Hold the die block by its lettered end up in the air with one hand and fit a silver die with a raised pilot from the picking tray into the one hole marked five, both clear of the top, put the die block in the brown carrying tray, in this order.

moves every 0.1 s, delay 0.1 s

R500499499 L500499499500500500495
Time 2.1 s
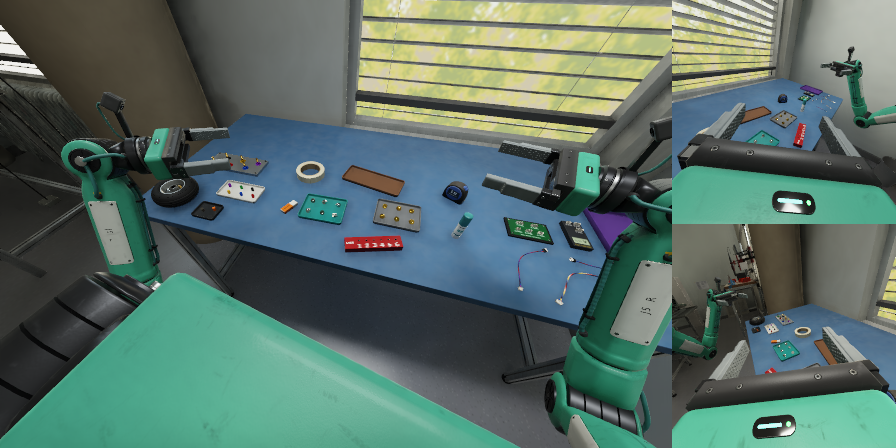C549 R568558338420507559559497581110e610629253 L444561357595507530530503405110e391636292

L507505498500500503500
L518515497499501508495
R501499498 L529524496498501513500
L536531496497501516495
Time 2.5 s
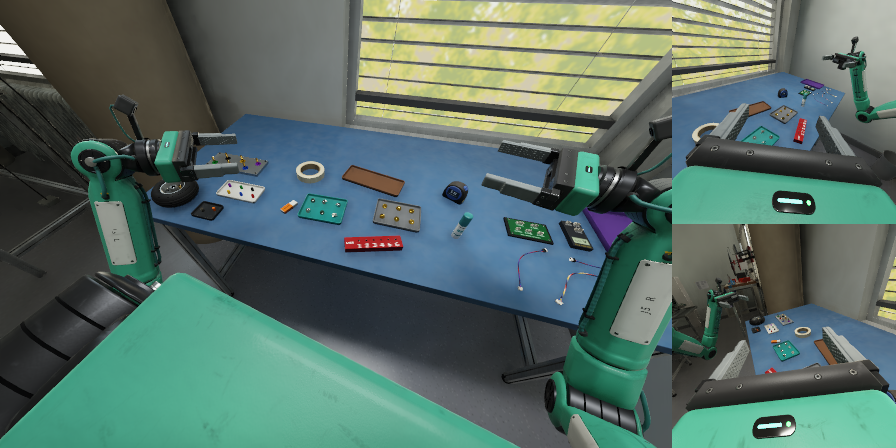C549 R568558338420507559559497581110e611629253 L449565357595514529529504404100e390636291

L539535495497502518500
L540537494497503519495
L540537494497503519500
L539536495497503519496e489481521
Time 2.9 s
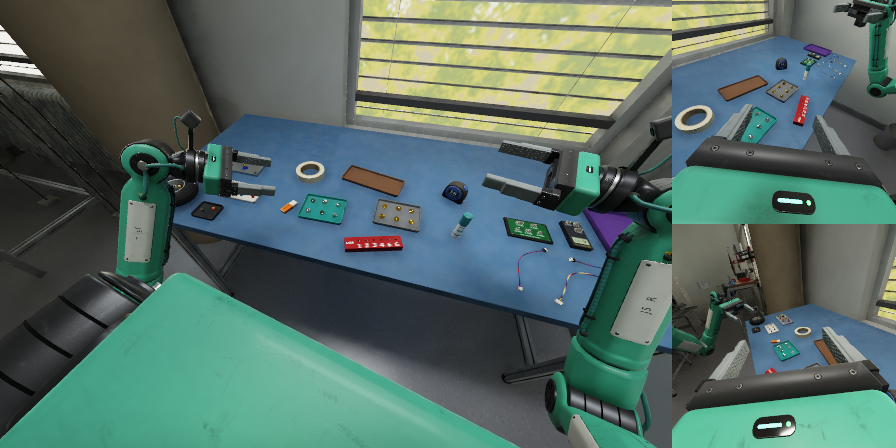C549 R568558338420507559559497581110e611629253 L465581355588539525524507403090e385631292

L538535495497503519500e492479528
L539535495496503519495e497478535
L539535494496503518500e505480540
L538535494496504518495e516486542
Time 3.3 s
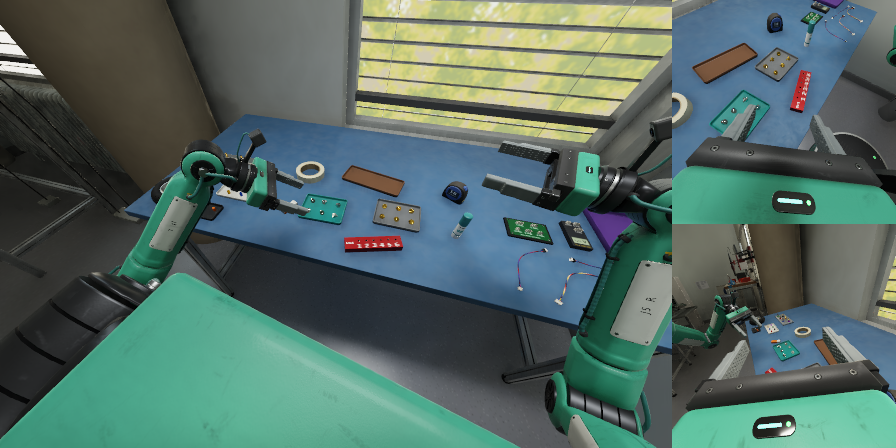C549 R568558338420507559559497581110e611629253 L481596353576563519518507402081e381624302

L538535494496504518500e528493543
L538534495496504518495e539498541
L538534494495504518500e546503537
L538534494495505518495e551505533
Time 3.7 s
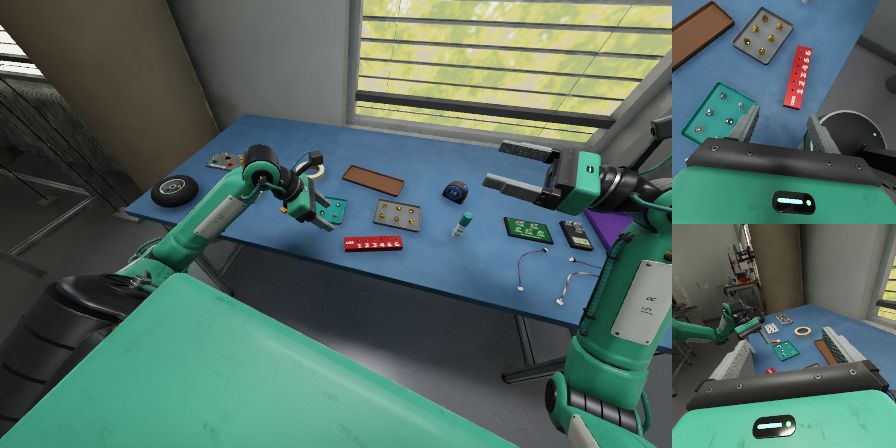C549 R568557338420507559559497581110e611629253 L497611351558581510510505401071e391620319

L534530494496505516500e548504527
L529524495496504514500e536495525
L519516496497502509500e520490520
Le507493510
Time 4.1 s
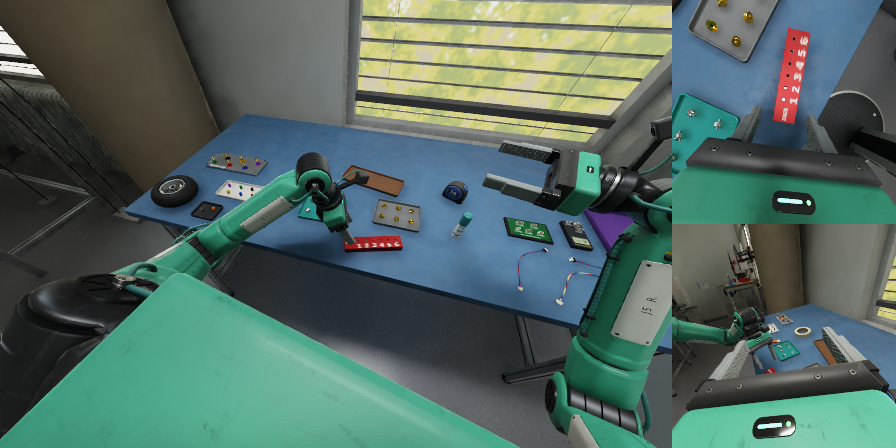C549 R568558338420507559559497581110e610629252 L510623349539592502504500400066e409621331

hold
hold
L500499499
hold
hold
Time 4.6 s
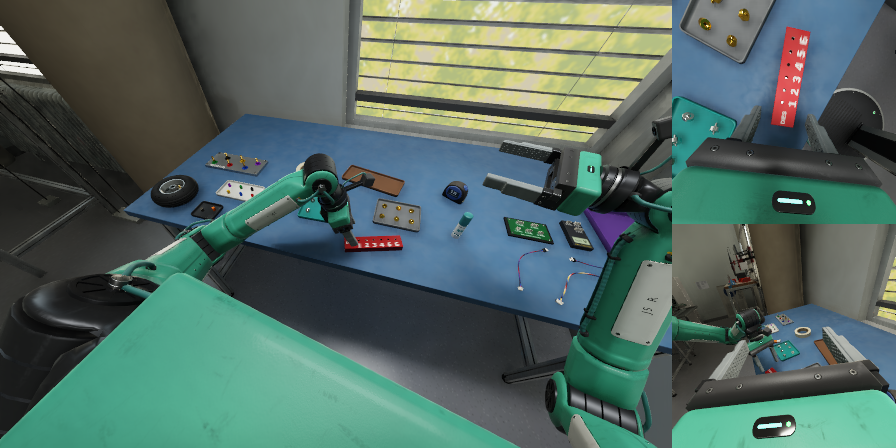C549 R568557338420507559559497581110e610629253 L511624349538593501504500400066e411619333

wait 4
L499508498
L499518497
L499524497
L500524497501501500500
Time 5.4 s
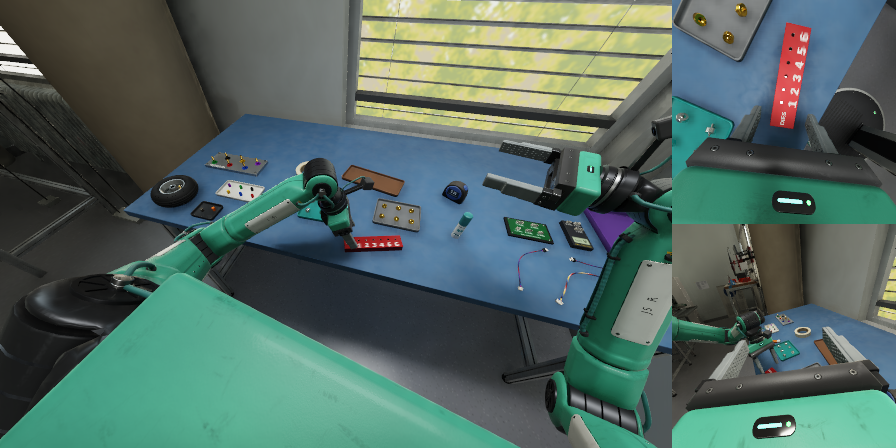C549 R568557338420507559559497581110e610629253 L511628349538593501504500400066e410620331

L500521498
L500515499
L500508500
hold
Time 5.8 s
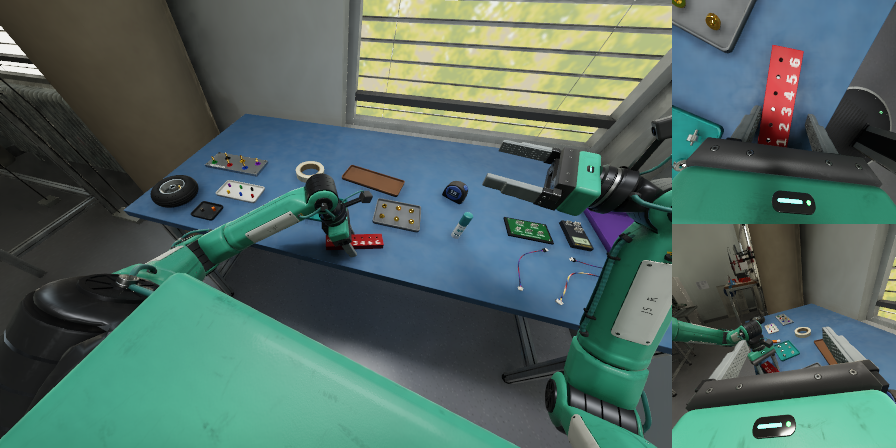C549 R568557338420507559559497581110e610629253 L511636348538593501503500400066e407622328

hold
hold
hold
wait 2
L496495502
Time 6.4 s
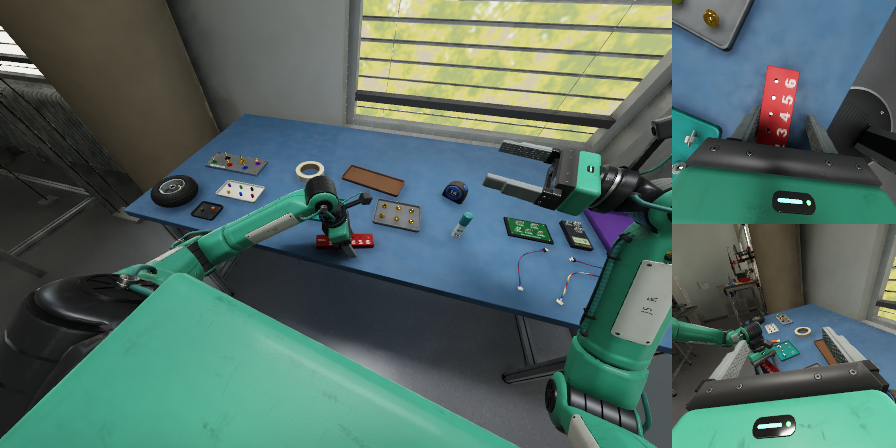C549 R568557338420507559559497581110e610629253 L511637348538593501503500400066e407622328

L490492504
L476493505
L463496503
L458498501500501500500e460485485
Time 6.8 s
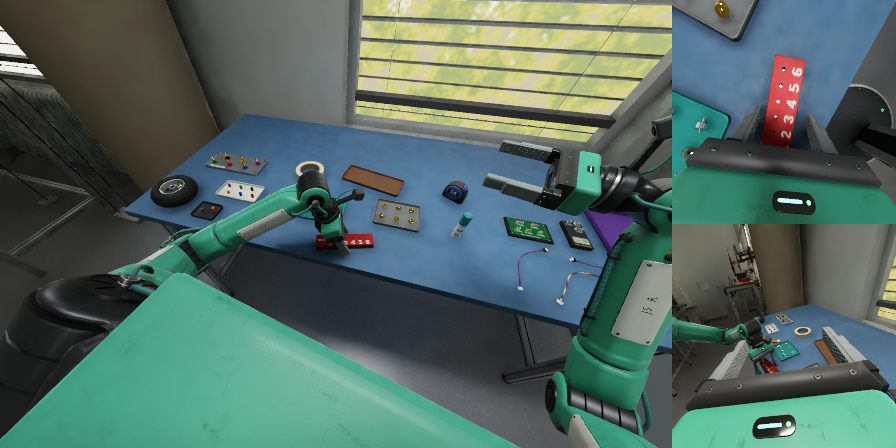C549 R568557338420507559559497581110e610629252 L504635350537593501503500400066e403620327

L462499500e465486485
L474503500
L487506500500500501500
L496505500
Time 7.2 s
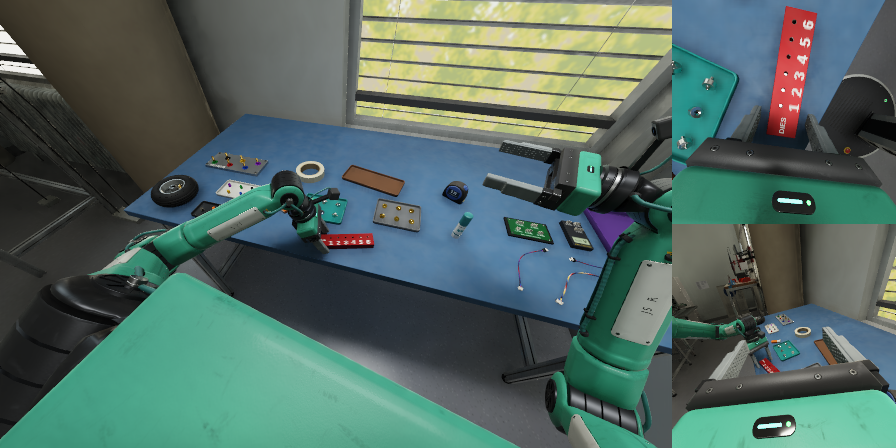C549 R568557338420507559559497581110e611629253 L491636351538593501502500400066e388614321

hold
hold
hold
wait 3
L500499499500500500460
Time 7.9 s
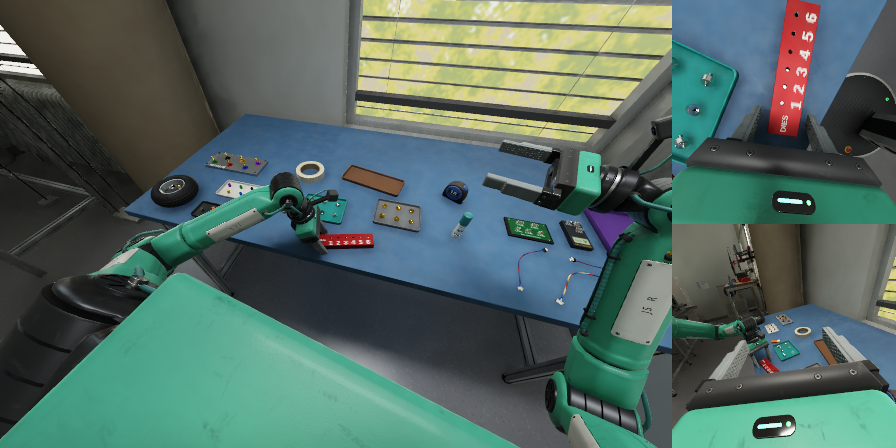C549 R568557338420507559559497581110e611629253 L490637351537593501502500400066e387614321

L500499499500500500460
L500499499500500500460
L500499499500500500490
L500499499500500500490
L500499499500500500490
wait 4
R490510507498500497496 L500496499
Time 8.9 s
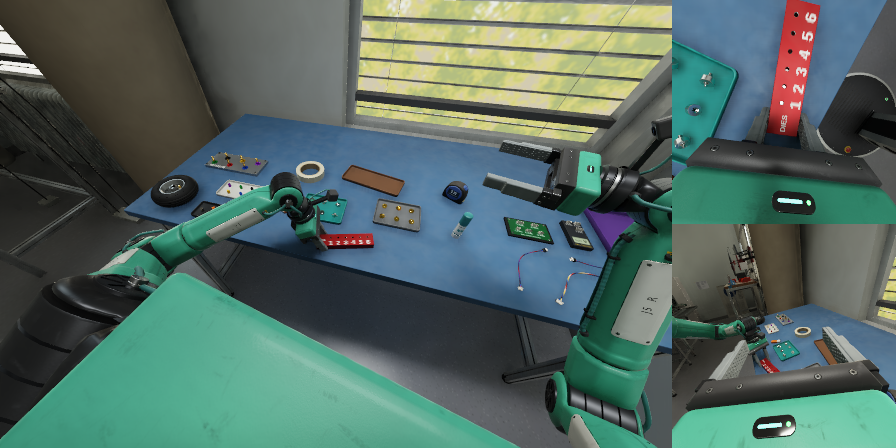C549 R568557338420507559559497581110e611629253 L490637351537593501502500400042e387614321

R478521516495500494491 L500491499
R469529523492501491500 L500481499
R465533526491501490496e491496515 L500473501501500499500
R464535526491501489500e488496518 L498467506504500498500
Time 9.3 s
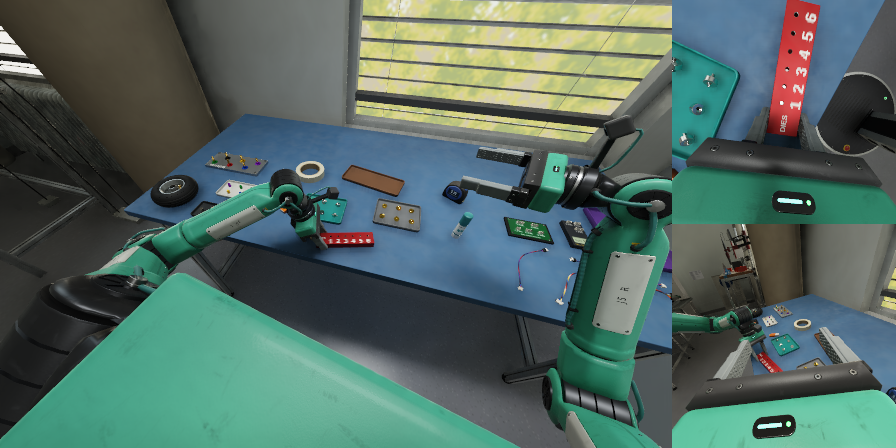C549 R560565344421517558559498581101e609628255 L490634351536593501502500400042e387613322

R463536527491501489495 L497465514507499496500
R463536527491501488500 L494467526512498494500
R463536527491501489496 L492472535516498493500
R464536527491502489500e482492524 L490476539519498493500
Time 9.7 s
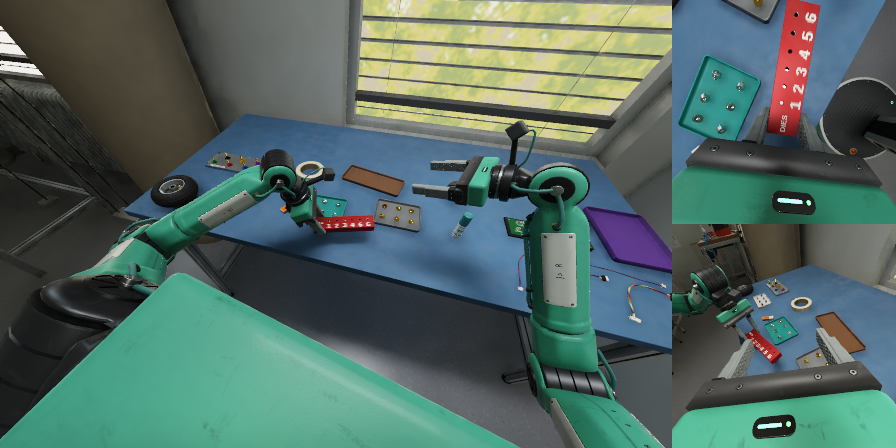C549 R545580356425537555559499580092e605626263 L489621357540591510503510401042e386608325

R464535527491502489495e479491525 L490477539519498493500
R464535527491502488500e477489527 L490477540520498494500
R465534527491502489496 L490478540520498494500
R465535527491502489500 L490477540520497494500
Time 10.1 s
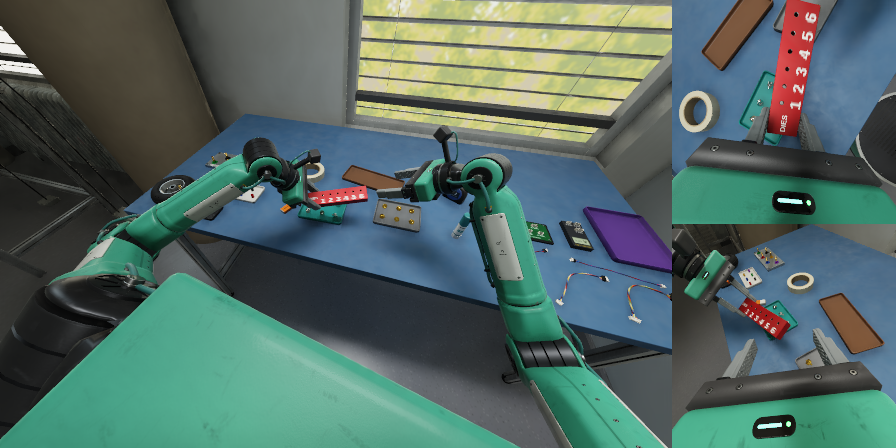C549 R530596368434555551561500579083e597622273 L485612374547581535508535407042e380604323

R465535527491502489495 L490477539519497493500
R465534526492502488500 L490476538520498494500
R466533526492502489496e465482526 L489477539520498494500e497506492
R470530523493501490500e465483523 L490476538520498494500
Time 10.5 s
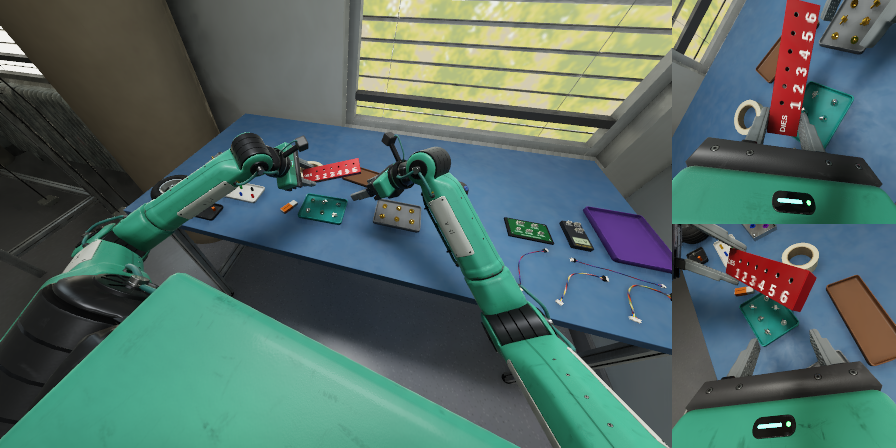C549 R515611379445571544563500578074e586616284 L481603391551565557515558420042e376602319

R475524518494501492500 L490477537519498495500
R486512509497501495500 L491479531517498496500
R496504502 L493483524514498496500
R501499499 L497490512508499497500
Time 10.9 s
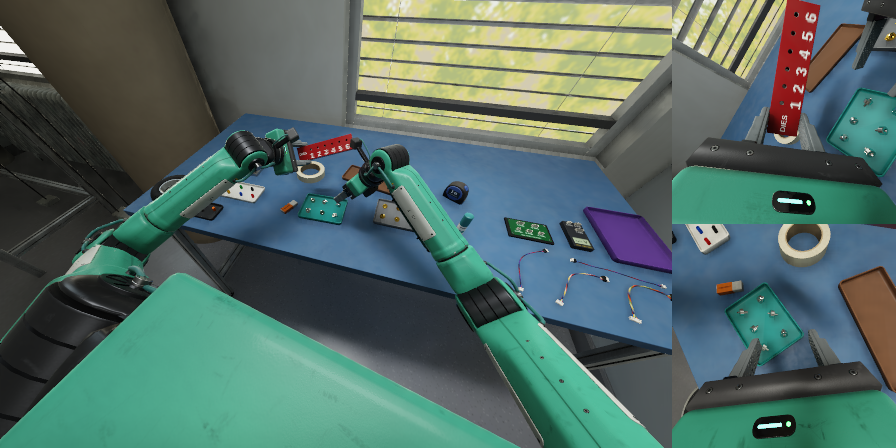C549 R505621387455581538564500577070e575610292 L477595407553544573521576438042e377605317

L500495503
L500497499
hold
L500498499501500499500
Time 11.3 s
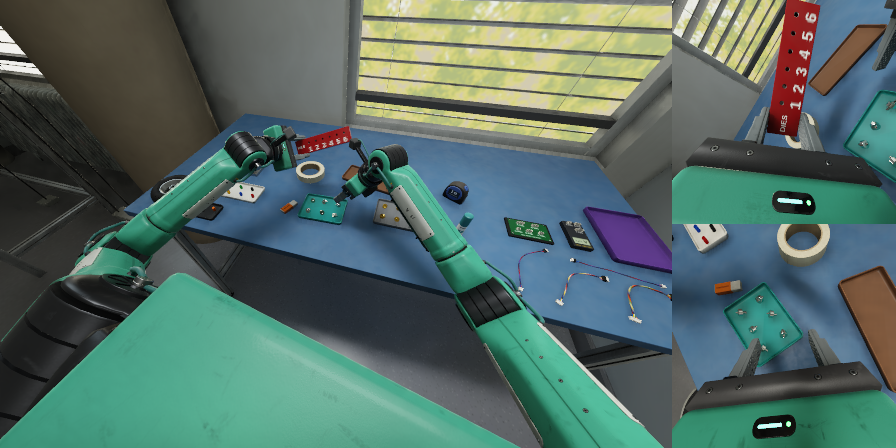C549 R505622387455581538564500577070e574610292 L476593410553538576523580444042e377606317

hold
hold
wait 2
R501498498 L501497498
R501497497 L502496498
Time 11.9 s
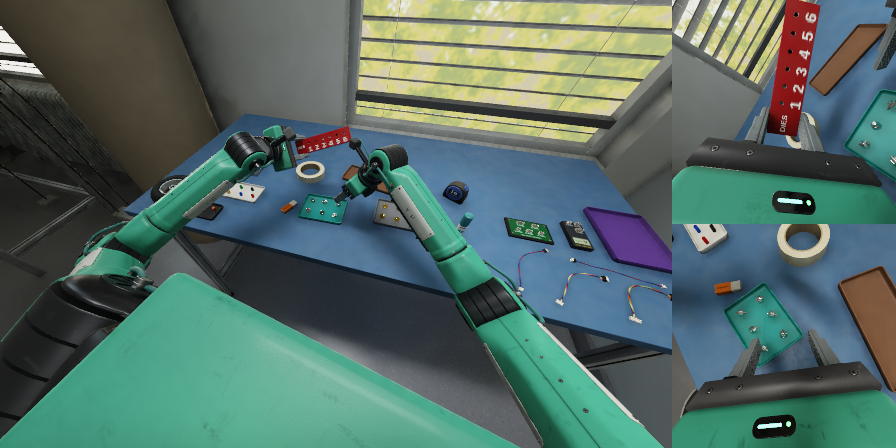C549 R505621387455581538564500577070e574610292 L475593410553538576523580444042e377606317

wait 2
L501498498
hold
R499501499500499500486
R497506500500498500500
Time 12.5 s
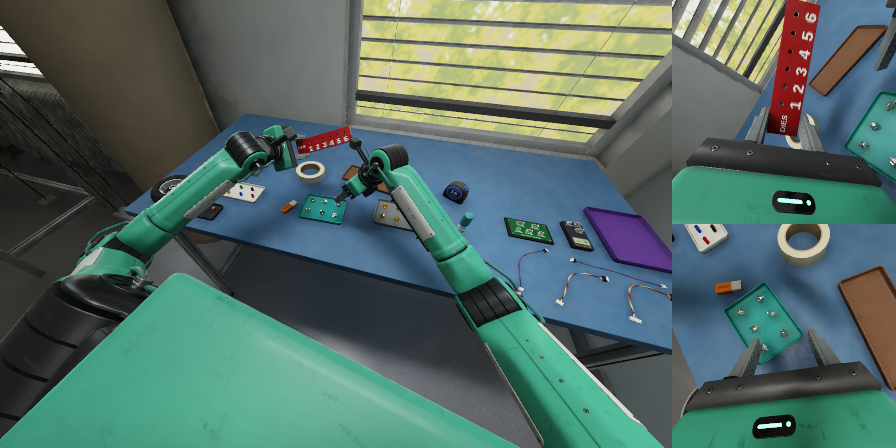C549 R505621387455581538564500577070e575610292 L476592410553538576523580444042e378606317

R494512502500495500476
R492517503500493500500
R492517503500493500486
R494515502500495500500
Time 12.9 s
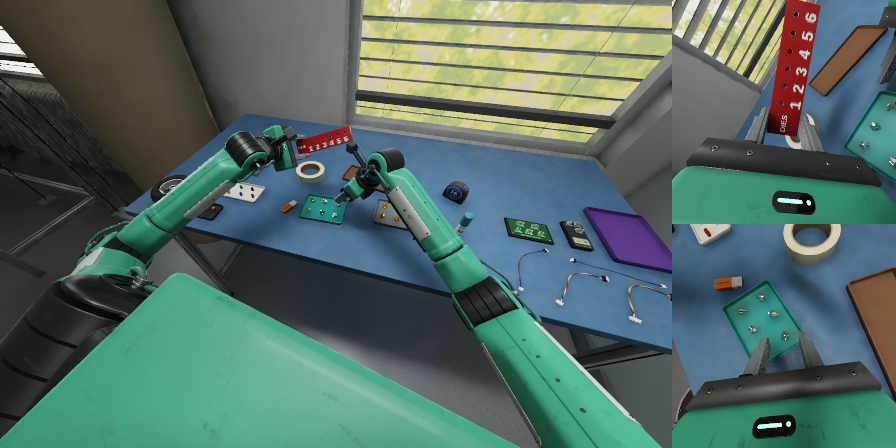C549 R502626388453581535559500581042e573610292 L476592410553538576523580444042e378606317

R496509501500497500500
hold
R500499499
hold
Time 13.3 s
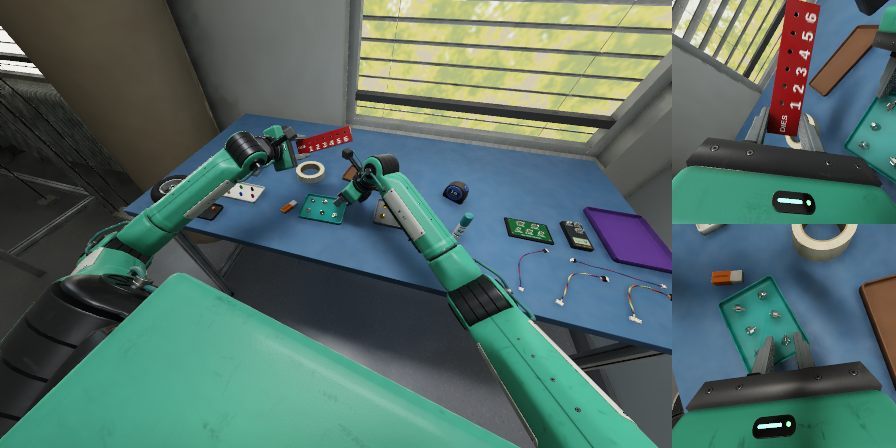C549 R500631389451581532555500584028e571610293 L476592410553538576523580444042e378606317

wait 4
R500503499
R501507499
R501509499
R501508499
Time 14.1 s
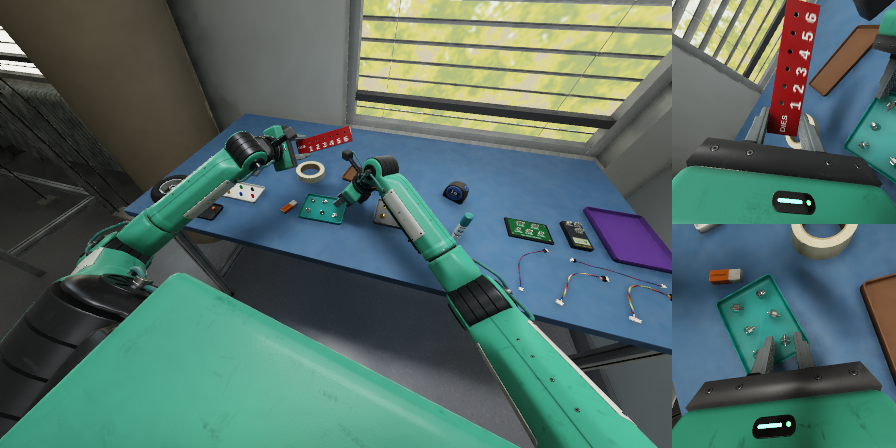C549 R500632389451581532555500584028e571610292 L476592410553538576523580444042e378606317

R500507498
R500506498
hold
hold
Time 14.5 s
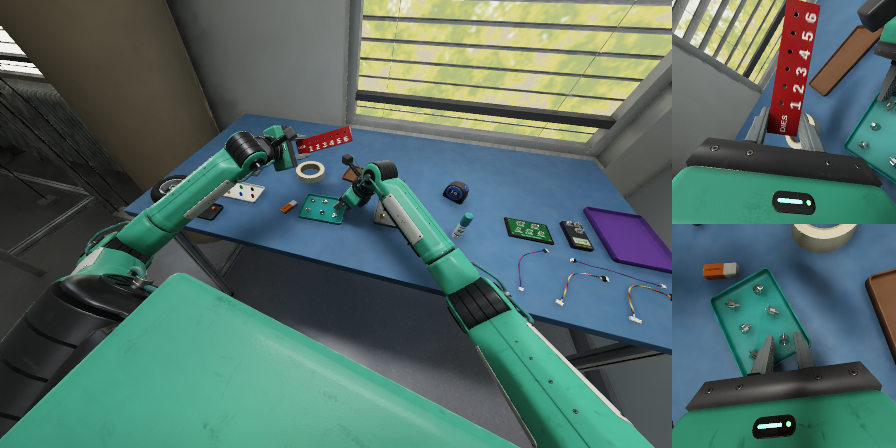C549 R500636389451581532555500584028e570611292 L476592410553538576523580444042e378606317

R500499499
R500499499501501500472
hold
R501498498500500500500
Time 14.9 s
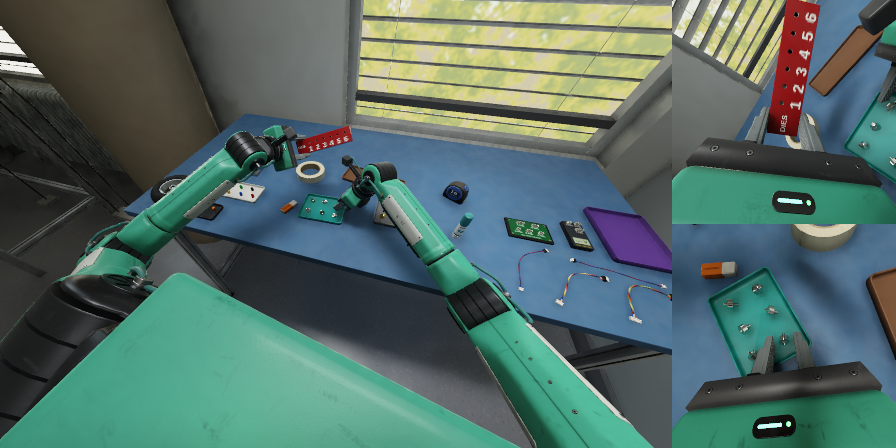C549 R500636389451581533555500583018e570611291 L476592410553538576523580444042e378606317

hold
hold
hold
R500489499e496498502
R500477499500501501500
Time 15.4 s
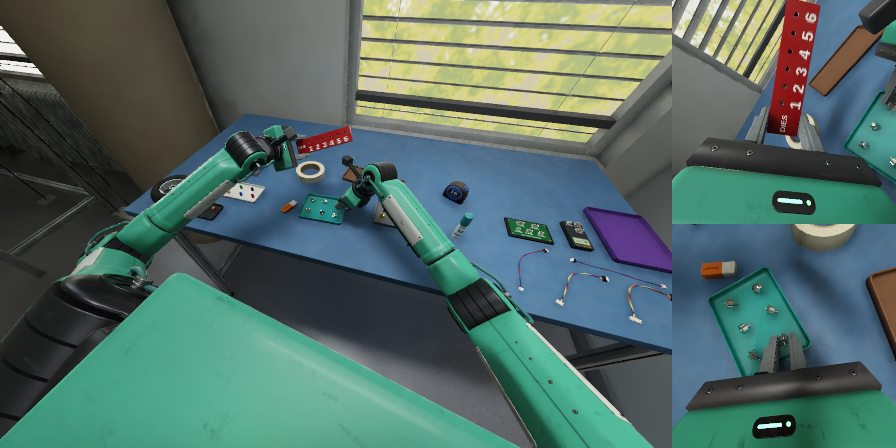C549 R500636389451581532555500583014e571611291 L476592410553538576523580444042e378606317

R500466499499506502500 L500497498
R501461500497512503500
R501465500496516504500
R500472501495518505500e499490506
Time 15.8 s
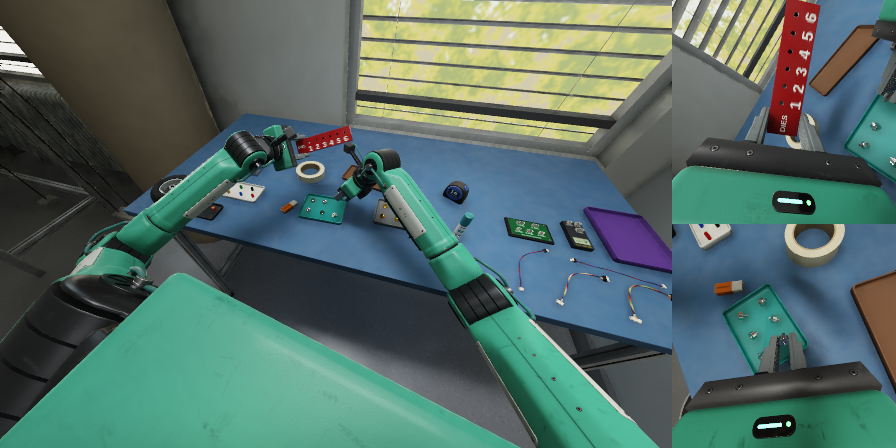C549 R500624390452581535562503578014e571608293 L476592410553538576523580444042e377606317

R501477501495519505500e503489506
R501479501495518505500e503489505
R501480501496518506500e506488505
R500481501496519507500e505489505
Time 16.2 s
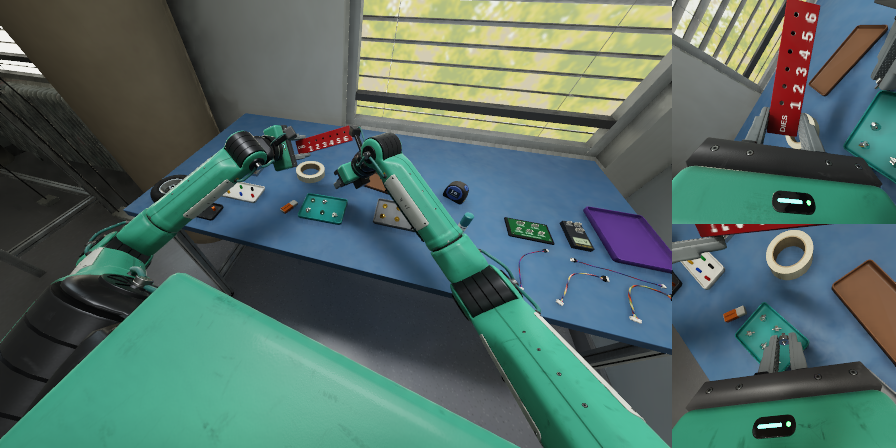C549 R501614391457580541580513559014e572604295 L476592410553538576523580444042e377606317

R501481501497518507500
R500481500497518507500e500492504
R500480500497518507500e503488505
R500480500497518508500e506485506
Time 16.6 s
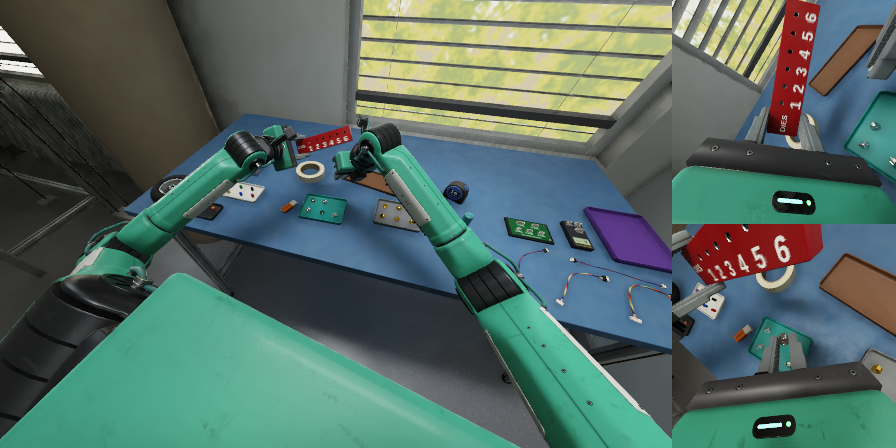C549 R501607392461579548591524535014e573601297 L476592410553538576523580444042e377606317

R501482501497518508500e506486505
R501481501498518508500e502488505
R501481501498518509500e503487505
R500481501498518510500e502488505
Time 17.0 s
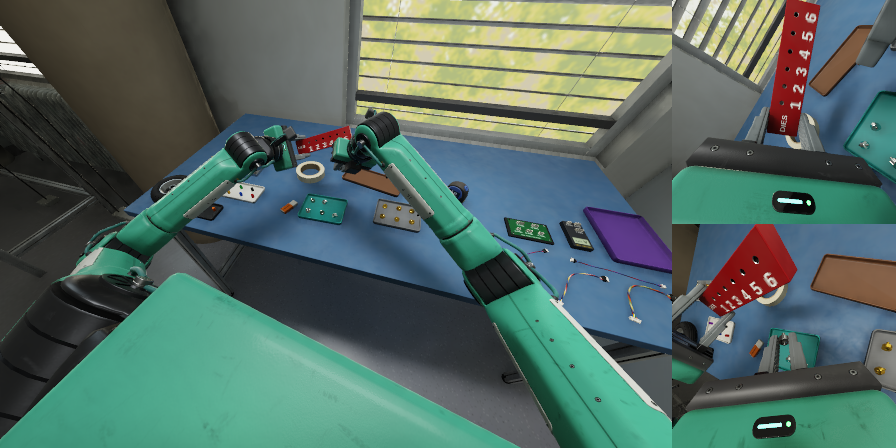C549 R501600393466577554593535509014e575596299 L476592410553538576523580444042e377606317

R501481500498517510500e501490504
R501480500499517510500e502487505
R501480501499517510500e503484505
R501481501499517510500e504483505
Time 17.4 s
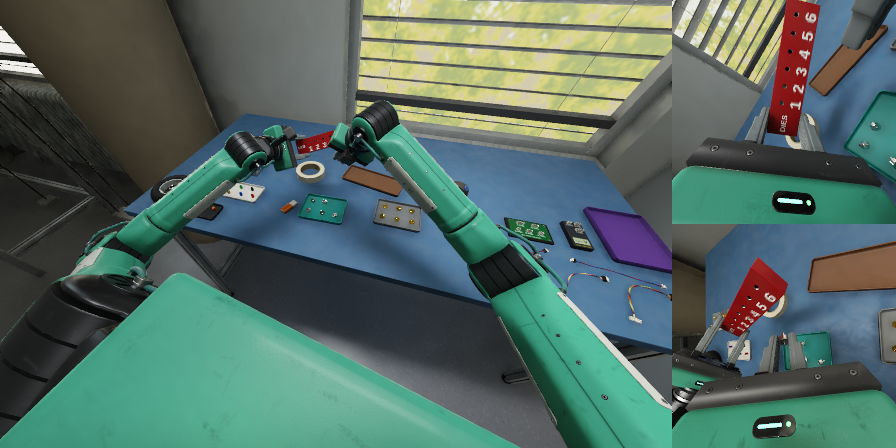C549 R501592394470574561586548484014e577591301 L476592410553538576523580444042e377606317

R500481500499517511500e500488504
R500480500500517511500e501487504
R500481500500516511500e501486504
R501480501500516512500e503483504
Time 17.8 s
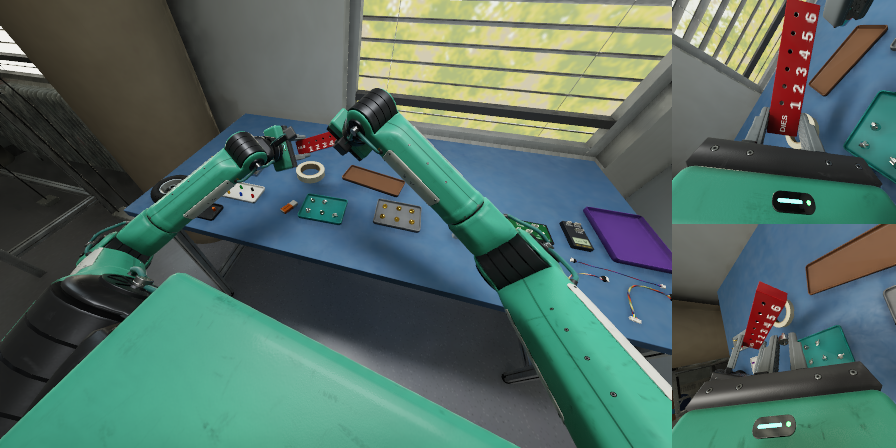C549 R501585395475570567571560464014e578585302 L476592410553538576523580444042e377606317

R500481501500515513500e501485504
R500482503500515512500e500484504
R498486505501515511500e498484504
R497490508501513510500e497483504
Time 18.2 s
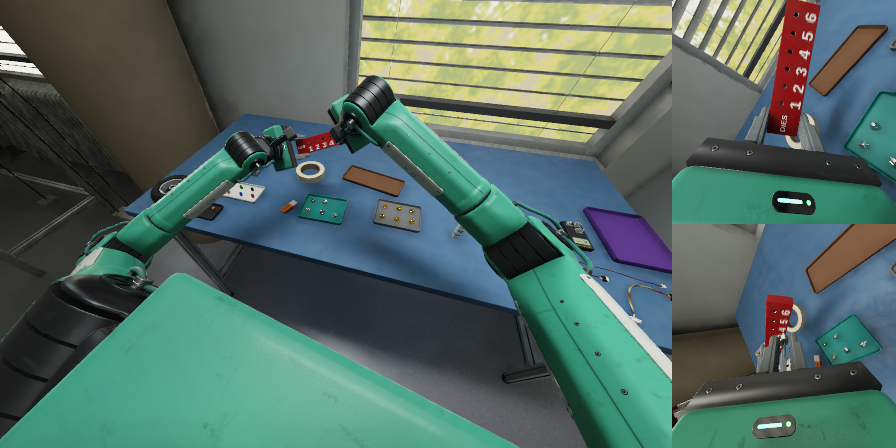C549 R501577396479566572550570450014e579578304 L476592410553538576523580444042e377606317

R495499510501508507500e496485504
R495506511e494491503
R498505507
R500501502
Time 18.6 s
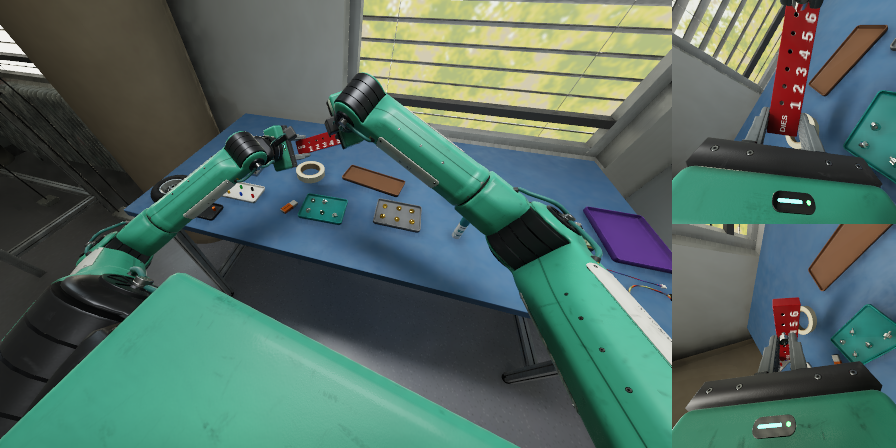C549 R499577401482564575536575445014e578572306 L476592410553538576523580444042e378606317

hold
hold
hold
R500501501
R499504503
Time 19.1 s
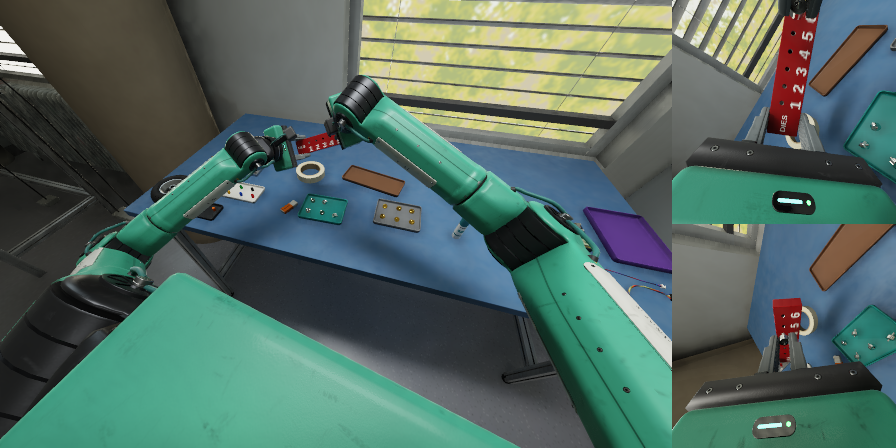C549 R498578402482564575536575445014e578573306 L476592410553538576523580444042e378606317

R499505504
R500503504
R501502503
R501501502
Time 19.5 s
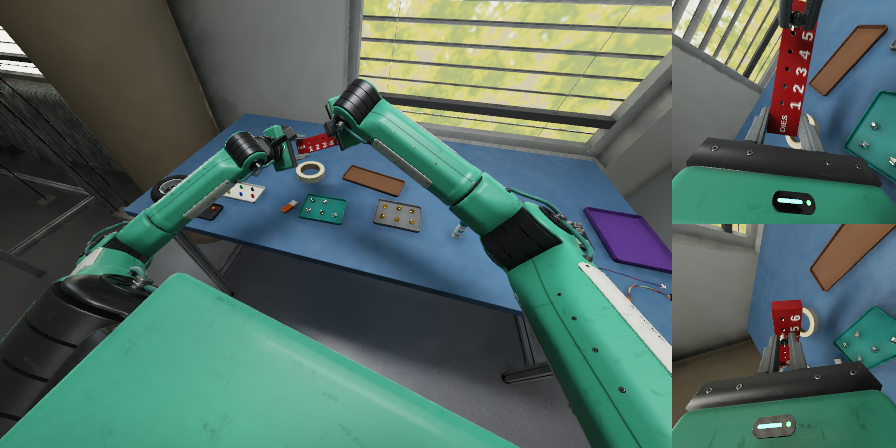C549 R498580404482564575536575445014e576573306 L476592410553538576523580444042e378606317

hold
hold
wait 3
R501499499
hold
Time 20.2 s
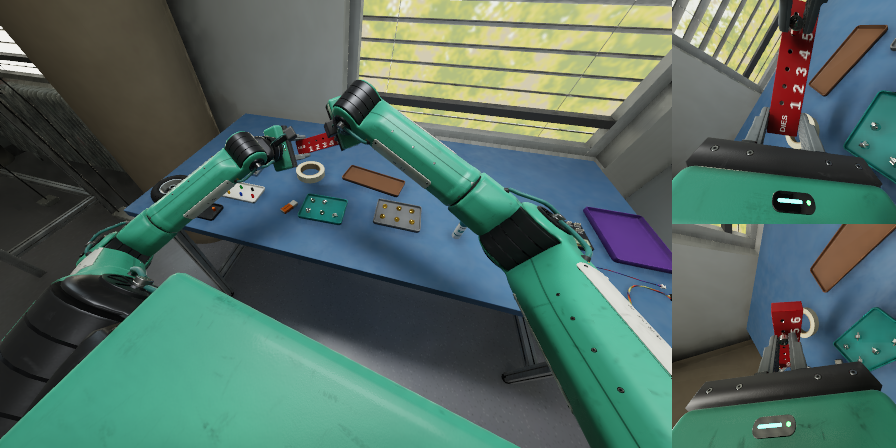C549 R498580405482564575536575445014e576573306 L476592410553538576523580444042e377606317

hold
hold
R501499499499500500509
R501500500
R502500501499500500509
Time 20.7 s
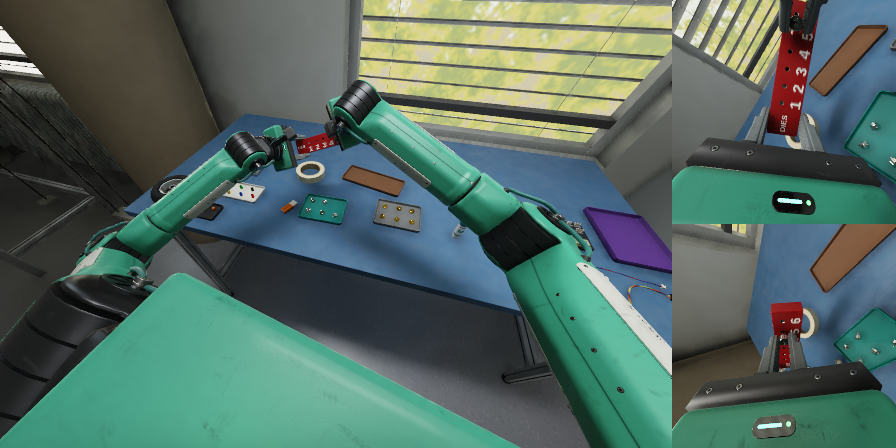C549 R498581405482564575536575444015e576573306 L476592410553538576523580444042e377606317

R502500501499501500509
hold
R501499500
R501500500500500500509
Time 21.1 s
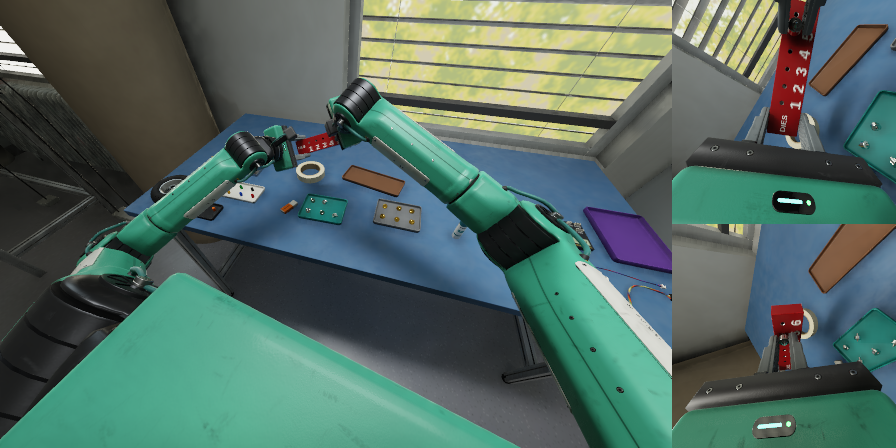C549 R499581406482565574536574443015e575573306 L476592410553538576523580444042e378606317

R501500500
R501500500
R501500500
R501500501
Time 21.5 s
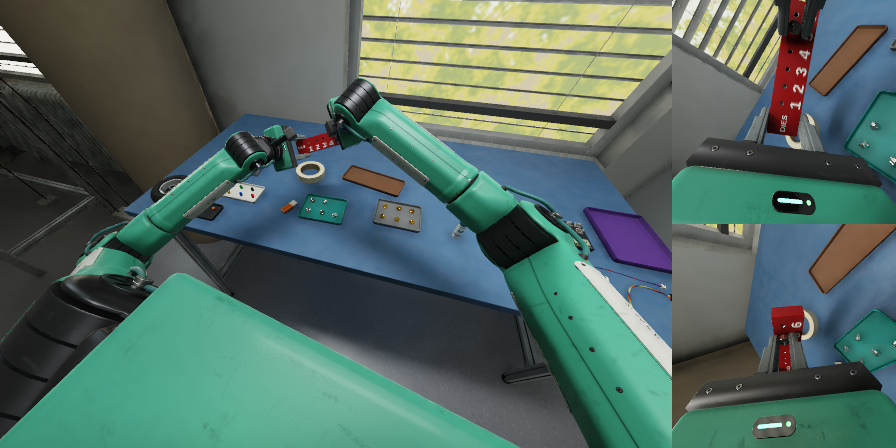C549 R499581407482565574536574443015e575573306 L476592410553538576523580444042e378606317

R501500501
R501500501
R502500501
L501497497501501498500
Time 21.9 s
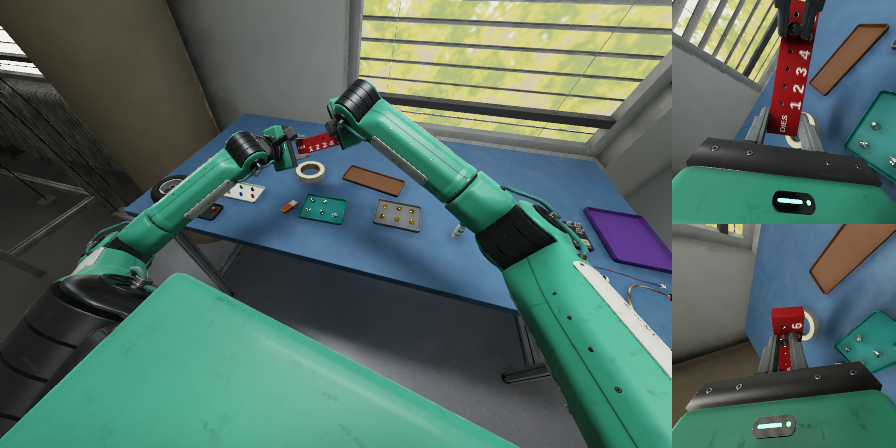C549 R499582408482565574536574443015e574573306 L476593410552538576523580444042e378606317

hold
hold
hold
R501499499501500499513
hold
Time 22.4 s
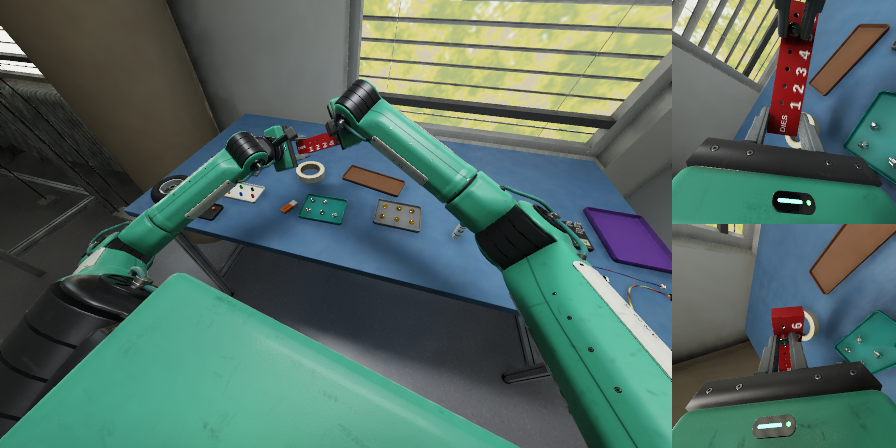C549 R499582408482565574536574443015e574573306 L476593410552538576524579444042e378607317

R501499499500500500500
hold
R500497496
R499494490
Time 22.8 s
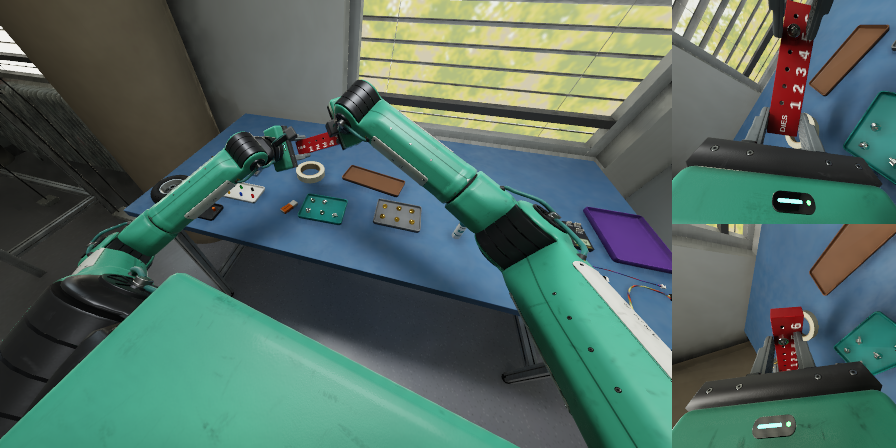C549 R499582408482565574536574443029e574573306 L476593410552538576524579444042e378607317

R501489484501500500503
R506484480
R516480479500500500510 L504499500498501499500
R525478480 L511503504495504500500
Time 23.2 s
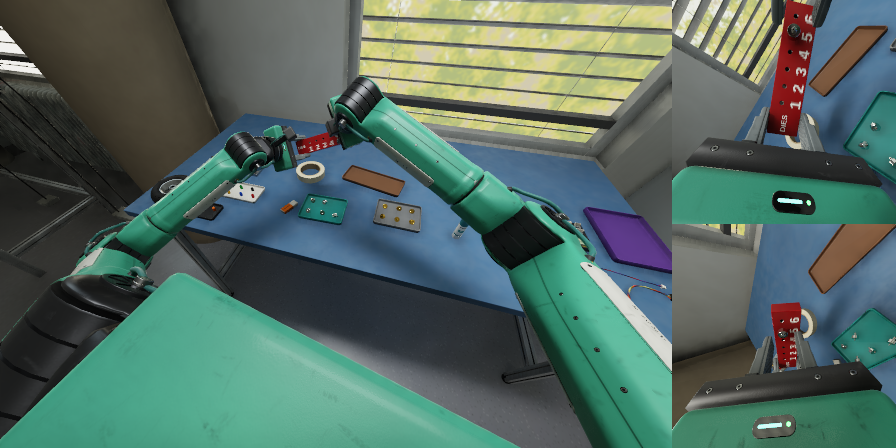C549 R500579403482565574536574444031e578573306 L476593410553537576524580444042e378606317

R528480483500500500509 L518507508491507501500
R523485488 L524511510488510501500
R514491492 L527512511487511501500
L527512512486511502500
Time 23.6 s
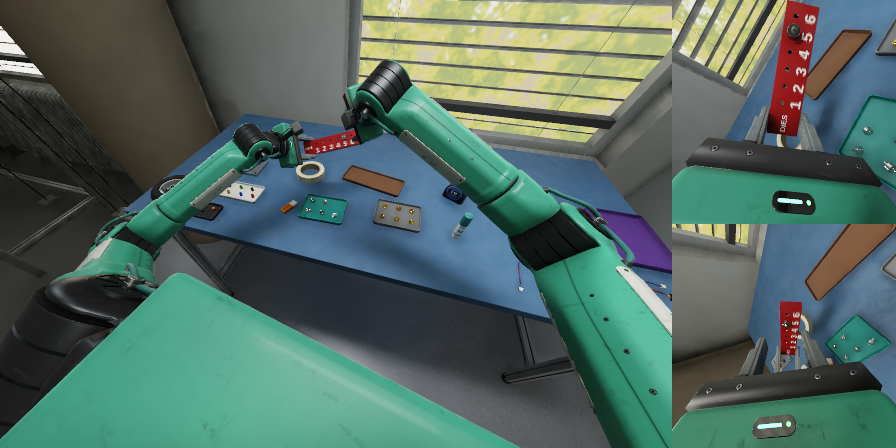C549 R509571396482565574536574444050e587571303 L482596414559548565516573433042e382604324

L527511511486511503500
L527511511486511503500
L527512510486511503500
L527511510486511504500
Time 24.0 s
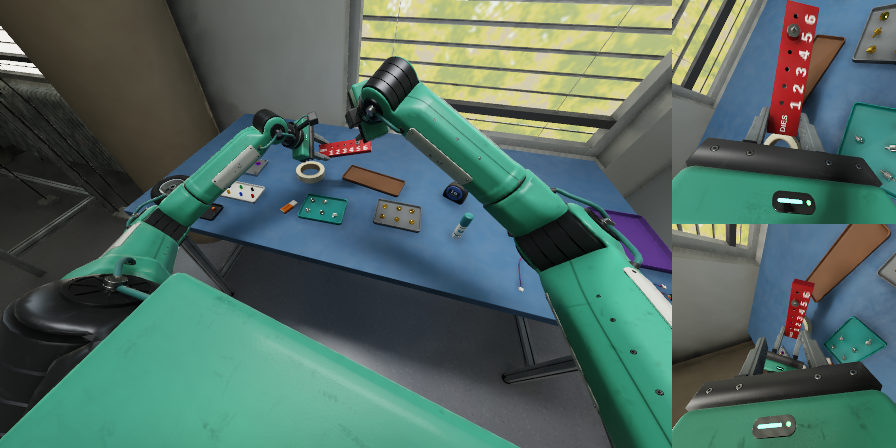C549 R511570396483565574536574444050e589571303 L494603419565563544500557418042e395602336

R500498498 L527511510487512505500
L526511511487512505500
L525511511487511506500
L525511511487511507500
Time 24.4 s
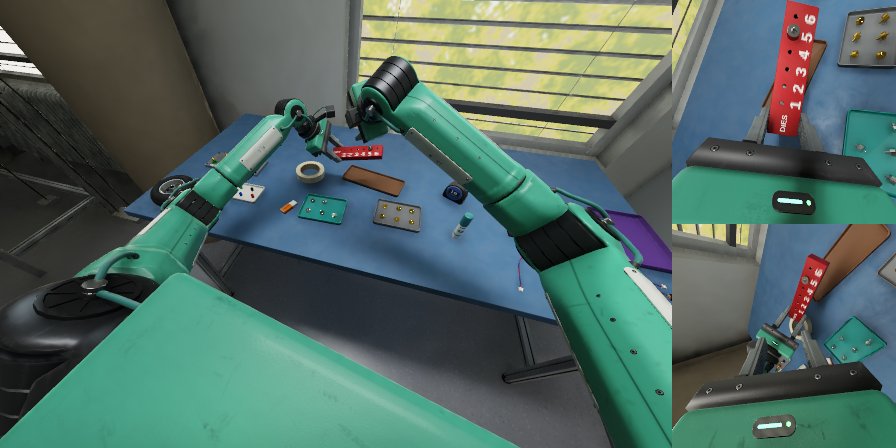C549 R511570396482565574536574444050e588571303 L504609424564574519481539410042e413599346

L526512511488511507500
L525514511488511507500
L522515509490510507500
L518516507492508506500
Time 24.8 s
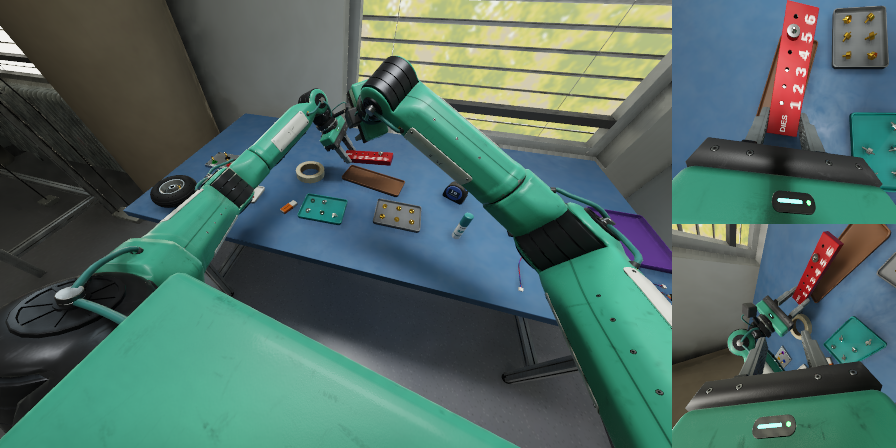C549 R510570396482565574536574444050e588571303 L515615430556582494462519409042e435589355

L514517506493506505500
L509518502495504503500
L505518499
L500516498
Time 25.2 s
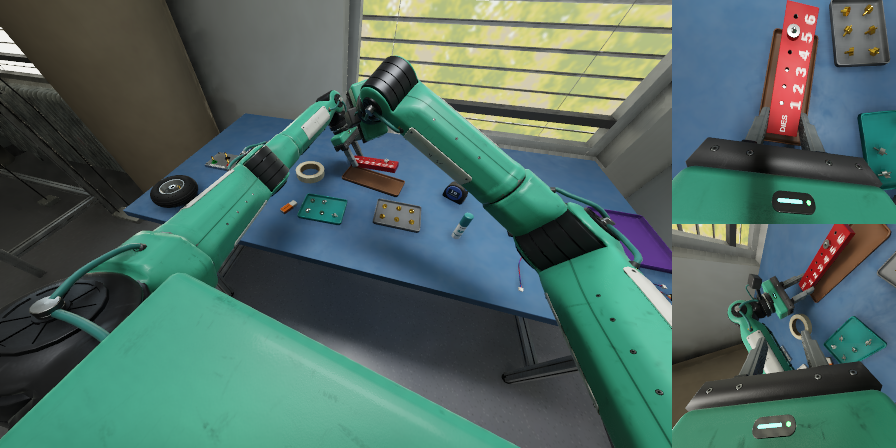C549 R510570395482565574536574444050e588571303 L521623433548585479452506413042e457578358

L499506497
L499499496500500500500
hold
hold
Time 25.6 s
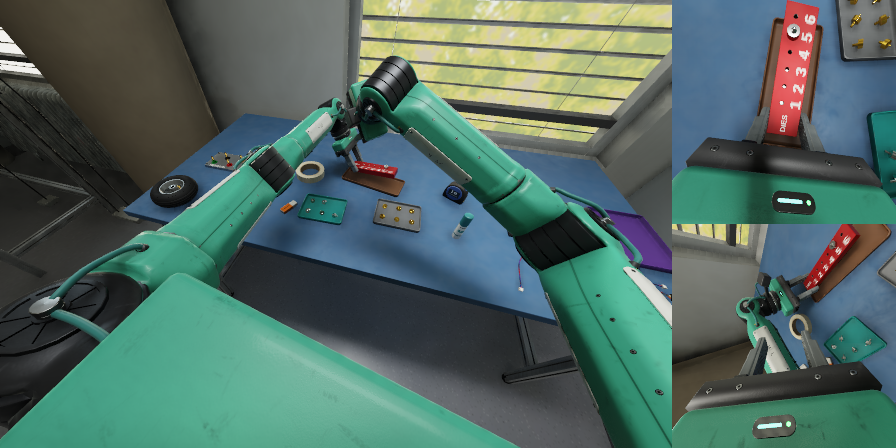C549 R510570395483565574537574444050e588571303 L521628433547586480452506413042e459578357

L499497497499500499500
hold
hold
hold
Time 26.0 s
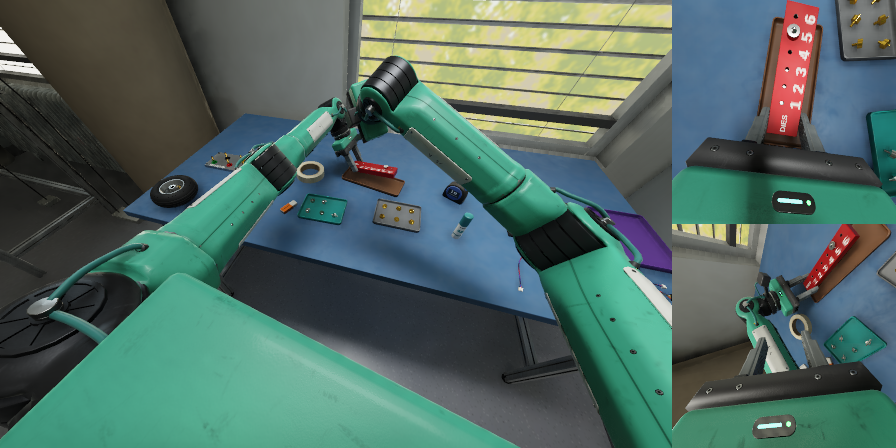C549 R510570395482565574536574444050e588571303 L521628433547586479452505413042e460577358

L500497496
hold
L499499496501500502500
L499502495503499505500
L498506494505499508500
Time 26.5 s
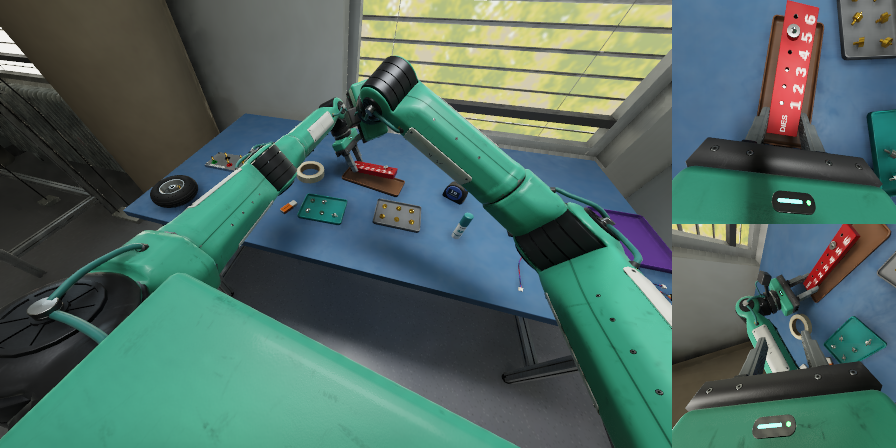C549 R510570395482565574536574444050e588571303 L521628433545587480452505413042e460577358

L497508495506499510500
L498509496504500508500
L500508497502500504500
L500508497
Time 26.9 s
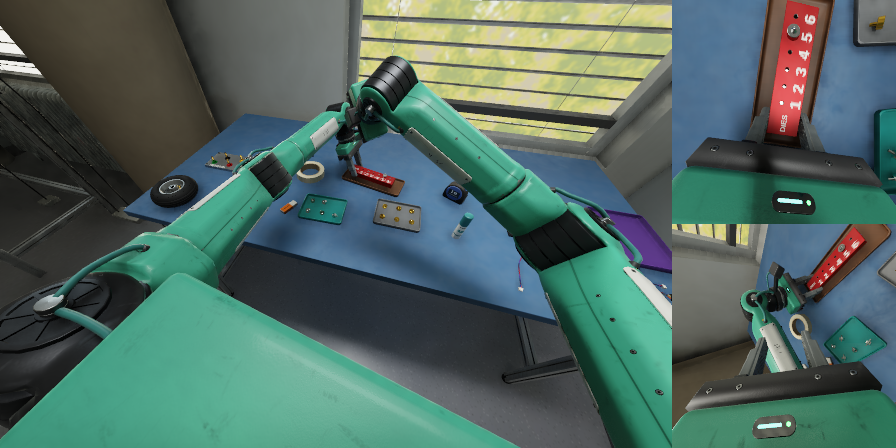C549 R510570395482565574536574444050e588571303 L520633432533593487452505413042e457581357

L500507498
L499504498
hold
hold
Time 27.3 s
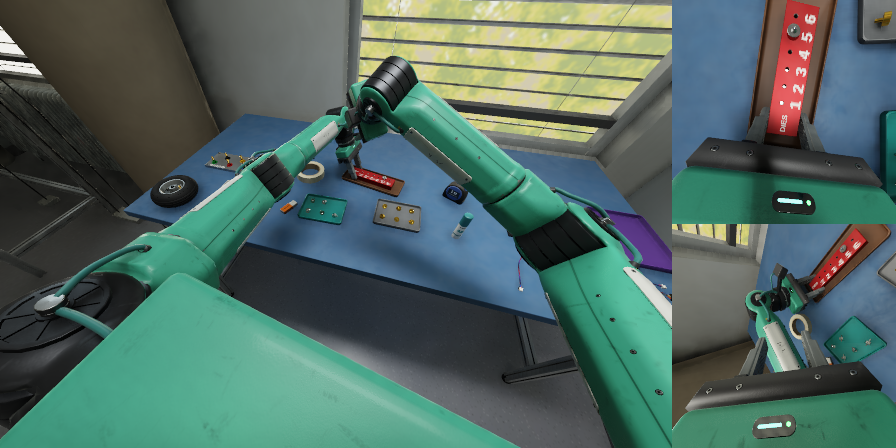C549 R510570396482565574536574444050e588571303 L520636433535593486452505412042e458582357

hold
L500501498502500503511
hold
hold
hold
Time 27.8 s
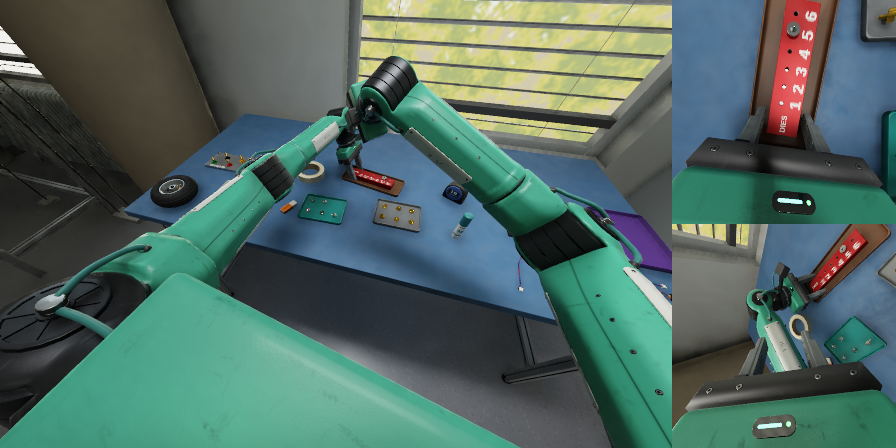C549 R510570396482565574536574444050e588571303 L520636433533594487452505412053e458582357

L500494498
L500487497
L499476496
L497465493500500500503
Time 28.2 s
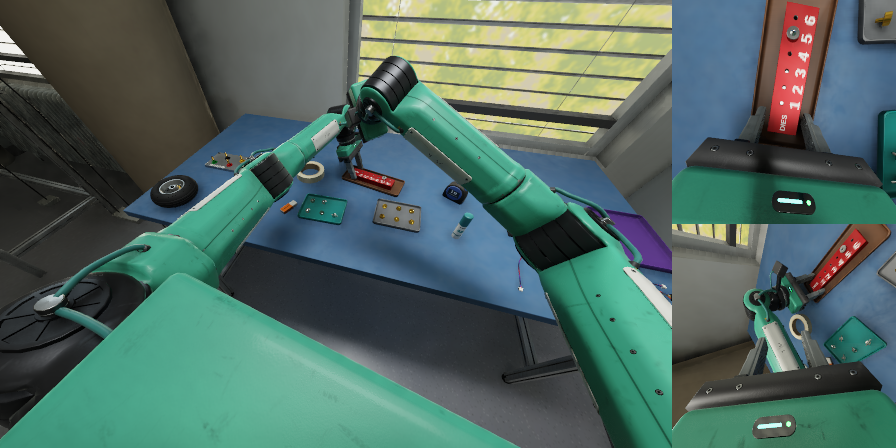C549 R510570396482565574536574444050e588571303 L520633432532594488452505412053e457582357

L495457488500500500510e485496503
L493456482e480499502
L493463481500500500507e481500501
L495472484e487499500
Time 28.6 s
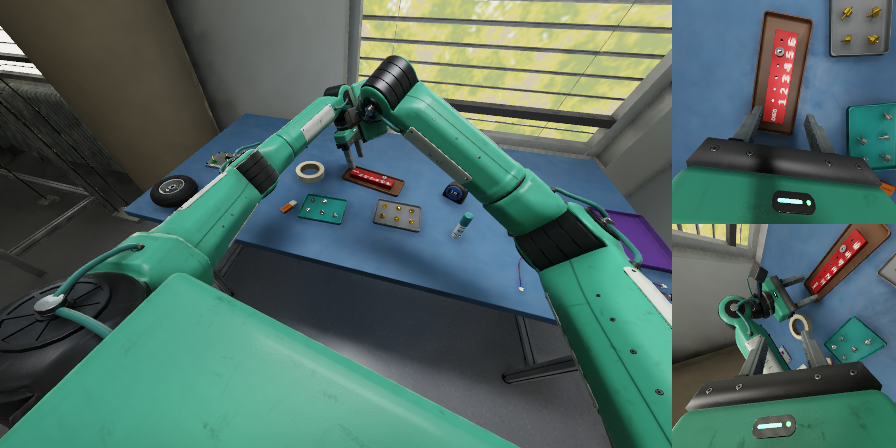C549 R510570396482565574536574444050e588571303 L518617428532594488452505412070e449581358

L497484489
L499493495
hold
hold
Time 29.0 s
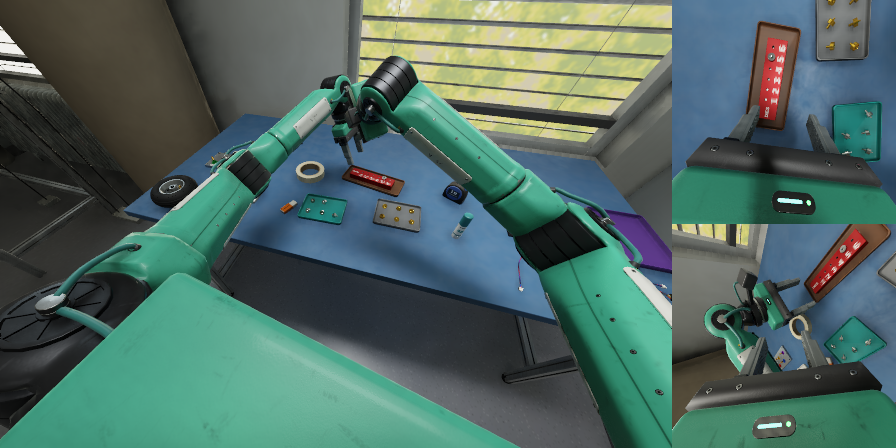C549 R510570396482565574536574444050e588571303 L517611424532594488452505412070e444581358

hold
hold
hold
hold
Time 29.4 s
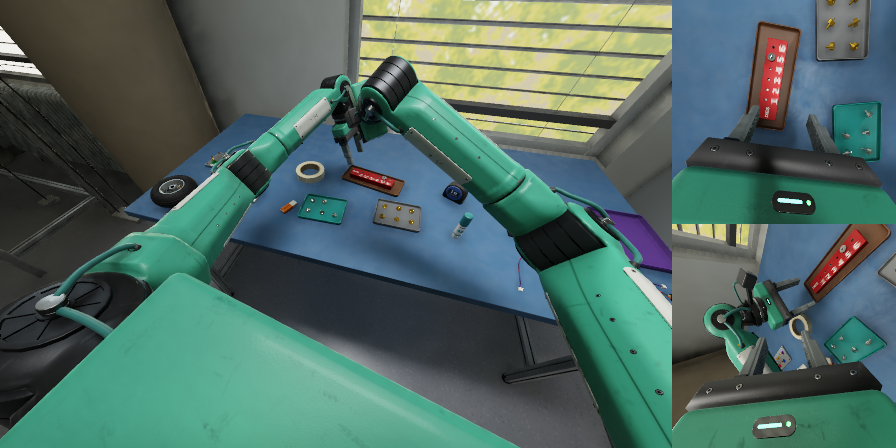C549 R510570396482565574536574444050e588571303 L517611424532594488452505412070e444581358

hold
hold
hold
hold
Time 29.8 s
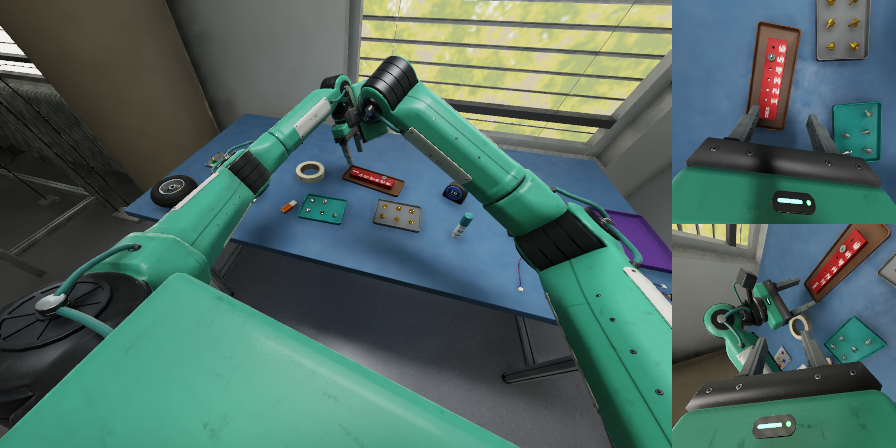C549 R510570396482565574536574444050e588571303 L517611424532594488452505412070e444581358

done
